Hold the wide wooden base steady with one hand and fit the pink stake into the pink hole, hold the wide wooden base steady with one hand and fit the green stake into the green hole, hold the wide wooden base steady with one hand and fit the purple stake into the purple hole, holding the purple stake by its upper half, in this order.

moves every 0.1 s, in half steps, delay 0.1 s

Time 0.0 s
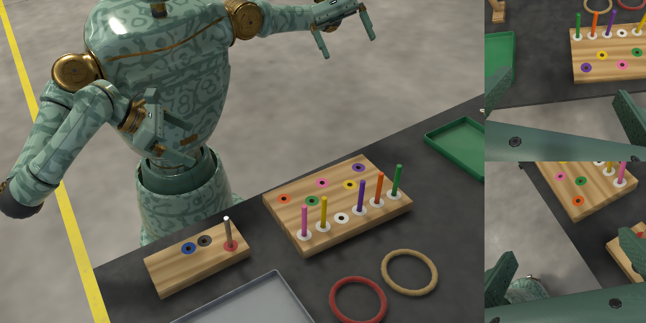C542 R459662442575565509509503400110e364672421 L557645504531564430405523479110e556663589

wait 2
L503498497497498503500
L509498489494496508500e502510490
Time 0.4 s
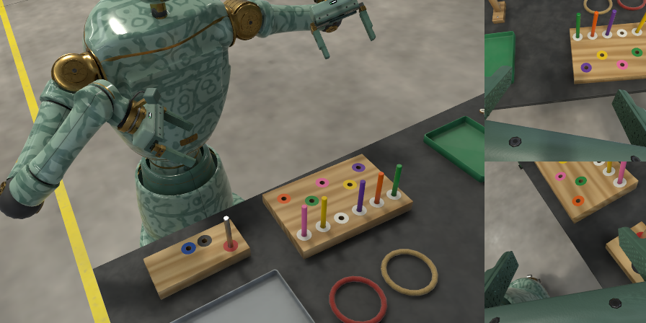C542 R459662442575565509509503400110e364672421 L557645504531564429405522479110e556663589

L515498481491494514500e504516480
R498498501 L519498473487492519500e506520473
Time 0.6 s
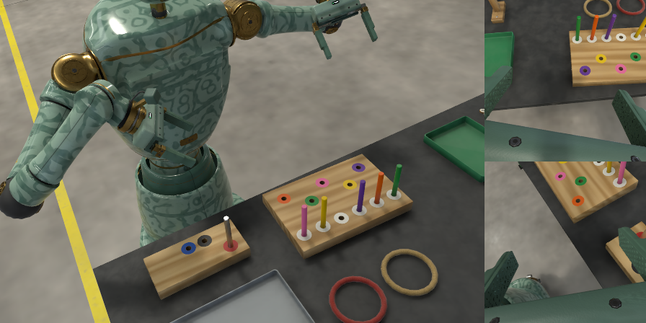C542 R459662442575565509509503400110e364672421 L559644502529563428404516476110e557665587

L521498463484490524500e506524468
L523498453483490529500e509526455
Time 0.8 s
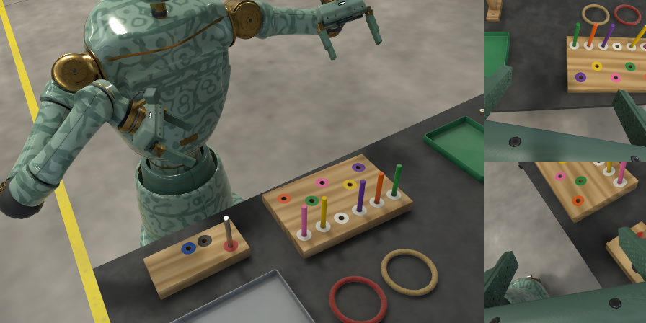C542 R459661442575565509509503400110e364672421 L561644498526561425404506472110e557667584

L525498441481490530500e511528445
L523498426481490533500e511526434
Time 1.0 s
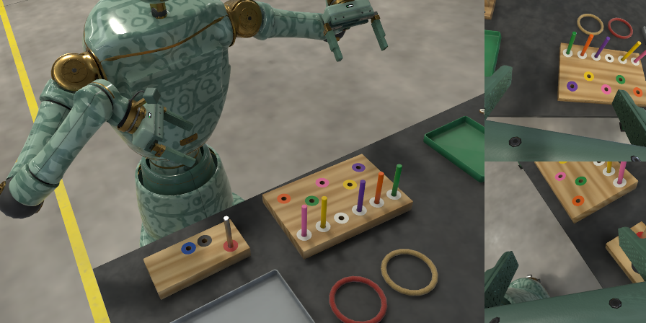C542 R459662442575566509509503400110e364672421 L564644492522559422405493468110e558669578

L517496413482490534500e512520423
L508496403485492532500
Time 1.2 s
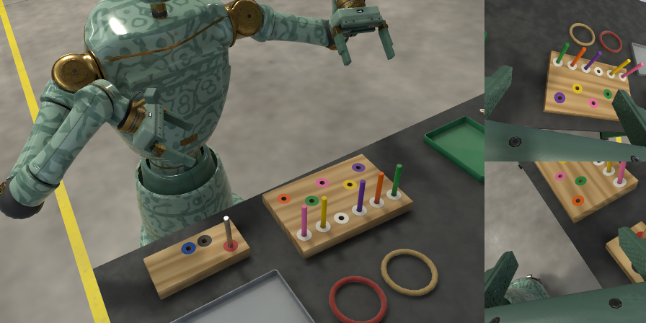C542 R459661442575566509509503400110e364672421 L566644480516557419409476465110e560671570

L494504391488498526500
L472516381495506518500e503506404
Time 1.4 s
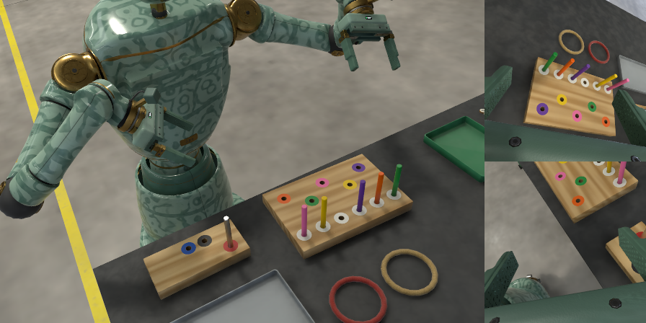C542 R459661442575566509509503400110e364672421 L565645468511555417412467466110e561672561

L446528375502514509500e499498402
L426534376507520502500e495492403
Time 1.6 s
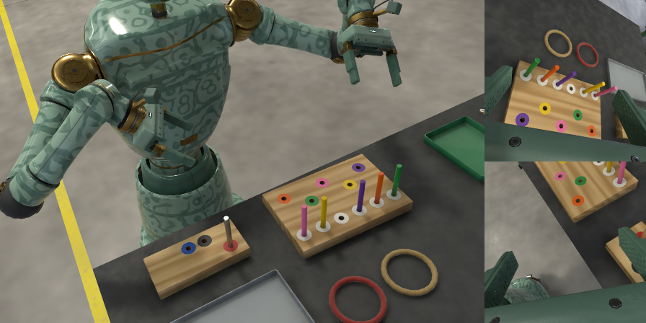C542 R459661442575566509509503400110e364672421 L559649455505558418411465471110e561671550

L413536382509522495500e491486404
L408538392509522489500e488480410
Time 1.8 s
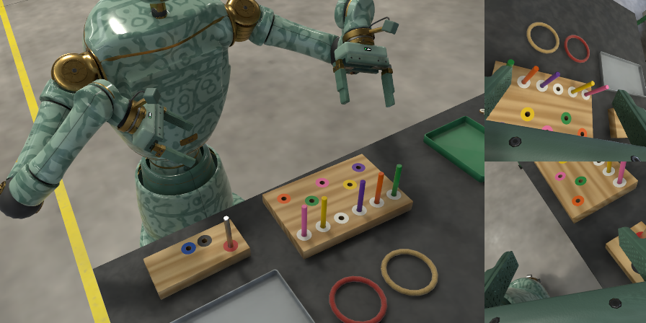C542 R459662442575566509509503400110e364672421 L550653442499561421408469477110e560670540

L406536402511522485500e486474414
L411532416510520481500e482468422
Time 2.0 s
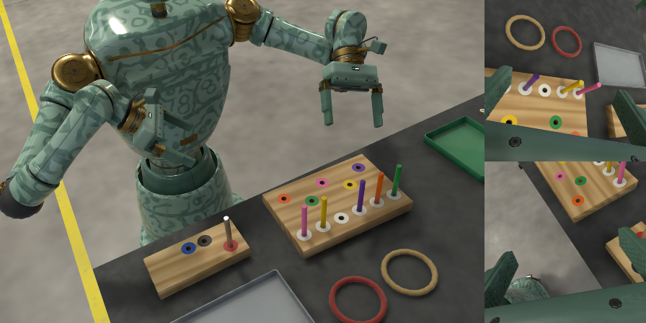C542 R459662442575566509509503400110e364672421 L543656434497564423406473481110e559667531

L415530428508518479500e482466431
L427526441507516478500e481466439
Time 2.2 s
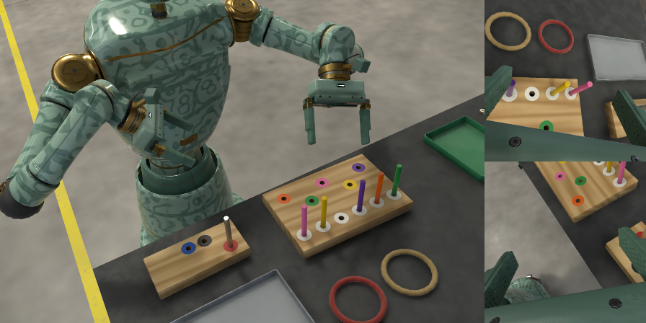C542 R459661442575565509509503400110e364672421 L534659426498567426403481486110e557663523

L439524452506514479500e482468449
L450520461504510480500e483470459
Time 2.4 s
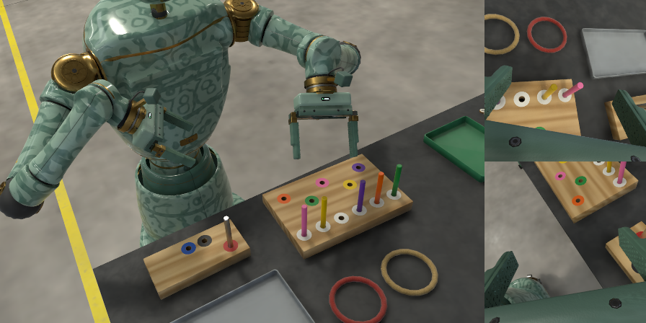C542 R459661442575566509509503400110e364672421 L526663419500569428401491492110e555660517

L461516473504508483500e485476468
L471512483502506487500e490482477
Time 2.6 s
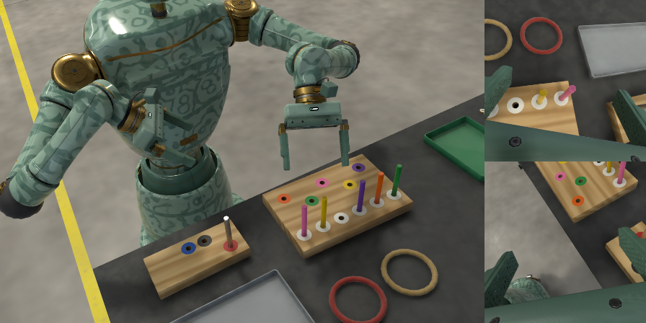C542 R459661442575565509509503400110e364672421 L523664417502570429400496493110e553657514

L484508488502504493500e492488485
L493502495502502496500
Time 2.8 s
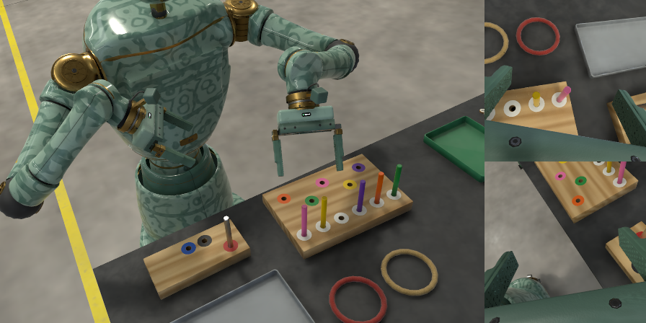C542 R459661442575565509509503400110e364672421 L522665415503571429400500495110e552655512

hold
hold
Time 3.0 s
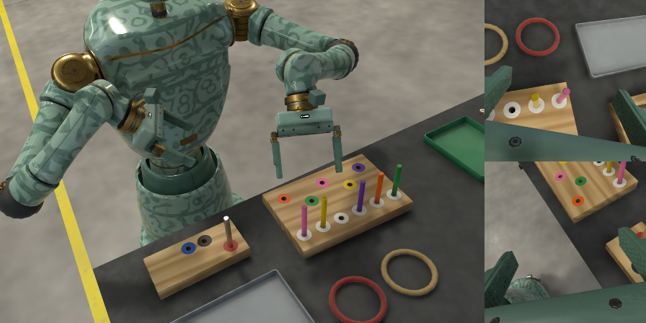C542 R459661442575565509509503400110e364672421 L521665415504571430400500495110e552655512

hold
hold
R504498502
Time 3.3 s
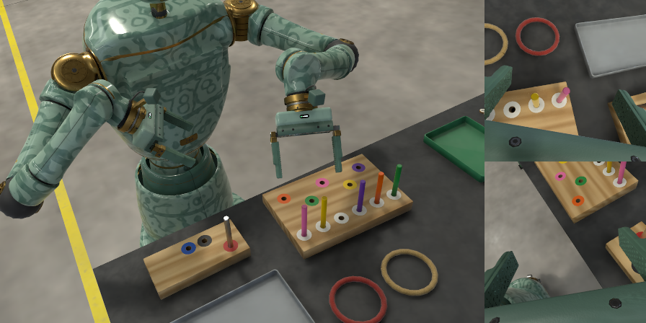C542 R459662442575565509509503400110e364672421 L521665415503571430400500495110e552655512

R514496504502500499500e512492492
R525494504e517482485 L500500500
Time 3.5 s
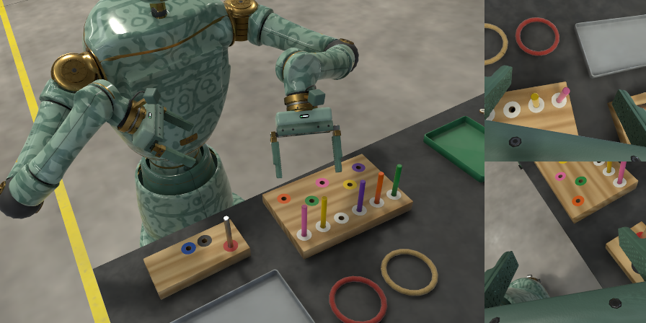C542 R460661442575565509509504400110e365672420 L521665416503571430400500495110e552655512

R535494507503502500500e524472482
R546492510506502500500e531462481
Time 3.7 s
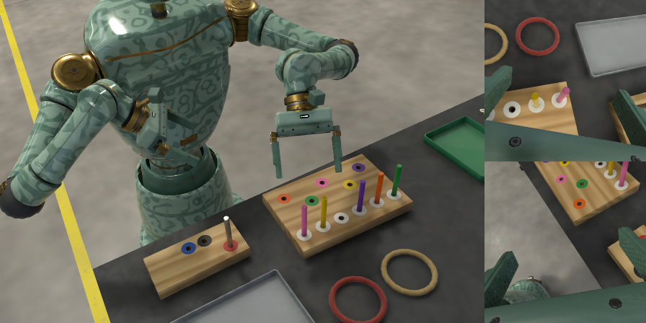C542 R463661442575565510509504400110e368669418 L521665415503571430400500495110e552655511

R552494510506504500500e534454478
R559498510504504502500e538444477
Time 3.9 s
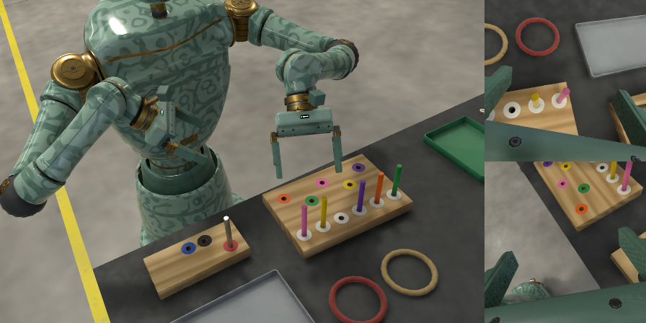C542 R468660443575565510508506401110e372664416 L521665415503571430400500495110e552655512

R561502505501506504500e540434479
R557504501498510504500e535426482
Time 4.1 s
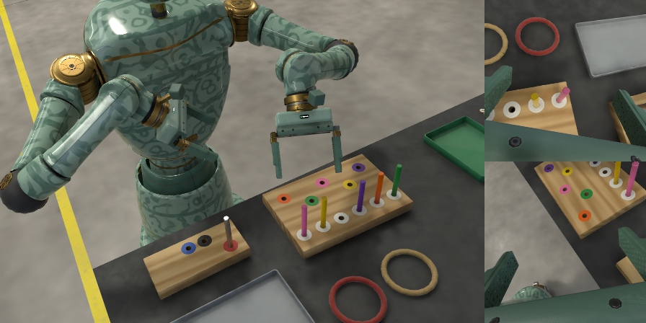C542 R475660444574566510506508400110e376657414 L521665415503571430400500495110e552655511

R551510495498512504500e531422486
R545514485497514505500e527422492
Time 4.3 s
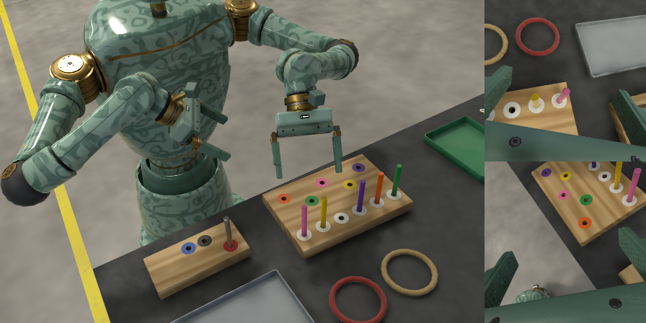C542 R481661444573568506502507400110e380649412 L521665415503571430400500495110e552655511

R540514476495516504500e521422497
R530512471494516502500e515426502
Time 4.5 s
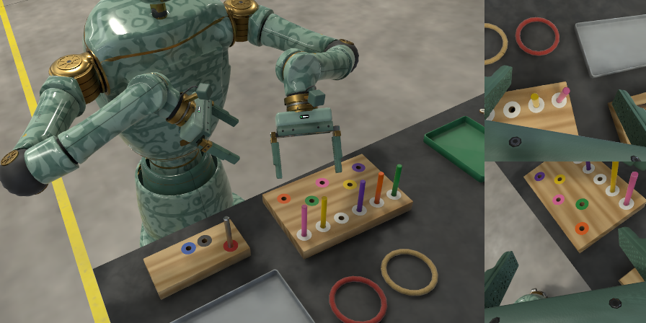C542 R486663441572569501496506400110e383640412 L521665415503571430400500495110e552655511

R520510469493514504500e512436505
R514506467494512502500e508450506
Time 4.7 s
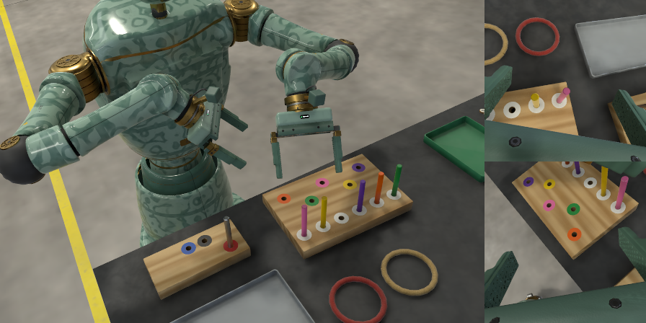C542 R489664438571570495490503401110e384633412 L521665415503571430400500495110e552655512

R509504474496510501500e505460506
R504502483497508503500e503474503
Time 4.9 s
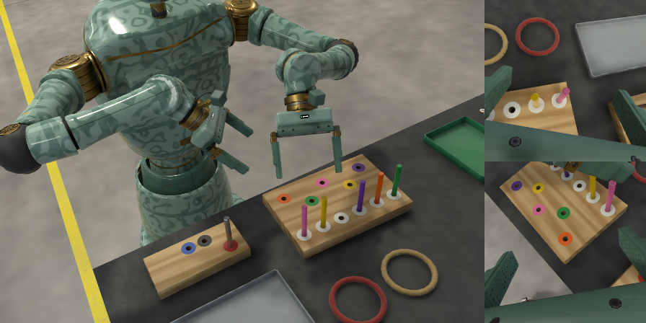C542 R491665434570570490485501401110e385629413 L521665415503571430400500495110e552655511

R502498493498504501500e501488502
hold
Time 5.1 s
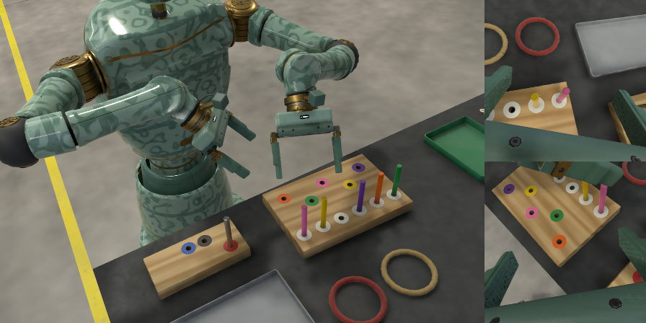C542 R491665433570571489484500401110e385628413 L521665415503571430400500495110e552655511

hold
hold
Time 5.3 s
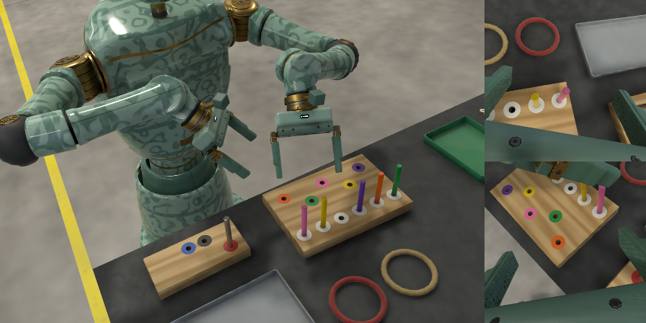C542 R491665433570571489484500401110e385627413 L521665415503571430400500495110e552655511

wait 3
R498498501
hold
hold
R504516507500498500485 L497506500500500500489
R509538513500498503460 L496516498503500500469
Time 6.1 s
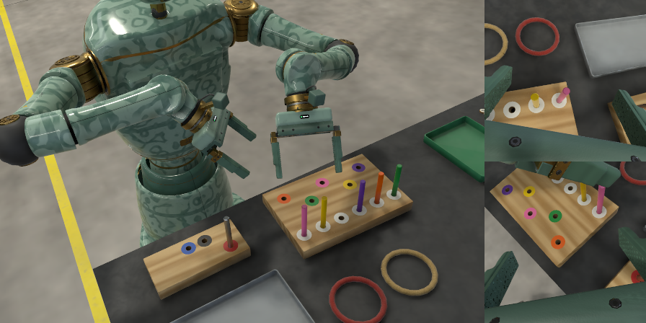C542 R491666433570571489484500401101e385628413 L521666415503571430400500495099e552656511

R516558518500496503466 L493526495
R520572523500496503465 L493530495506500500477
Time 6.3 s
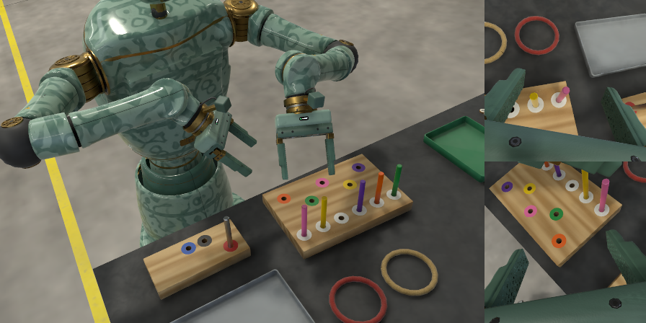C542 R493670435569572489485500401067e388631413 L521668415503572430400500495079e552657511

R522582526501496504500 L492534494506500500500
R522582526501494504474e544538501 L492536494506500500484
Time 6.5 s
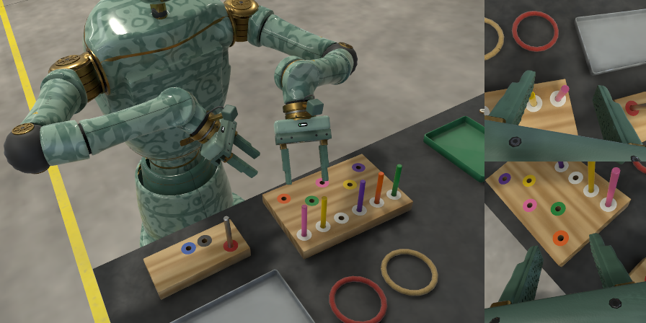C542 R495679437568573491486500401037e393636412 L520671414503573432400500495056e551658510

R522578526501494504500 L493534495506500500500
R520572523500496503488 L492528497504500499492
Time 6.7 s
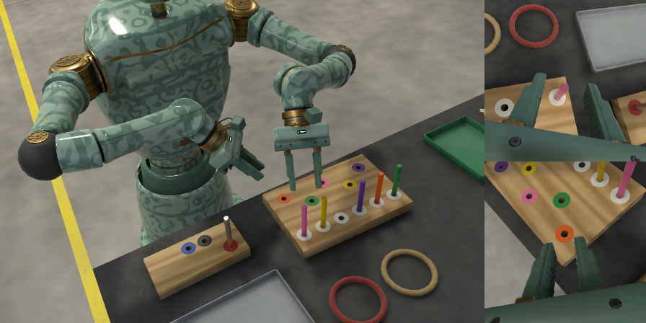C542 R498690440567574493489500401012e397640412 L519676413503575434400500495040e550660509

R513556518500498503500 L495520497503500500500
R508538512 L496514498
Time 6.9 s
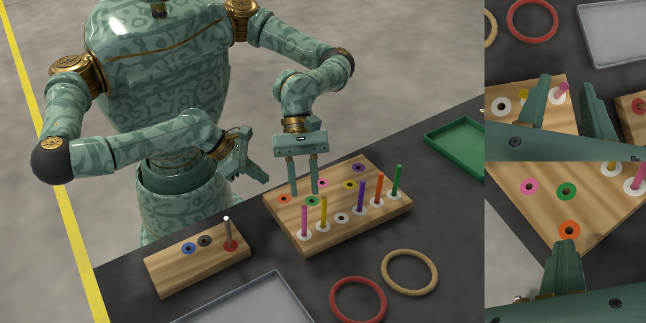C542 R500697442566575493490500401000e400644413 L519679413503576435400500495032e549660509

R504516507500498500500
hold
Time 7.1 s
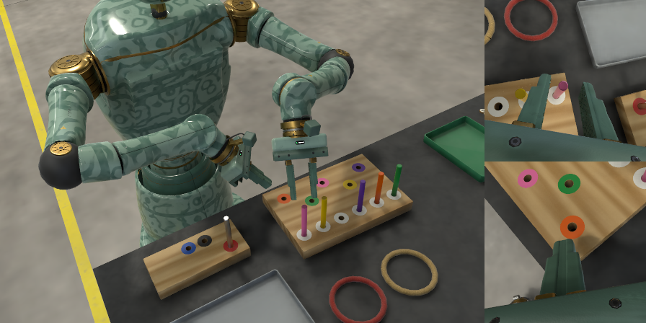C542 R501699443566575494491500400000e401646413 L518680413503576435400500495032e549661509

R500498500
hold
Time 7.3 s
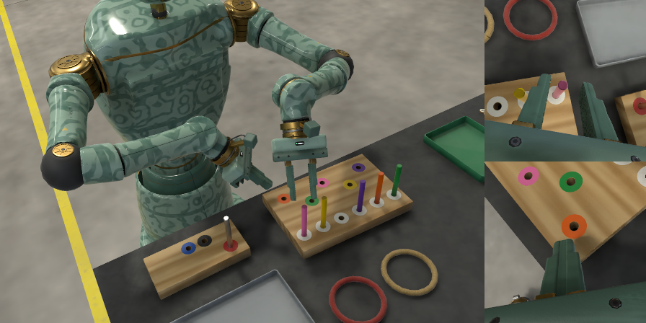C542 R501699442566575494491500400000e401646413 L518680413503576435400500495032e549661509

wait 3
L498498501
hold
hold
R504516499 L499516490
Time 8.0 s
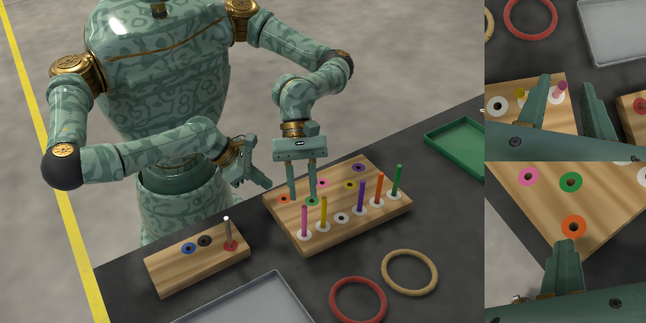C542 R501699442566575494491500400000e401646413 L518680412503576435400500495032e549661509

R509530498 L501534480
R506530498 L500542479
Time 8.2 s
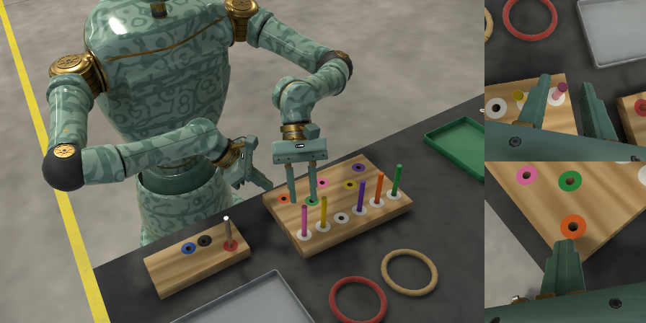C542 R502703442566575494491500400000e402648413 L518683410503576435400500495032e547663508

R503520500 L500540484
R501518502 L499536493
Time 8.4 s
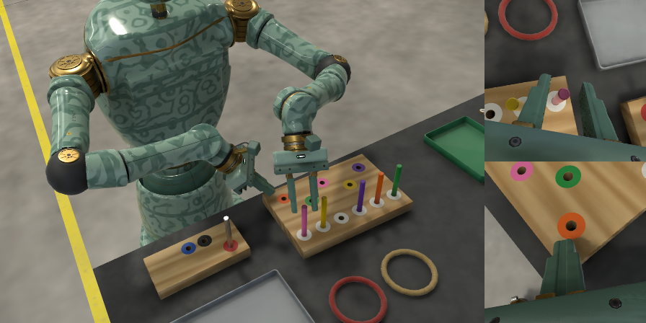C542 R502706442566575494491500400000e402650413 L518689408503576435400500495032e546665507

R500516500e504504502 L499530498
R497512500e501500502 L500518500
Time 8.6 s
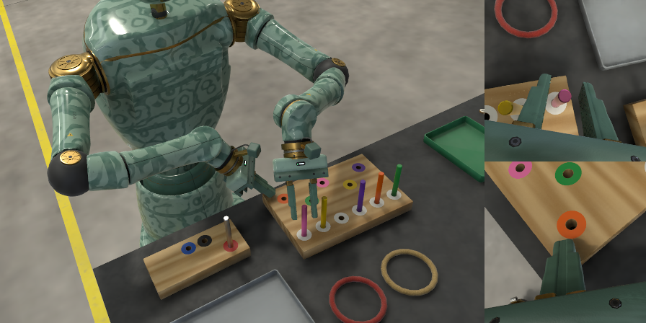C542 R502706442567574494491499400000e403650414 L518692408503576435400500495032e546667508

hold
hold
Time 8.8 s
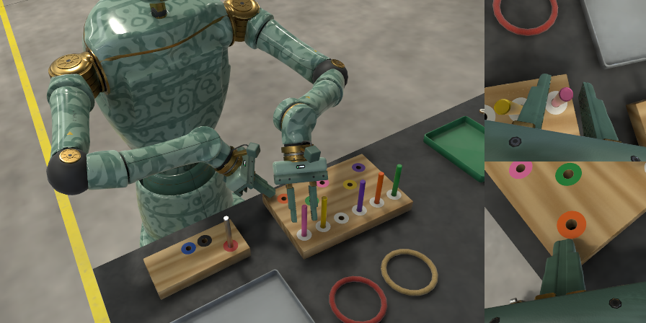C542 R502706442567574494491499400000e402650414 L518692408503576435400500495032e545667508

L500500500500498500468
hold
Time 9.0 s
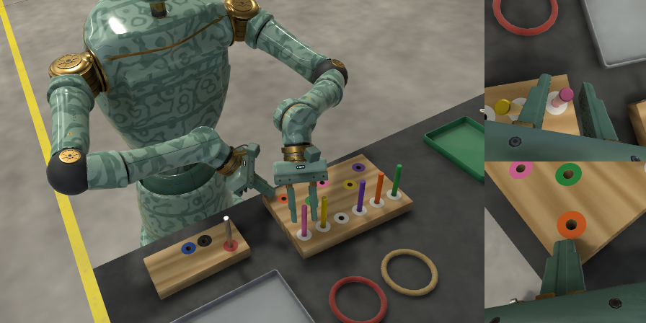C542 R502706442567574494491499400000e402650414 L519692408503576435400500495020e545667508

L500498500500500500500
hold
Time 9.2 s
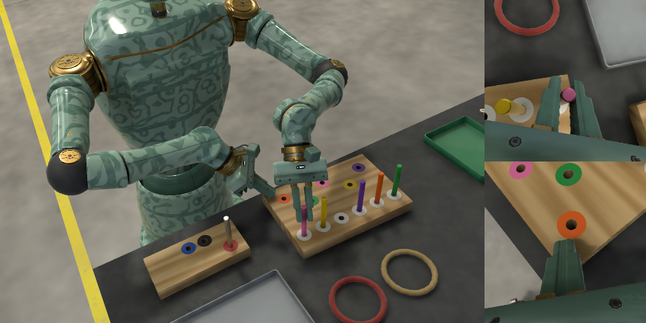C542 R502706442567574494491500400000e402650414 L519692408504576435400500495011e545667508

hold
L498490501
L498480501
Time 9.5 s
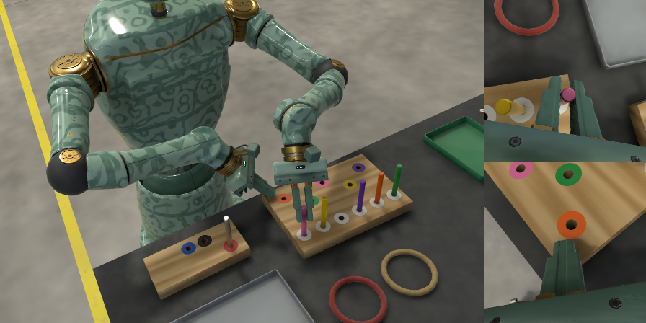C542 R502706442567574494491500400000e402650414 L519691408504576435400500495011e546667508

L500476500
L500476500
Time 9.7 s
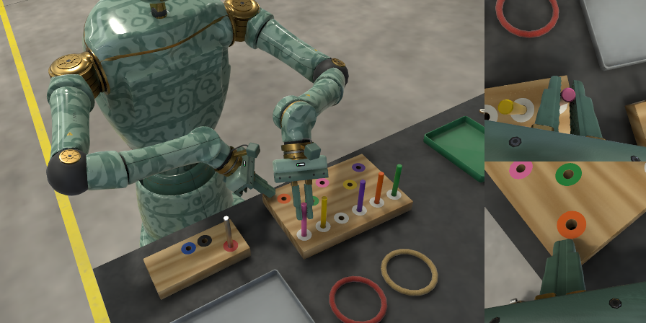C542 R502706442567574494491500400000e402650414 L519689408504576435400500495011e546666507

L500484500
hold
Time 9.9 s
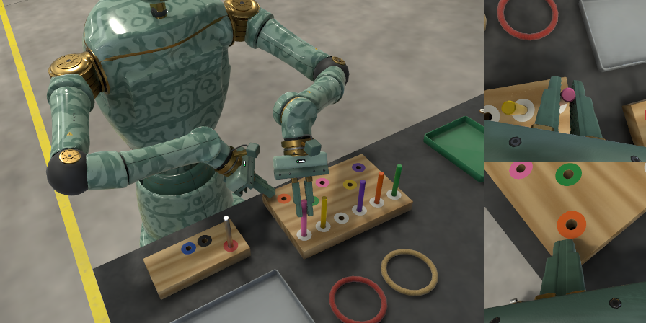C542 R502706442567574494491500400000e402650414 L519687408504576435400500495011e546665507

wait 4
L499500498
hold
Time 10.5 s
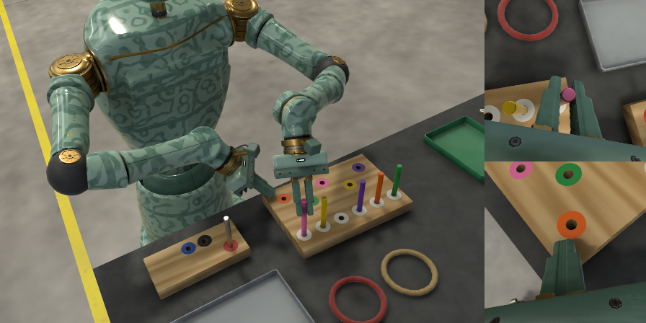C542 R502706442567574494491500400000e402650414 L519688408504576435400500495011e546665507

hold
hold
L500480500
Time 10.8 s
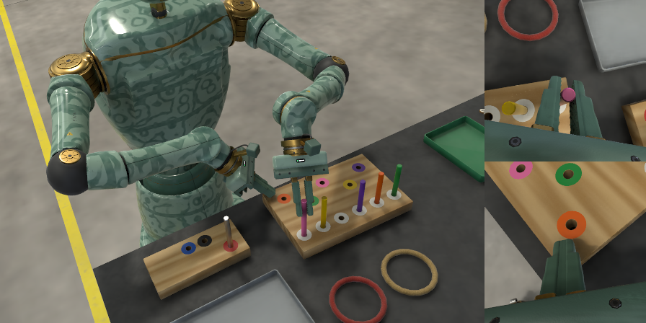C542 R502706442567574494491500400000e402650414 L519688408504576435400500495011e546665507

L501462504
L508454522500498500500
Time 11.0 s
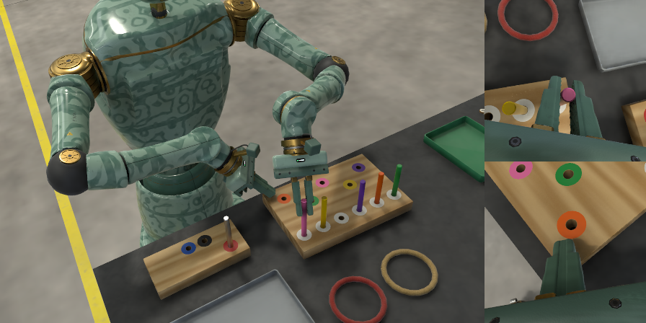C542 R502706442567574494491500400000e402650414 L519684408503576435400500495011e546663507

L520462544500494500500
L530476567500490500500
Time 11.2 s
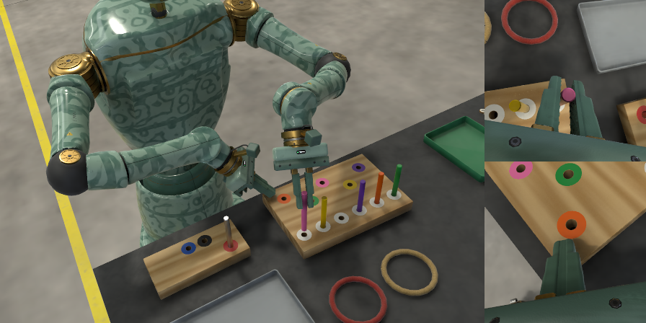C542 R502706442567574494491500400000e402650414 L520680411504576435400500493011e549661509

L536492583501488502500
L538500589503488500500
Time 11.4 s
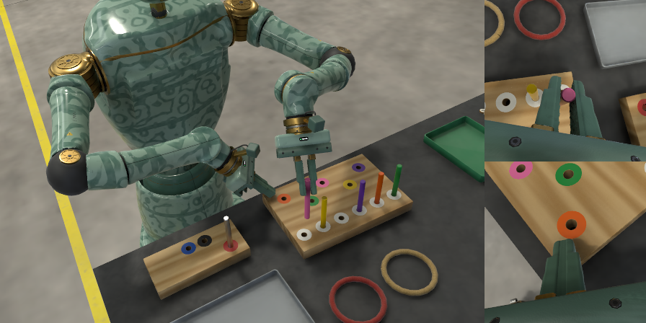C542 R502706442567574494491500400000e402650414 L524678422507575435401500488011e554660516

L538502589503488500500
L538502589502486499500
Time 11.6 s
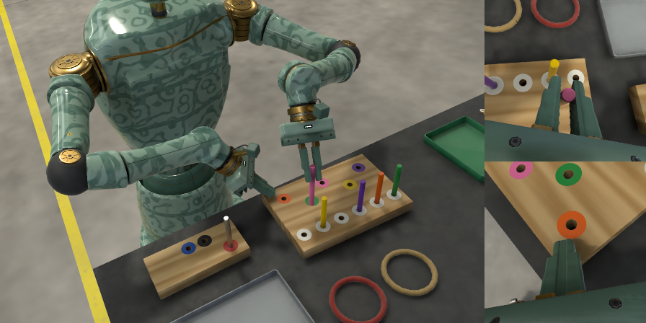C542 R502706442567574494491500400000e402650414 L528678431510576436401500484011e558660524

L537502587500486500500
L531506574503490500500
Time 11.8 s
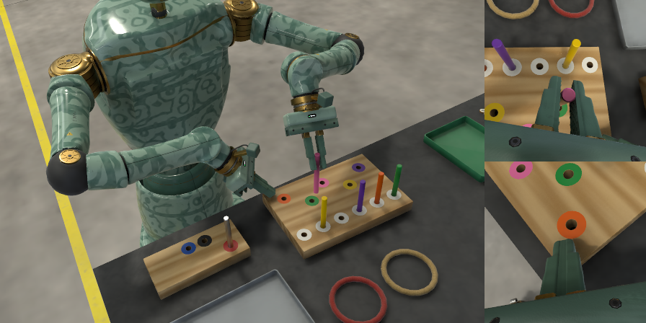C542 R502706442567574494491500400000e402650414 L531678438513575436402500480011e562659533

L522512558503492500500
L513522533
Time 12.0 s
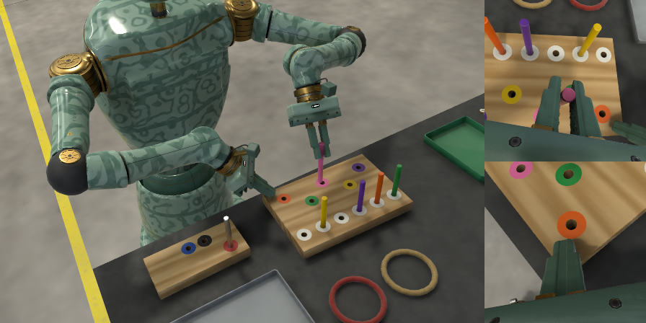C542 R502706442567574494491499400000e402650414 L534679446515576437403500477011e563659539

L506528513
L501520502
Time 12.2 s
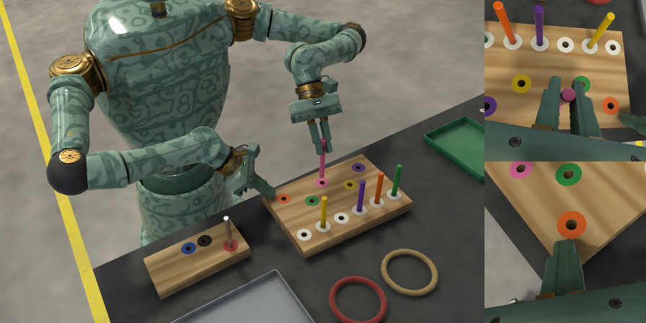C542 R502706442567574494491499400000e402650414 L535682448516576437403500475011e564660542

hold
L500500500
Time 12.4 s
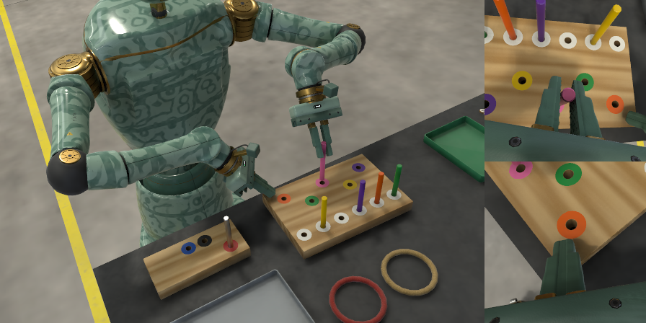C542 R502706442567574494491500400000e402650414 L535683448516576437403500475011e563660542

hold
hold
L501504502
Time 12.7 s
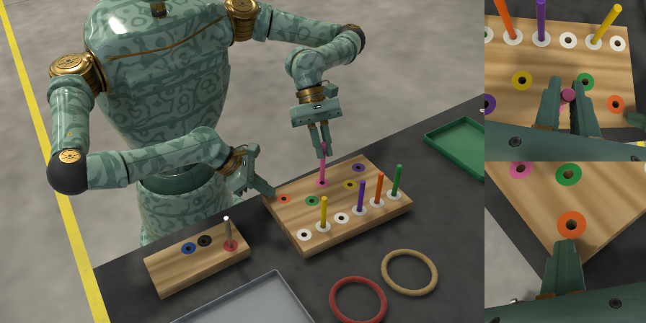C542 R502706442567574494491499400000e402650414 L535683448516576437403500475011e563660542

L501512502
L500514500
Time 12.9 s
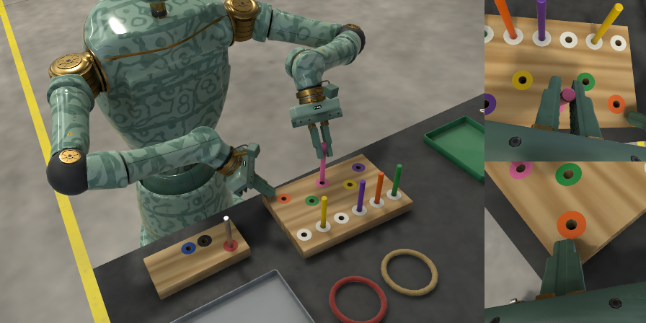C542 R502706442567574494491499400000e402650414 L535685449516576437403500475011e563661542

L502514499
L500518500
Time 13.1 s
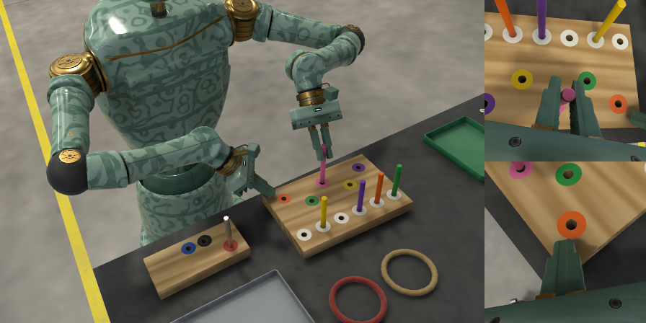C542 R502706442567574494491500400000e402650414 L535686448516576437403500475011e563662543

L500522500
L500522500
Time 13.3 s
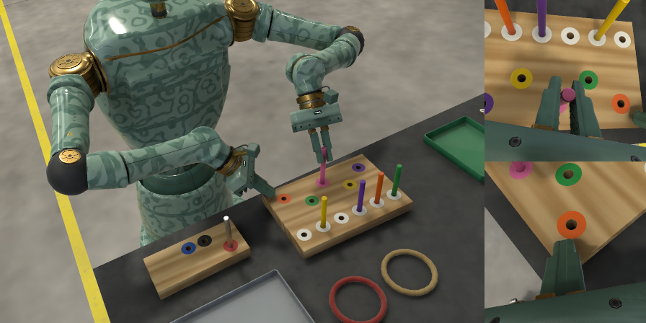C542 R502706442567574494491500400000e402650414 L535689448516576437403500475011e563663543

L500522500
L500520500
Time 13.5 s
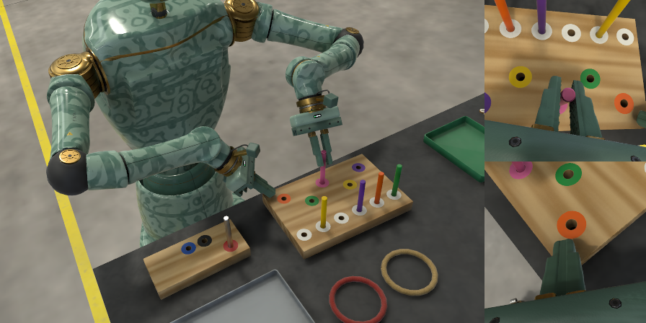C542 R502706442567574494491499400000e402650414 L535692448516576437403500475011e563664543

L500516500
L500508500
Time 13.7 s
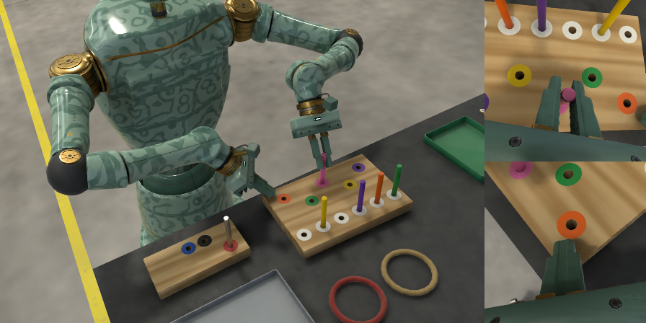C542 R502706442567574494491499400000e402650414 L535692449516576437403500475011e563665544

hold
hold
L500508500500500500521
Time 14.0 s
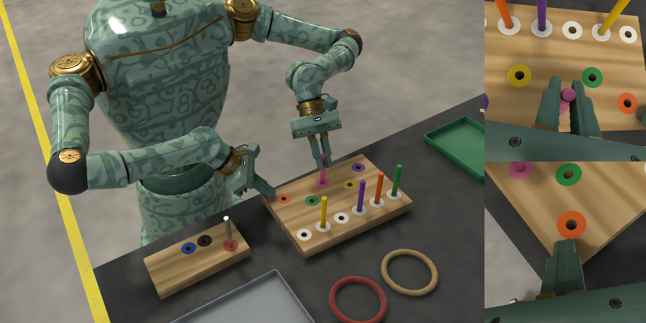C542 R502706442567574494491499400000e402650414 L535692449516576437403500475011e563665544

hold
hold
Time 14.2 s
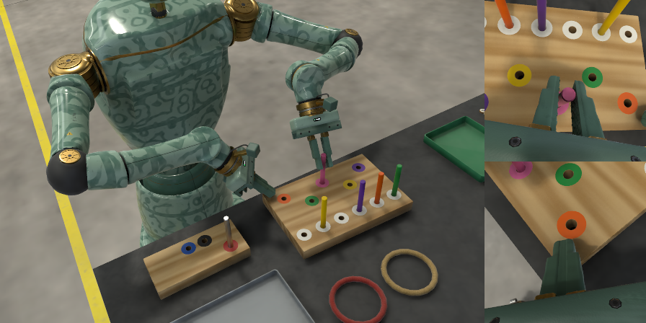C542 R502706442567574494491499400000e402650414 L535694449516576437403500475032e562666544

hold
hold
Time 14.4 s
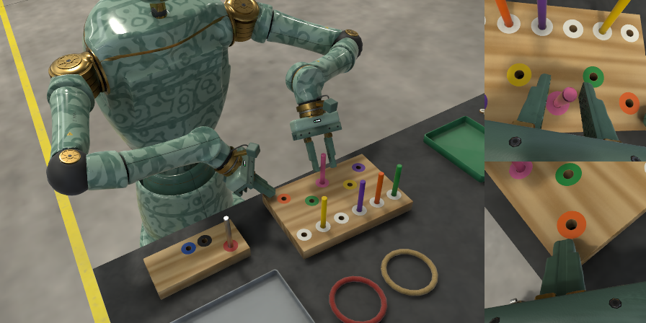C542 R502706442567574494491499400000e402650414 L535694449516576437403500475032e562666544

hold
hold
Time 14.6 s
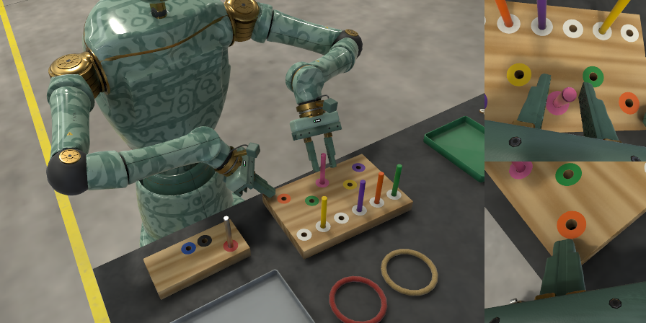C542 R502706442567574494491499400000e402650414 L535693449516576437403500475032e562666544

L500478500
L502458499
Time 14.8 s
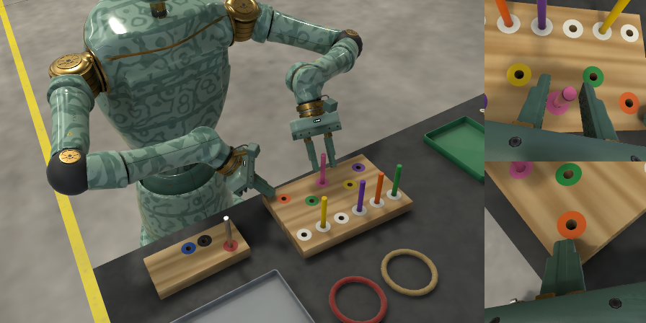C542 R502706442567574494491499400000e402650414 L535693449516576437403500475032e563665544

L506440498
L514434495501498502500
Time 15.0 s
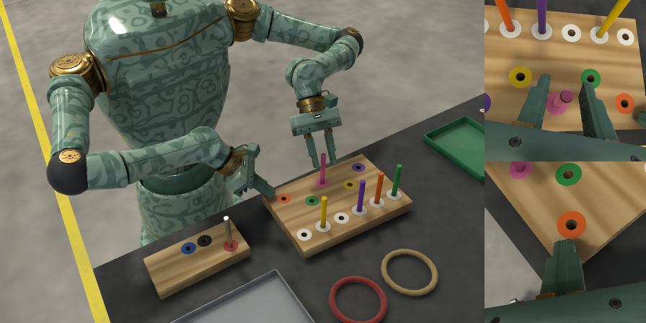C542 R502706442567574494491499400000e402650414 L536686448516576437403500475032e563662543

L545448490500494500500
L575468482500488500500
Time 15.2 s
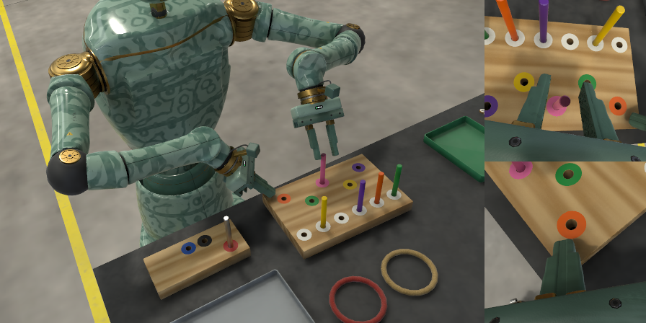C542 R502706442567574494491499400000e402650414 L538680448517576437403500474032e564658542

L591480479500486500500
L593486479500486500500
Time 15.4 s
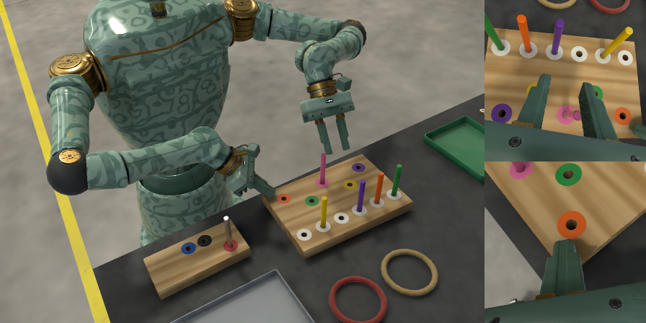C542 R502706442567574494491499400000e402650414 L549677445520576438405500469032e564657543

L596486479499486498500
L593488479499486498500
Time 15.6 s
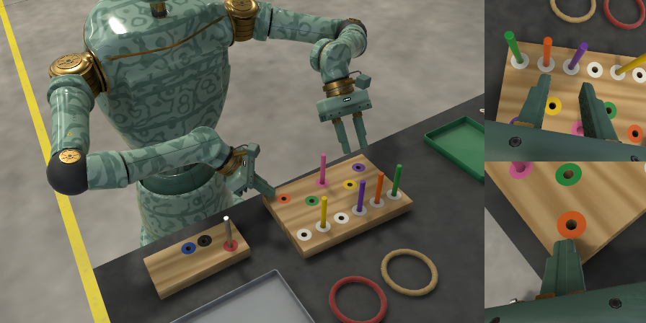C542 R502706442567574494491499400000e402650414 L557676444522576439406499465032e564656543

L586498480499486498500
L572510479500488500500
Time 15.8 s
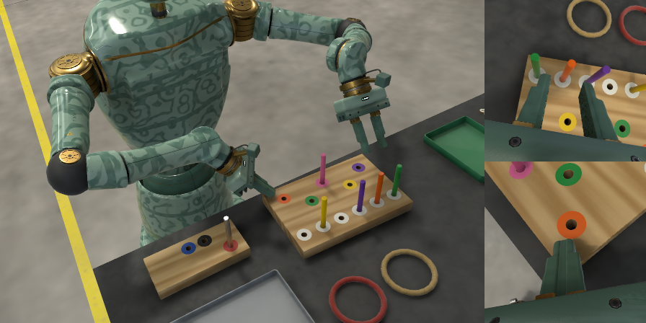C542 R502706442567574494491499400000e402650414 L567675442525576440408499460032e564656542

L545522485
L518528490
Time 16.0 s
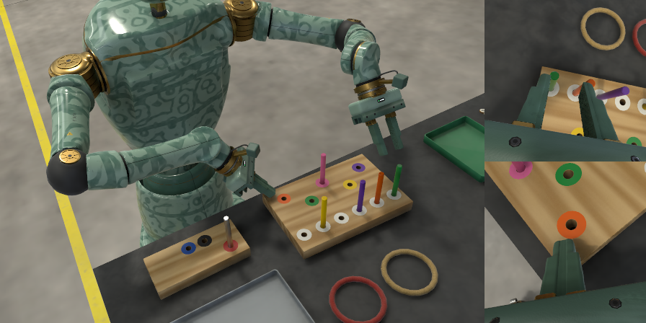C542 R502706442567574494491500400000e402650414 L574677439527576441410499457032e564657540

L503520495
hold
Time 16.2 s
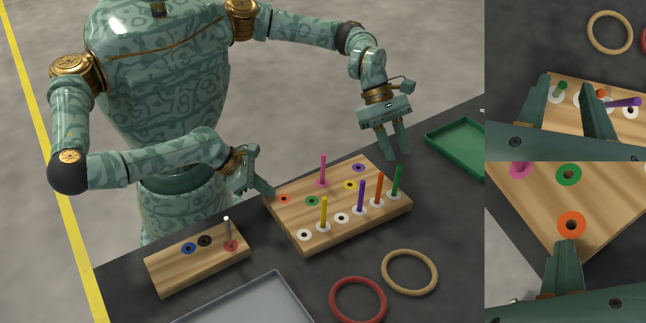C542 R502706442567574494491499400000e402650414 L575680439528576441410499457032e564658540

hold
hold
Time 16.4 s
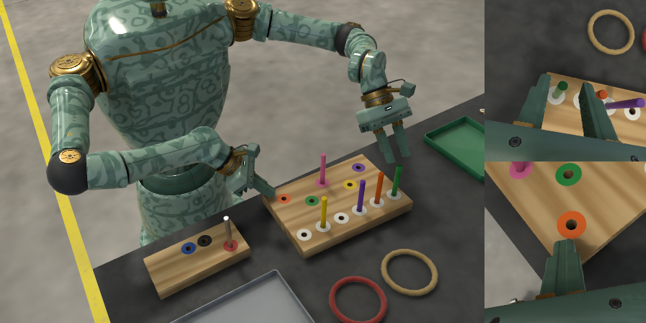C542 R502706442567574494491499400000e402650414 L575680439528576441410499457032e564658540

L505518490
L510536481499500498500
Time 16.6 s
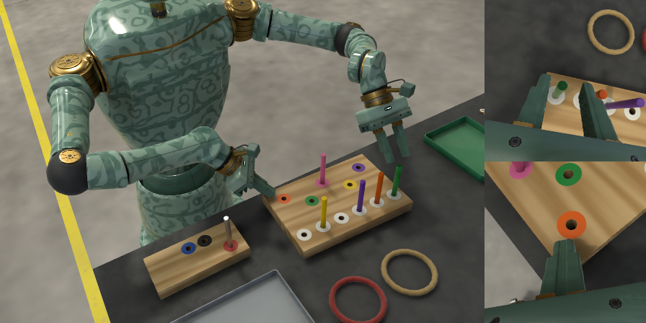C542 R502706442567574494491499400000e402650414 L575682437528576441410499457032e563659540

L508542479
L507542486
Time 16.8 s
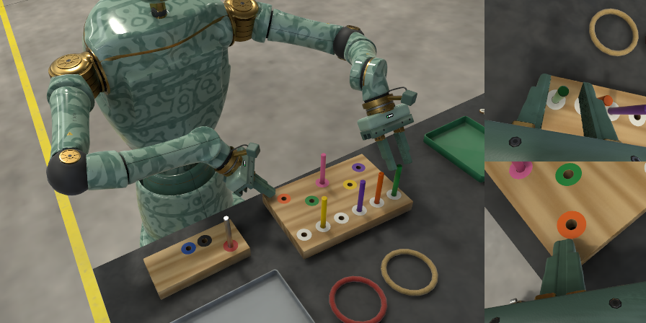C542 R502706442567574494491500400000e402650414 L576687435528575441410500457032e563661538

L502536493
L500532497
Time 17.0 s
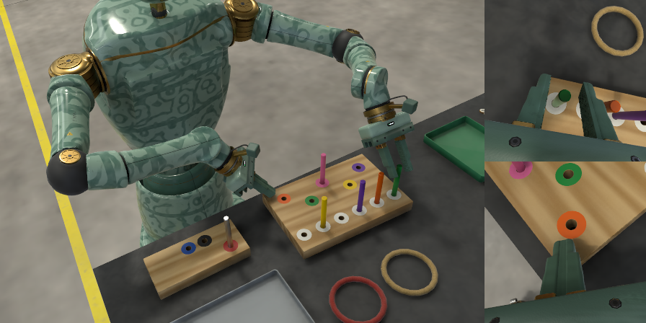C542 R502706442567574494491500400000e402650414 L577691435528575441410500457032e562663538

L500518500
hold
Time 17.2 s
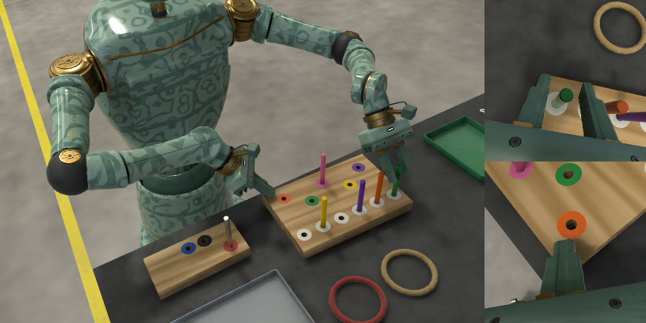C542 R502706442567574494491500400000e402650414 L577692435528575441410500457032e562664538

hold
L500500500500500500468
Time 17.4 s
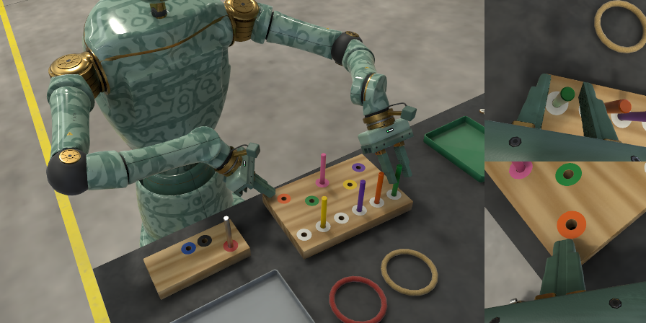C542 R502706442567574494491499400000e402650414 L577692435528575441410500457032e562664538

hold
hold
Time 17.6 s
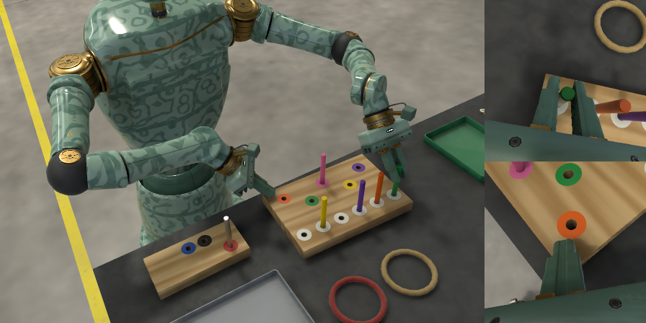C542 R502706442567574494491499400000e402650414 L577692435529575441410500457011e562664538

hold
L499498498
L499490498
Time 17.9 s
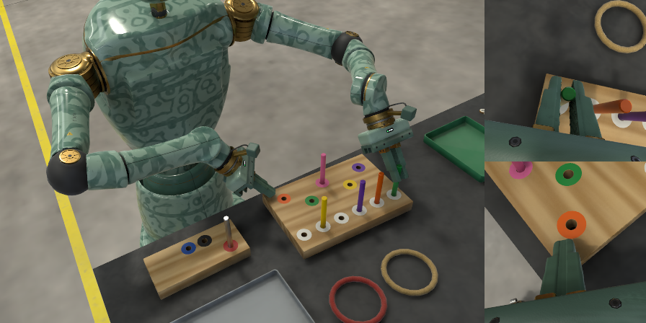C542 R502706442567574494491499400000e402650414 L577692435529575441410500457011e562664538

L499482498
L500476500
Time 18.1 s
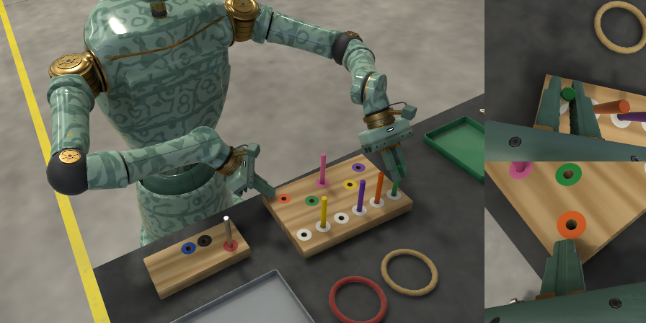C542 R502706442567574494491499400000e402650414 L577690435529575441410500457012e562663538

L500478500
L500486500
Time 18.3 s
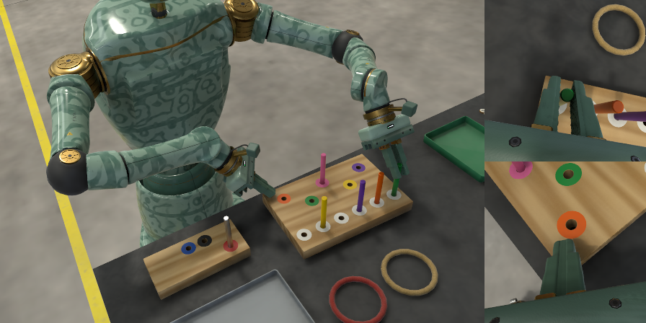C542 R502706442567574494491500400000e402650414 L577688435529575441410500457013e562662538

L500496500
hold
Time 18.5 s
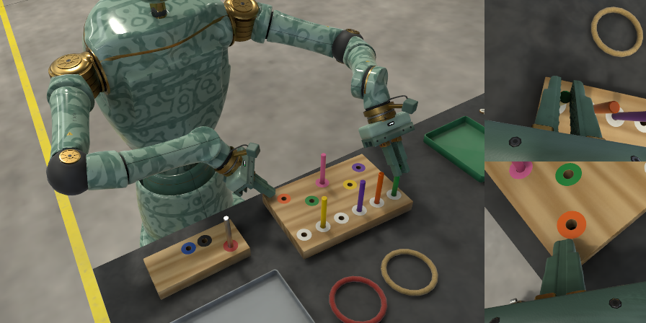C542 R502706442567574494491500400000e402650414 L577688435528575441410500457011e562662538

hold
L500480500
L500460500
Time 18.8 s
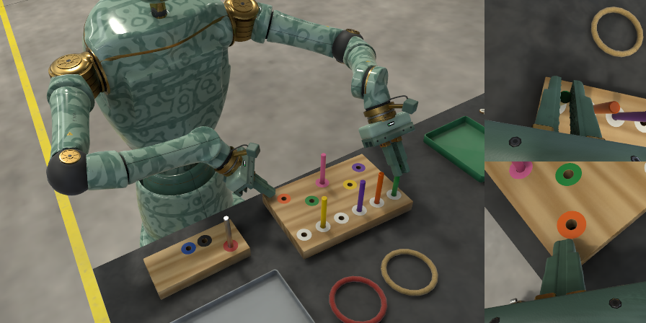C542 R502706442567574494491500400000e402650414 L577686435528575441410500457011e562662538

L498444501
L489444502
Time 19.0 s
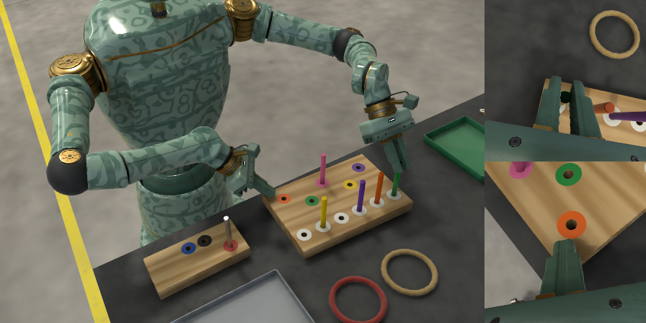C542 R502706442567574494491500400000e402650414 L576681435528575441410500457011e563659537

L457458509500508500500
L424480516500514500500
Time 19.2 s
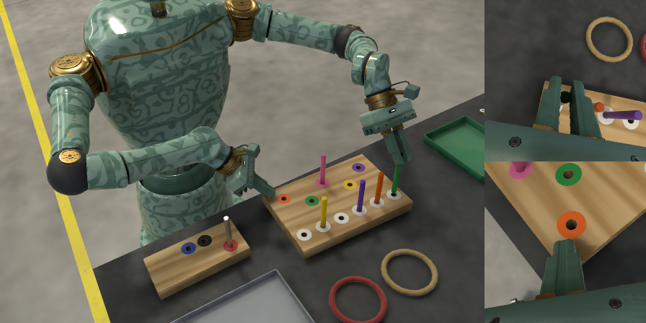C542 R502706442567574494491500400000e402650414 L572676436527575440409500459011e563657537

L407492515500516500500
L399498506501518502500
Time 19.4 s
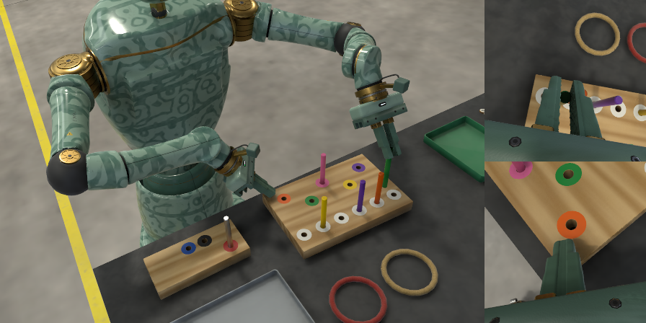C542 R502706442567574494491499400000e402650414 L565675437525575439407500462011e563657538

L398500496501518502500
L399502490500518500500
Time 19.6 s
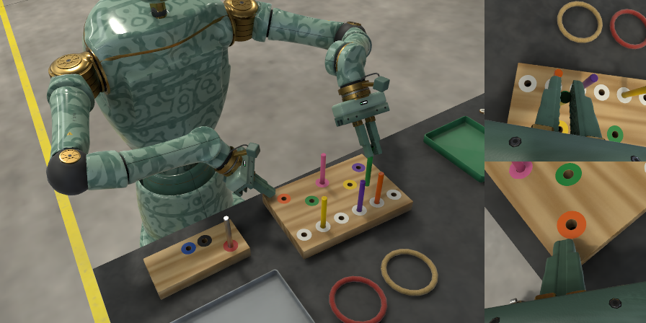C542 R502706442567574494491499400000e402650414 L555674437521575437405500469011e563657536

L397502486500518500500
L403500487500518500500
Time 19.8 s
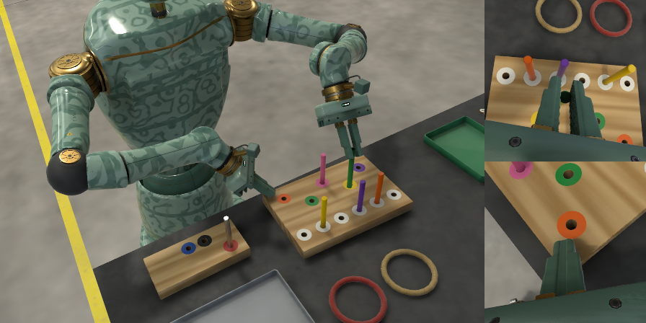C542 R502706442567574494491500400000e402650414 L544675436517575436403500475011e562657532

L416504489501516502500
L435508493500512503500
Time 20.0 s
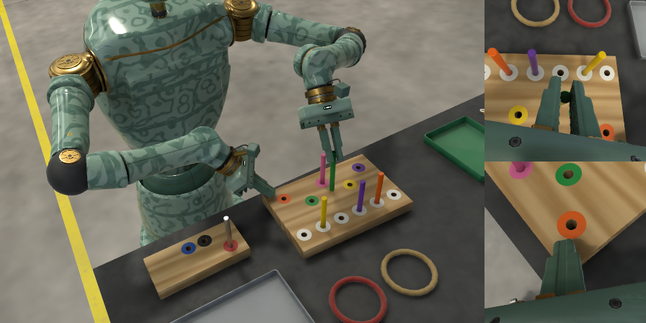C542 R502706442567574494491500400000e402650414 L534675435513575435402500481011e560658528

L462520496
L485528498500502500500
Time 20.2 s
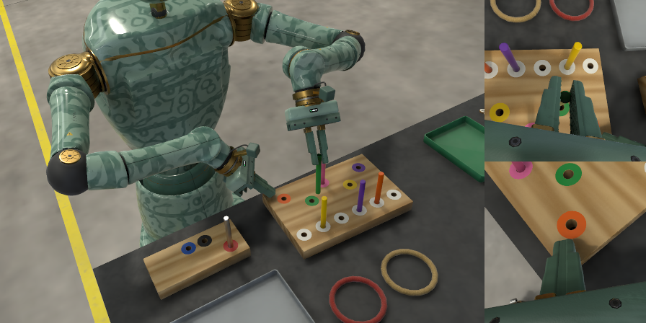C542 R502706442567574494491500400000e402650414 L527677434510575435401499485011e559659527

L499518498
L500506500
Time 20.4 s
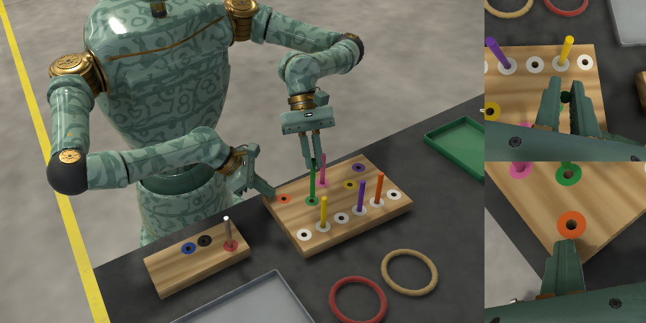C542 R502706442567574494491500400000e402650414 L527679434510575435401500485011e559660527

hold
hold
L502508499
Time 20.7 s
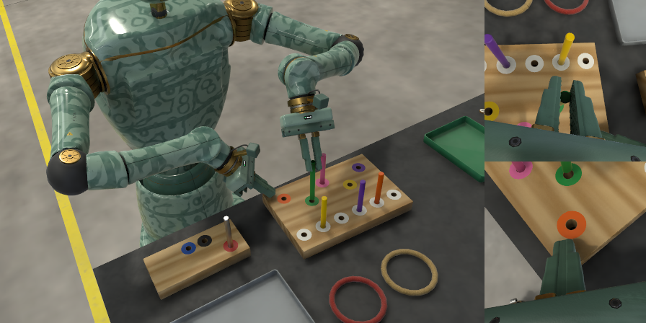C542 R502706442567574494491500400000e402650414 L527680434510575435401500485011e559660527

L502516499
L500518500
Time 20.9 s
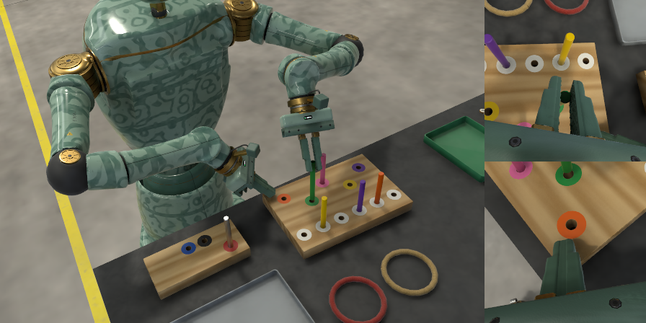C542 R502706442567574494491500400000e402650414 L527681434510575435401500485011e559661527

L500518500
L500520500
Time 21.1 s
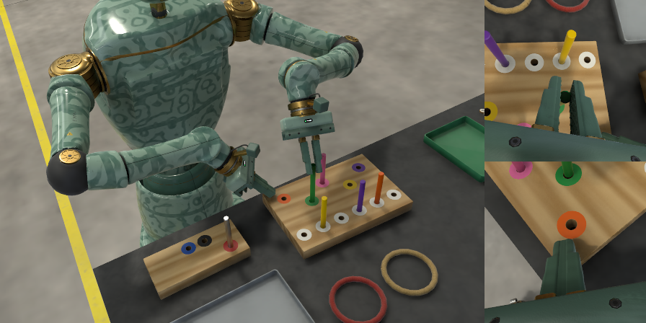C542 R502706442567574494491499400000e402650414 L527683434510575435401500485011e559662527

L500522500
L500522500
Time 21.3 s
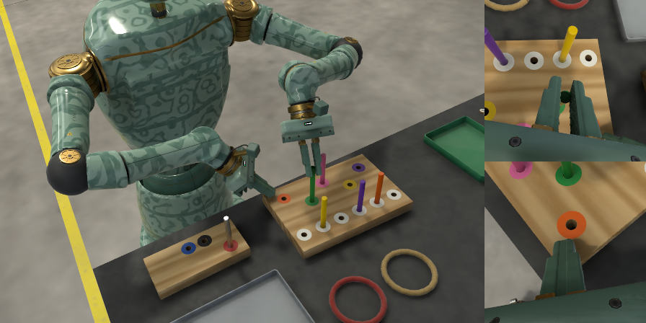C542 R502706442567574494491500400000e402650414 L527686434510575435401500485011e559664528

L500522500
L500518500
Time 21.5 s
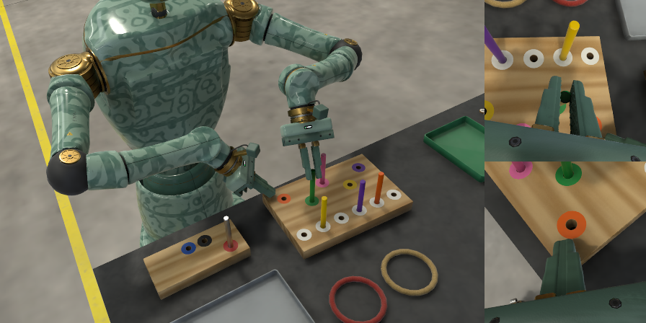C542 R502706442567574494491500400000e402650414 L527688434510575435401500485011e558665528

L500516500
hold
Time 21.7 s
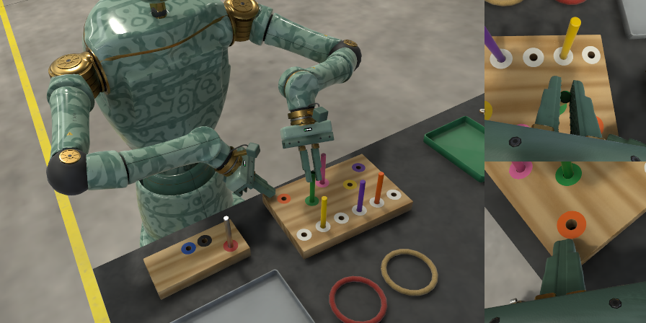C542 R502706442567574493491499400000e402650414 L527688434510575434401500485011e558665529

hold
L499522498
L499526498
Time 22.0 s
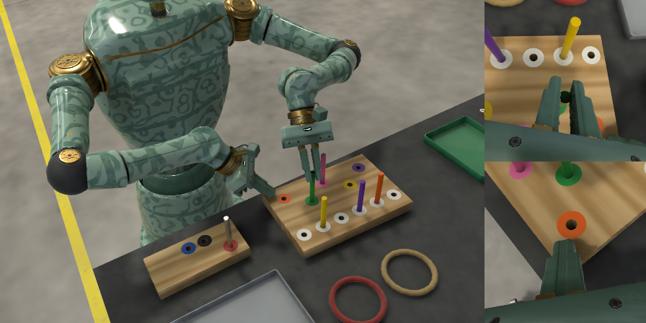C542 R502706442567574493491499400000e402650414 L527688434510575434401500485011e558666529

L500530500
L502534499
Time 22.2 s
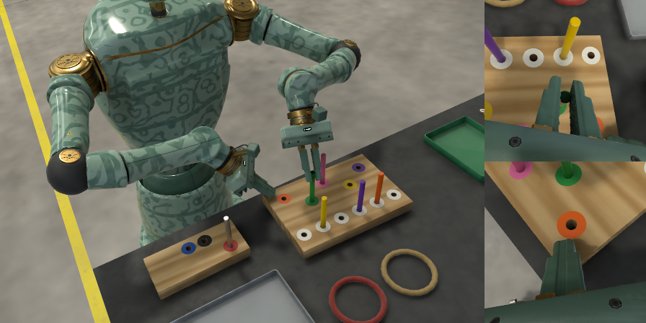C542 R502706442567574493491499400000e402650414 L527688434510574434401500485011e558666529

L500536497
hold
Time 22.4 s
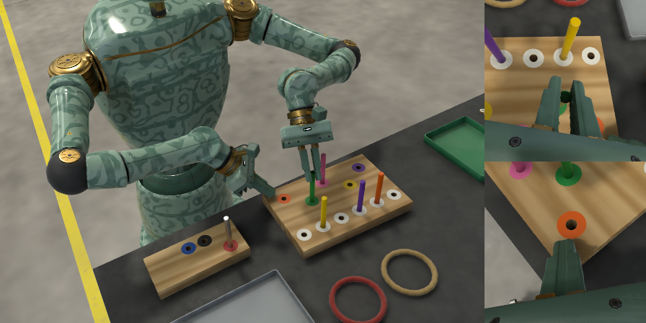C542 R502706442567574493491499400000e402650414 L527688434510574433401500485012e558666529

hold
L500536500
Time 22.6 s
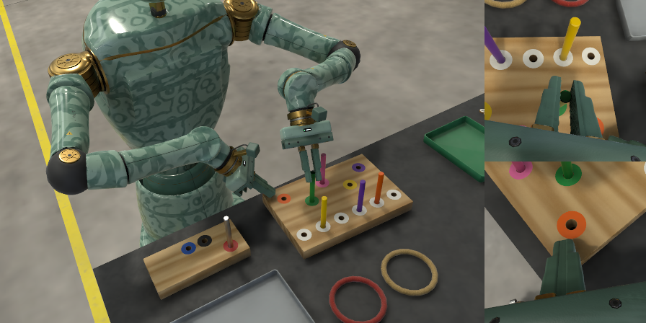C542 R502706442567574493491499400000e402650414 L527688434511573433401500485011e558666529

L500540500
L500544500
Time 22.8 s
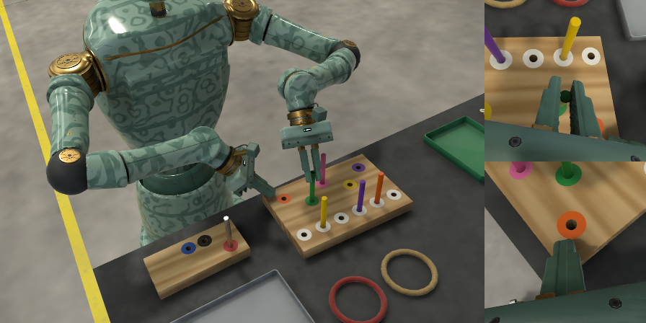C542 R502706442567574493491499400000e402650414 L527689434511573433401500485012e558667529

L499546498
hold
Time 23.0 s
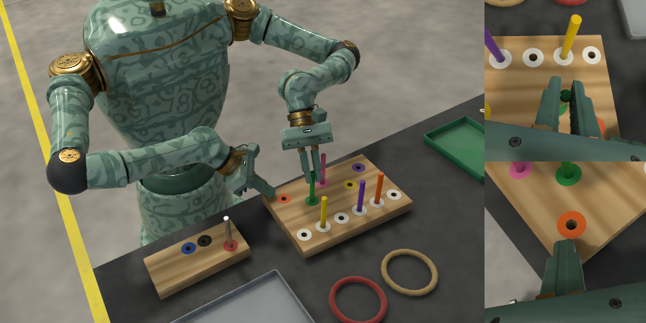C542 R502706442567574493491499400000e402650414 L527690434511573433401500485012e558667530

hold
hold
L500538500507500502520
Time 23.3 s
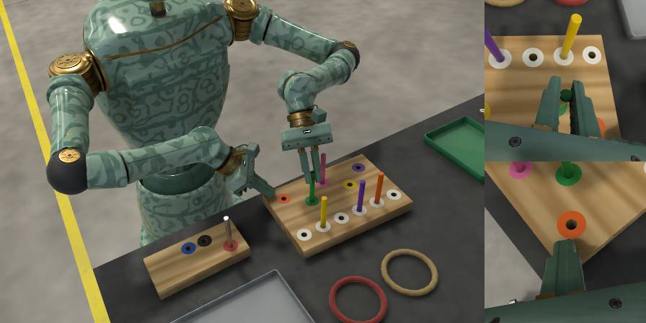C542 R502706442567574493491499400000e402650414 L527690434511573433401500485011e558667530

hold
hold
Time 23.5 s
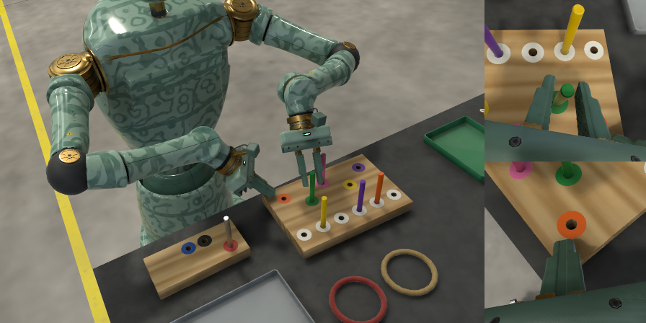C542 R502706442567574494491500400000e402650414 L527695433510575435401500485031e558669530

hold
hold
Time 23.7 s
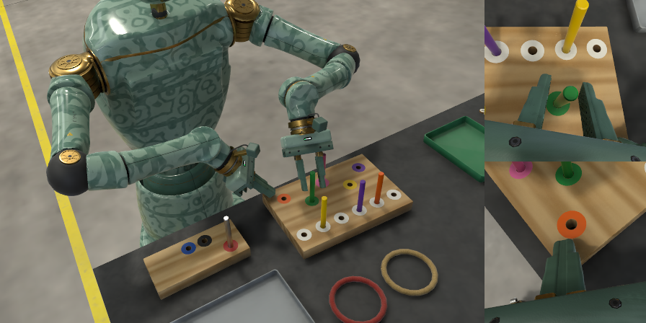C542 R502706442567574494491499400000e402650414 L527694434510575435401500485031e558669530

hold
hold
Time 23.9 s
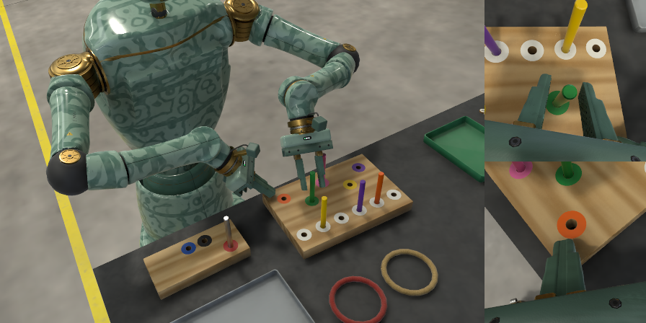C542 R502706442567574494491500400000e402650414 L527694434510575435401500485031e558669530

hold
hold
L502480499
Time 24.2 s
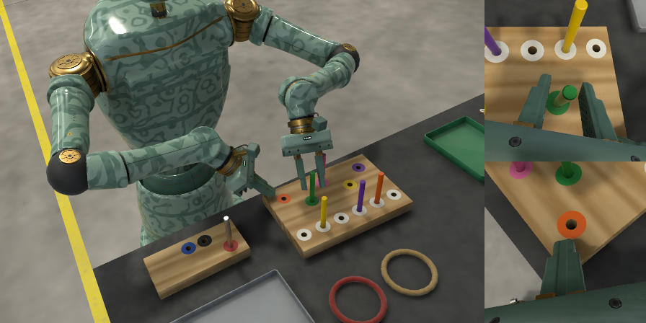C542 R502706442567574494491500400000e402650414 L527694434510575435401500485031e558669530

L502456499
L507440499
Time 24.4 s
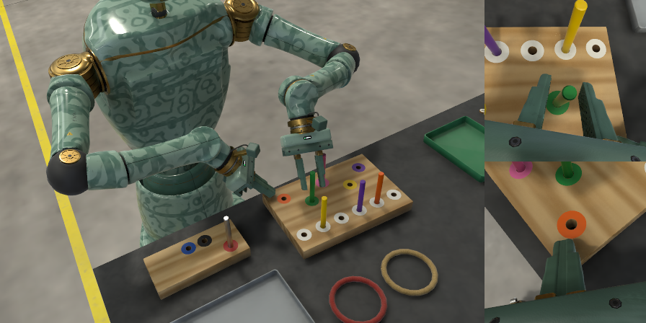C542 R502706442567574494491500400000e402650414 L527690434510575435401500485031e558666529

L520438496501494502500
L550456488501482502500
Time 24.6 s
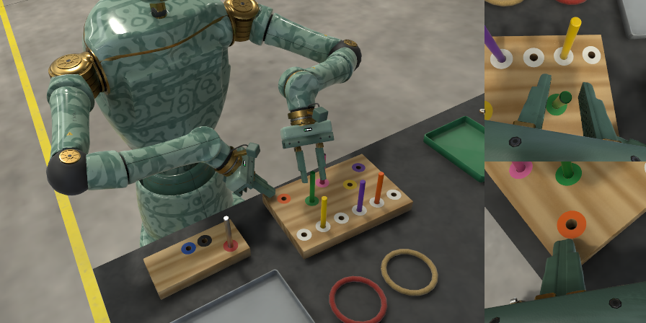C542 R502706442567574494491500400000e402650414 L528684434510575435401500484031e559662528

L576482481501472502500
L589496480502468499500
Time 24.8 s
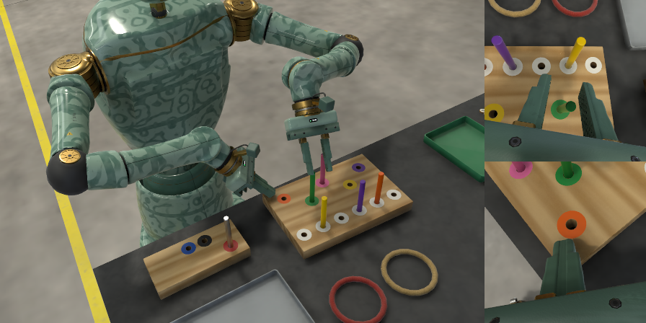C542 R502706442567574494491500400000e402650414 L537680431517576437404499473031e559660527

L585498481502468499500
L565500486500476500500
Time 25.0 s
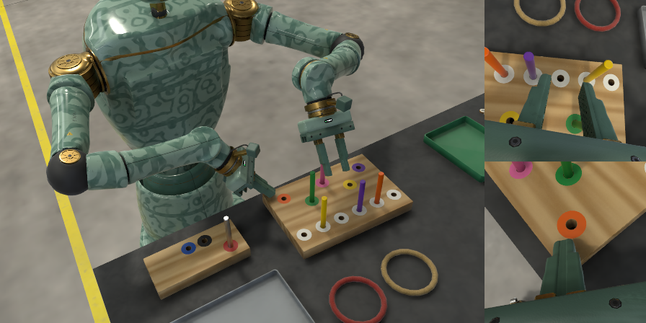C542 R502706442567574494491500400000e402650414 L544680430523576439406500465031e559659526

L546500492500484500500
L526500496
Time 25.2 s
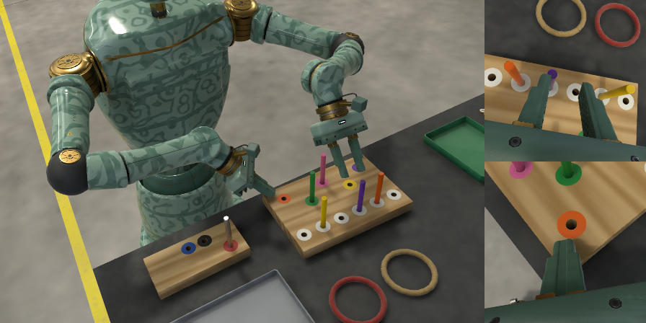C542 R502706442567574494491500400000e402650414 L550680429527576441409499458031e559658526

hold
L500500500500498500500
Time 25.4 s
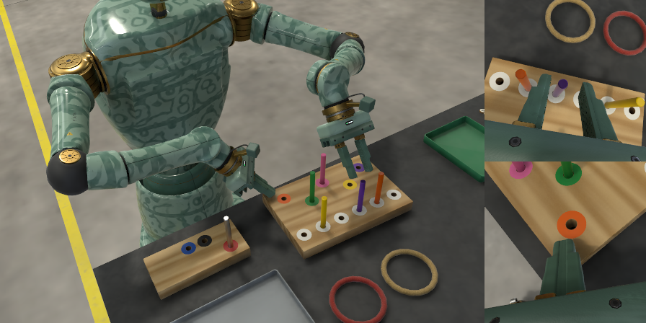C542 R502706442567574494491500400000e402650414 L552680428528576442410499456031e559658526

hold
hold
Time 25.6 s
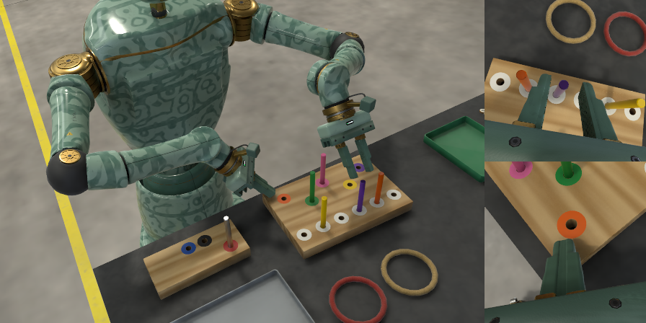C542 R502706442567574494491500400000e402650414 L552680428529576442411499455031e559658526

L504518489
L508536479499500498500
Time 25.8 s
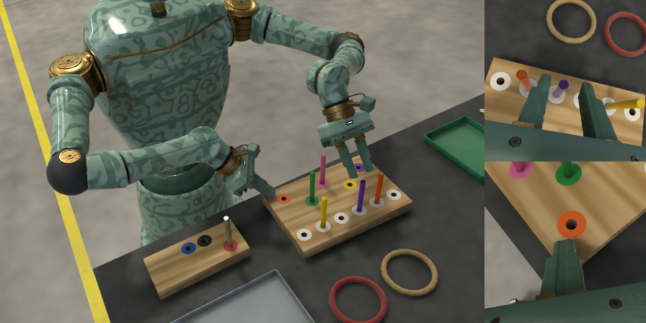C542 R502706442567574494491499400000e402650414 L552681428529576442411499455031e559659525

L510544478
L507544483
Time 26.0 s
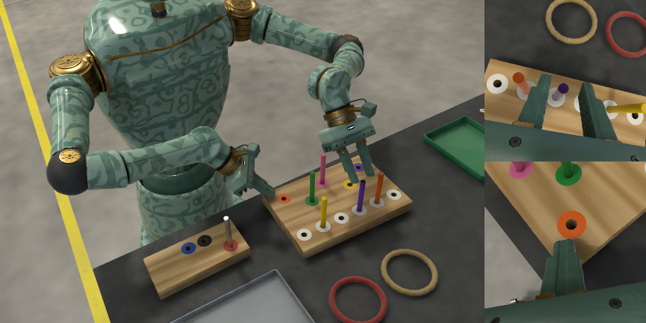C542 R502706442567574494491500400000e402650414 L553686425529576442411500455031e558661524

L503538492
L500532497
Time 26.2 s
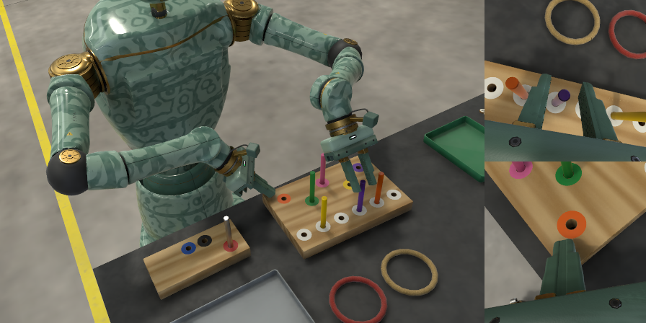C542 R502706442567574494491500400000e402650414 L554689424529576442411500455031e557663524

L500518500
hold
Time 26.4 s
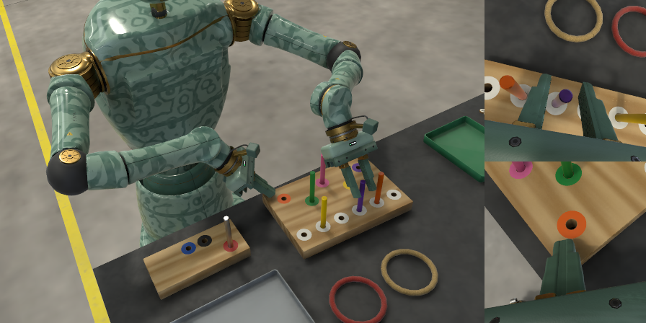C542 R502706442567574494491500400000e402650414 L554692424529576442411500455031e557665524

hold
L500500500500500500468
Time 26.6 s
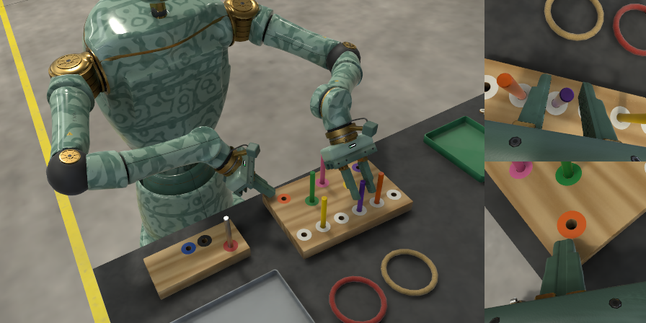C542 R502706442567574494491500400000e402650414 L554692424529576442411500455031e557665524

hold
hold
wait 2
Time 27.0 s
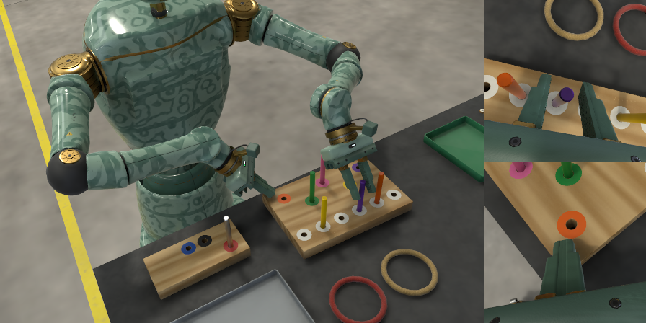C542 R502706442567574494491500400000e402650414 L554692424529576442411500455012e557665524

hold
hold
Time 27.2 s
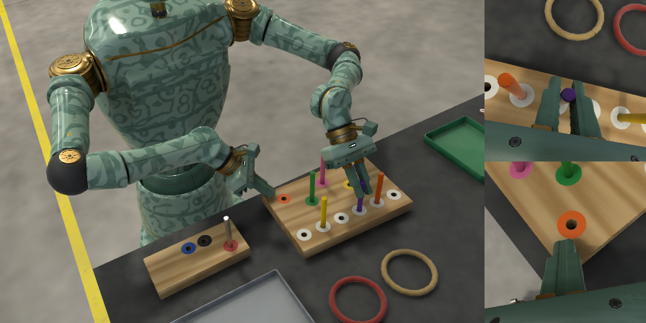C542 R502706442567574494491500400000e402650414 L554692424530576442411500455011e557665524

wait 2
L500492500
L500482500
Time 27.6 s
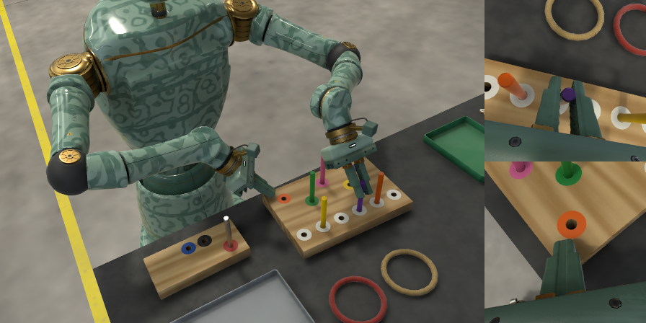C542 R502706442567574494491500400000e402650414 L554691424530576442411500455011e557664524

L500476500
L499478498
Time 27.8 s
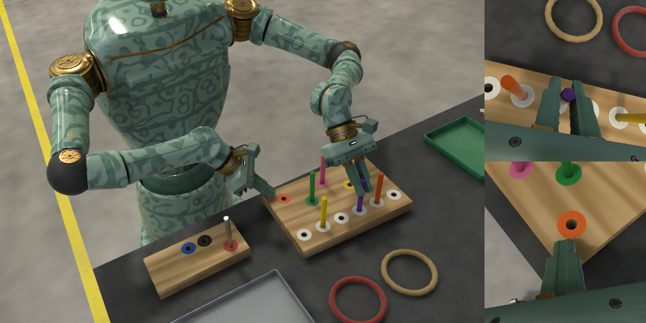C542 R502706442567574494491500400000e402650414 L554689424529576442411500455011e557663524

L499486498
hold
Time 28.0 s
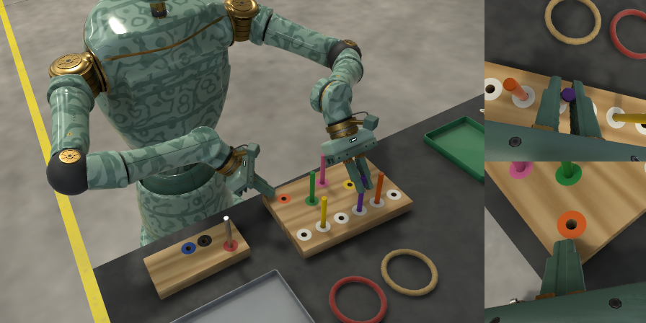C542 R502706442567574494491500400000e402650414 L554688424530576442411500455011e557662524

hold
L500480500
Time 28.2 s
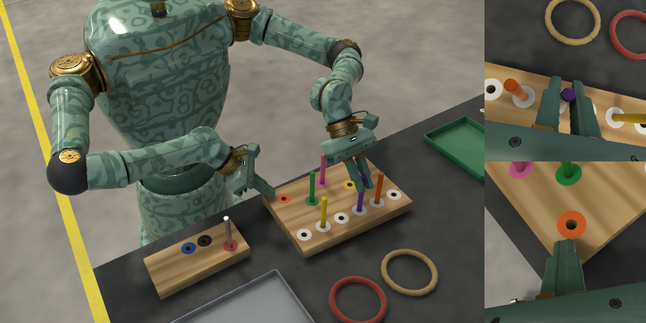C542 R502706442567574494491500400000e402650414 L554688424530576442411500455011e557662524

L501460504
L505454527
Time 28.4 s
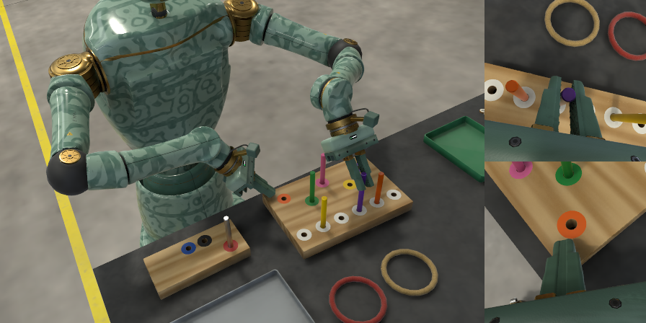C542 R502706442567574494491500400000e402650414 L554682425529576441411500455011e558660523

L512460556
L517476581
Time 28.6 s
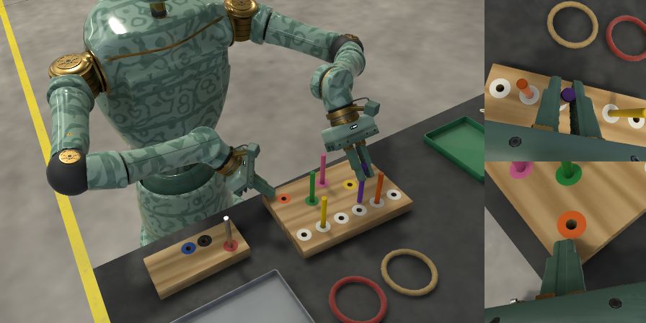C542 R502706442567574494491500400000e402650414 L555679430529575441411500455011e560658528

L519492595
L520502602
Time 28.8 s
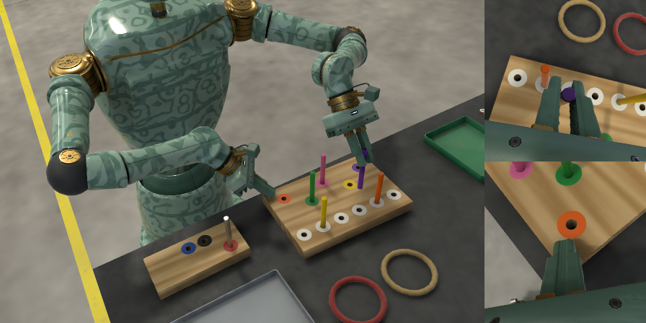C542 R502706442567574494491500400000e402650414 L557678440529575441411500455011e563657538

L520502599
L517506586
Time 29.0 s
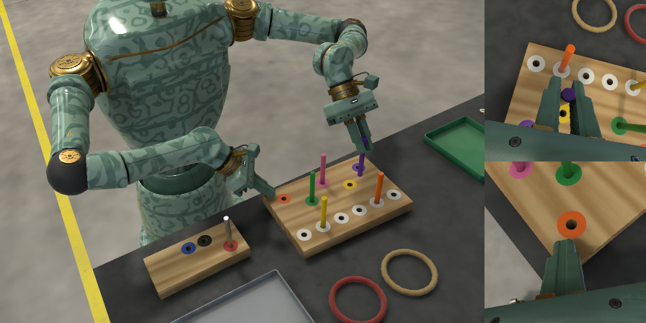C542 R502706442567574494491500400000e402650414 L559678451529575441411500455011e565656549

L512512569
L507522542
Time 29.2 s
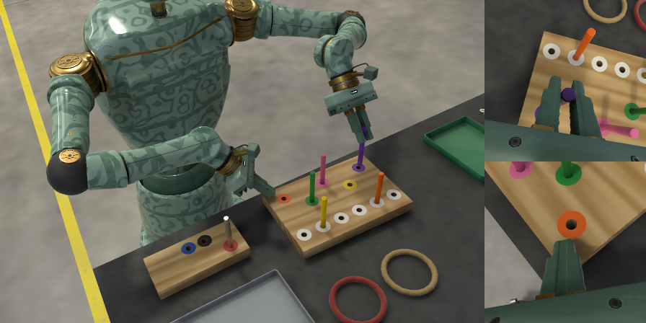C542 R502706442567574494491499400000e402650414 L560679458529575441411500455011e566655557

L503528516
L501522502
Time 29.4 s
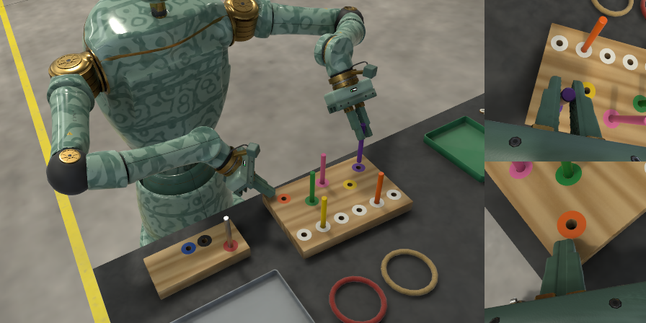C542 R502706442567574494491500400000e402650414 L561683460529576442411500455011e565656560

hold
hold
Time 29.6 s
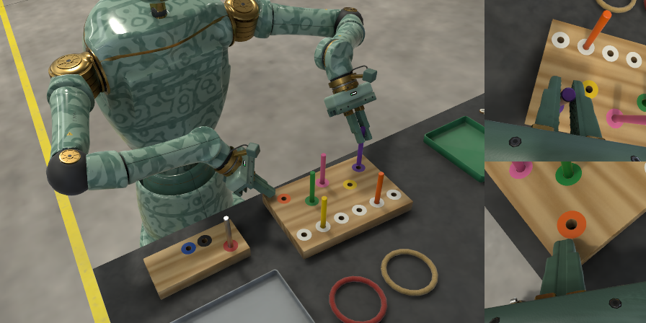C542 R502706442567574494491500400000e402650414 L561683460529576442411500455011e565656560

hold
L501506502
L501512502
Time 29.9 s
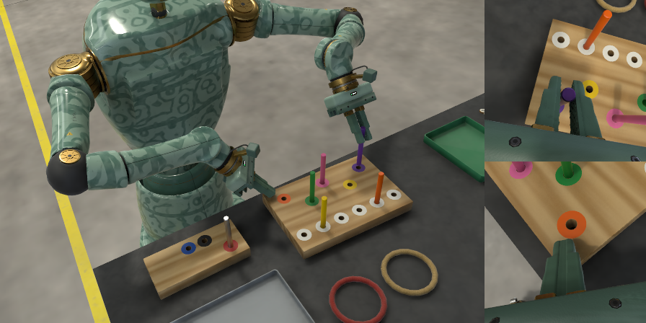C542 R502706442567574494491500400000e402650414 L561684460529576442411500455011e565657560

L501514502
L500514500
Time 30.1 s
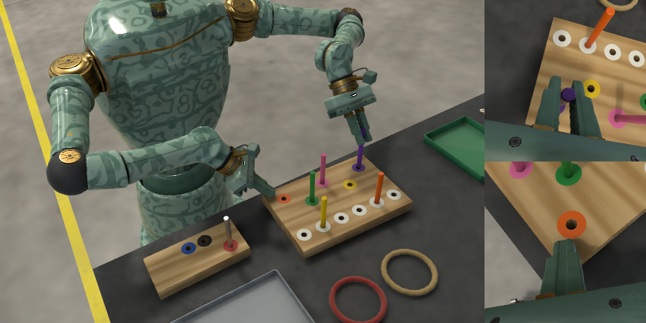C542 R502706442567574494491500400000e402650414 L561686460529576442411500455011e565657560

L500518500
L500522500
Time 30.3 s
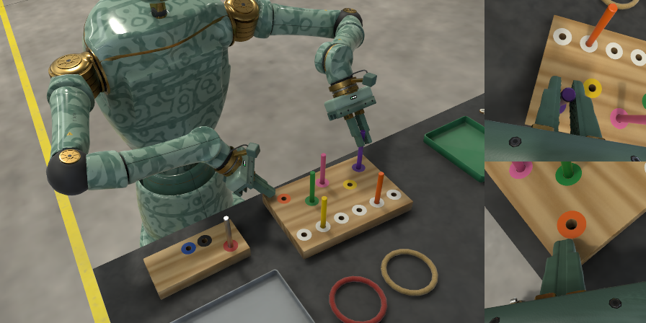C542 R502706442567574494491500400000e402650414 L561688460529576442411500455011e565658561

L500522500
L500522500
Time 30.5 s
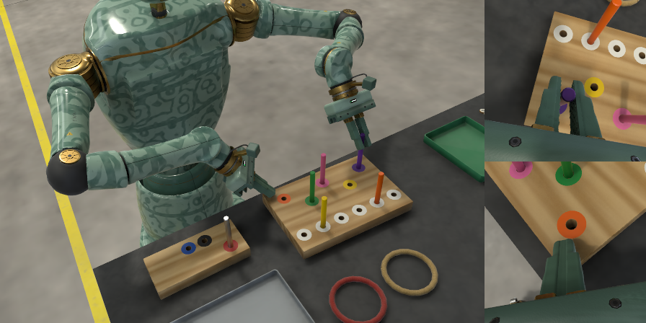C542 R502706442567574494491500400000e402650414 L561690460529576442411500455011e565659561

L498520501
L500516500
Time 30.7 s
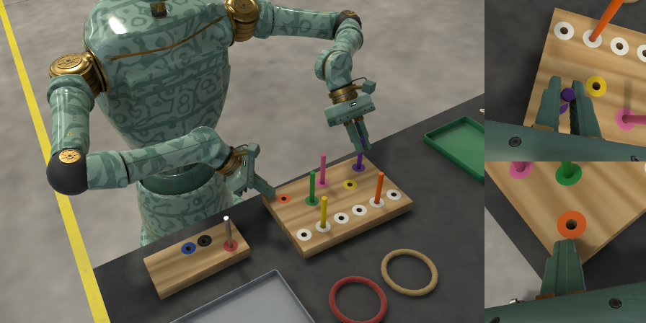C542 R502706442567574494491500400000e402650414 L561692460529576441411500455011e565660561

L500508500
hold
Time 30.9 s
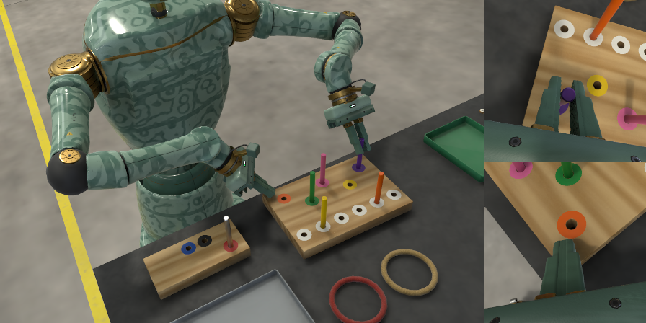C542 R502706442567574494491499400000e402650414 L561692460529575441411500455011e565660561

hold
L500506500500500500521
hold
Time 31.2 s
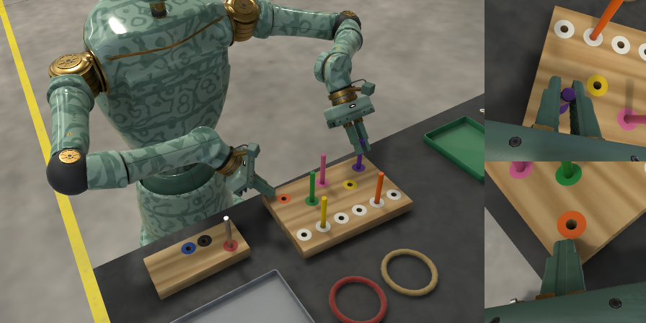C542 R502706442567574494491499400000e402650414 L561693460529575441411500455014e565660562

hold
hold
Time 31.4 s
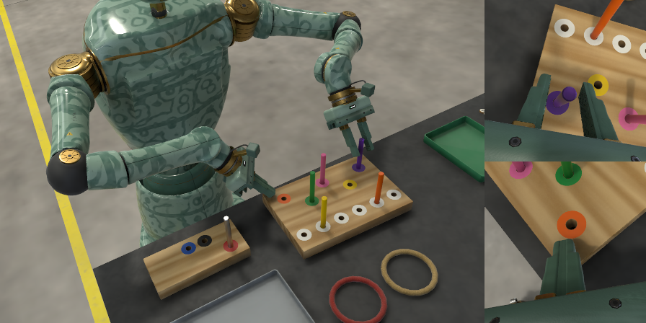C542 R502706442567574494491500400000e402650414 L561693460530575441411500455032e565660562

hold
hold
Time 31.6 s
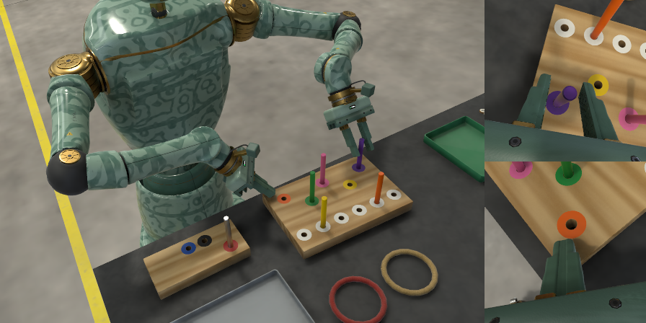C542 R502706442567574494491500400000e402650414 L561693461530575441411500455032e565660562

hold
hold
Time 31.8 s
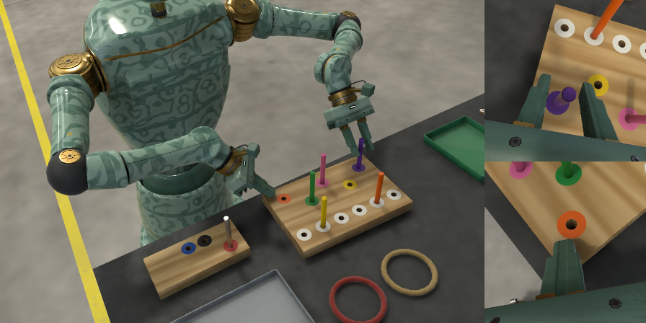C542 R502706442567574494491500400000e402650414 L561693460530575441411500455032e565660562

hold
hold
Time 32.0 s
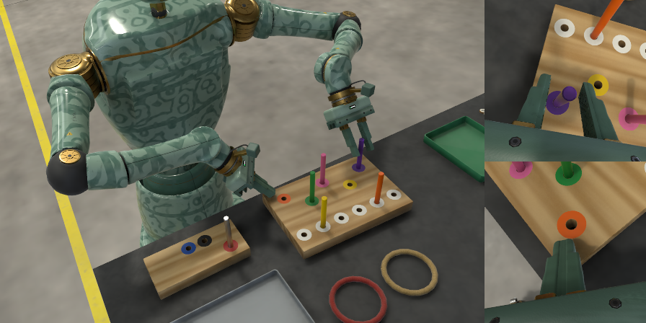C542 R502706442567574494491500400000e402650414 L561693460530575441411500455032e565660562

hold
R497492500 L500482500
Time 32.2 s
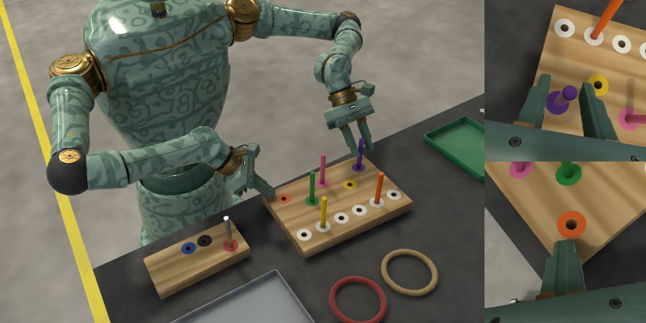C542 R502706442567574494491500400000e402650414 L561693460530575441411500455032e565660562

R492470497501500504533 L500460500
R473442494 L500438503
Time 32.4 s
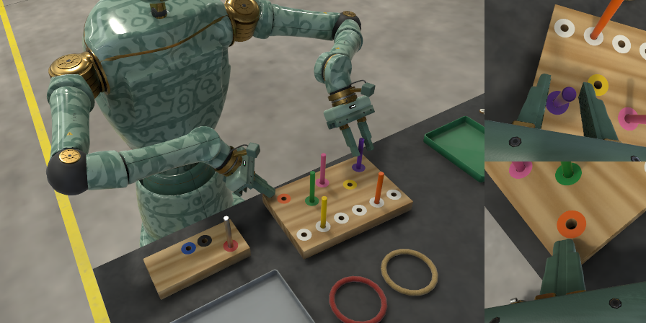C542 R502705442566575494491500400000e402648413 L561691460529575441411500455032e565659561

R452428491500500500540 L501428510500500500534
R441424488500500500534 L506430532
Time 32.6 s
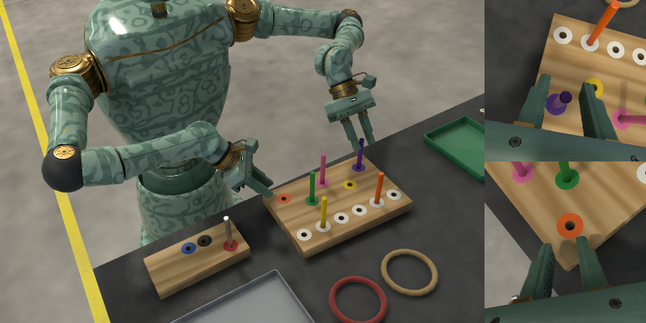C542 R497696441566575494491500400050e396643412 L561682461529575441411500455041e565656561

R439426485500500500540 L514438552502500499540
R440428486498500501530e432448501 L516442563502500499531
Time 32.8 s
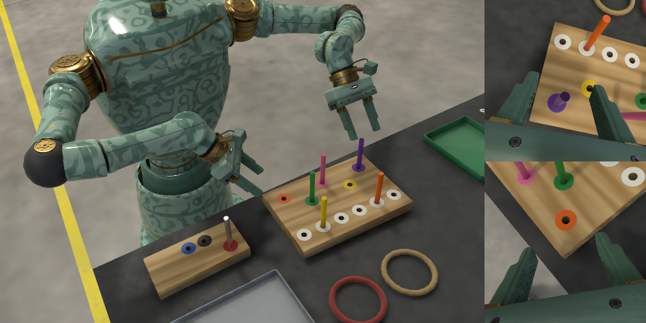C542 R491688439566575494491500400090e389638412 L562675467530575441411500455081e565652566

R443434489498500501520 L513450560501500502529
R457448490 L511464549
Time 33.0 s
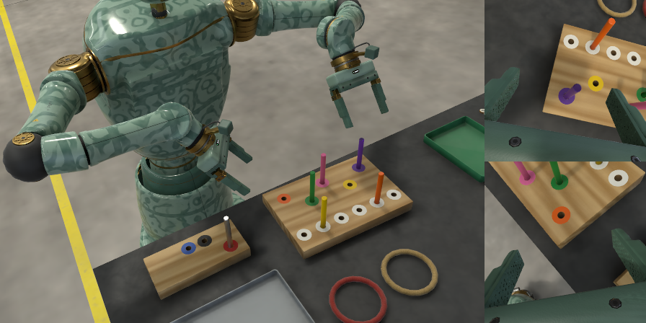C542 R486682438566575493491499400109e382633412 L563671472530575441411500455109e565648572

R471464494 L508474533500500500500
R485482498 L505488517
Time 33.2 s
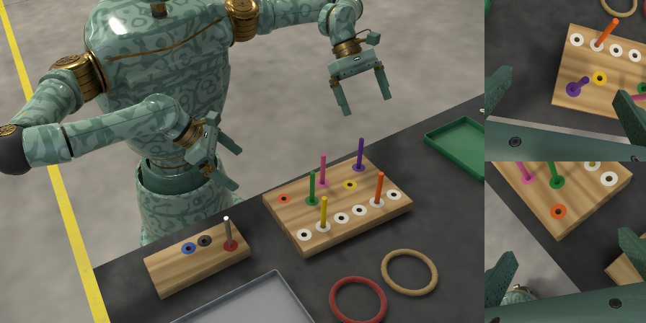C542 R482677437566575493491499400110e378631413 L564667476529576441411500455110e564646576

hold
hold
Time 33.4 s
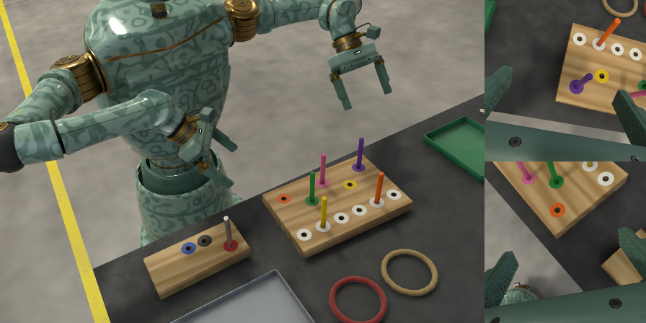C542 R480676437566575493491499400110e377631413 L565666478529575441411500455110e564646577

R500500500
hold
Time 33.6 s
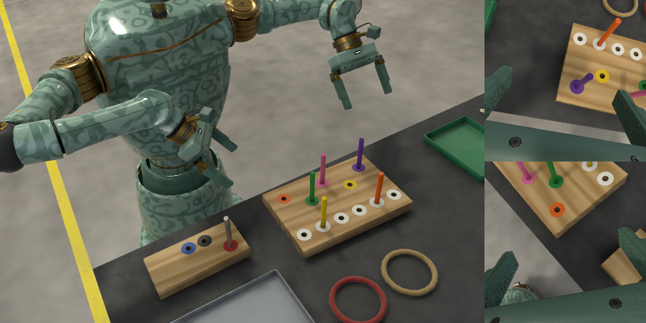C542 R480676437566575494491499400110e377631413 L565666478529576441411500455110e564646577

hold
hold
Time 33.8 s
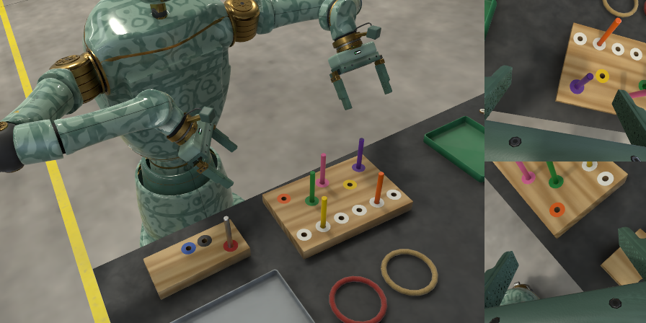C542 R480676437566575494491499400110e377631413 L565666478529576441411500455110e564646577

hold
hold
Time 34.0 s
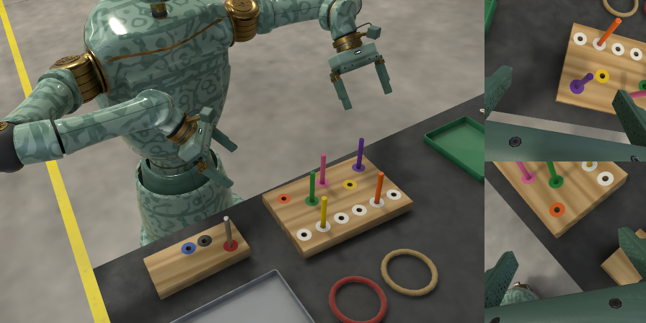C542 R480676437566575494491499400110e377631413 L565666478529576442411500455110e564646577

hold
hold
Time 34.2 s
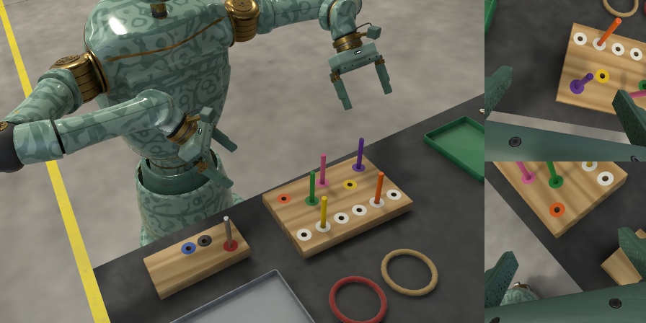C542 R480676437566575494491499400110e377631413 L565666478529576442411500455110e564646577

done
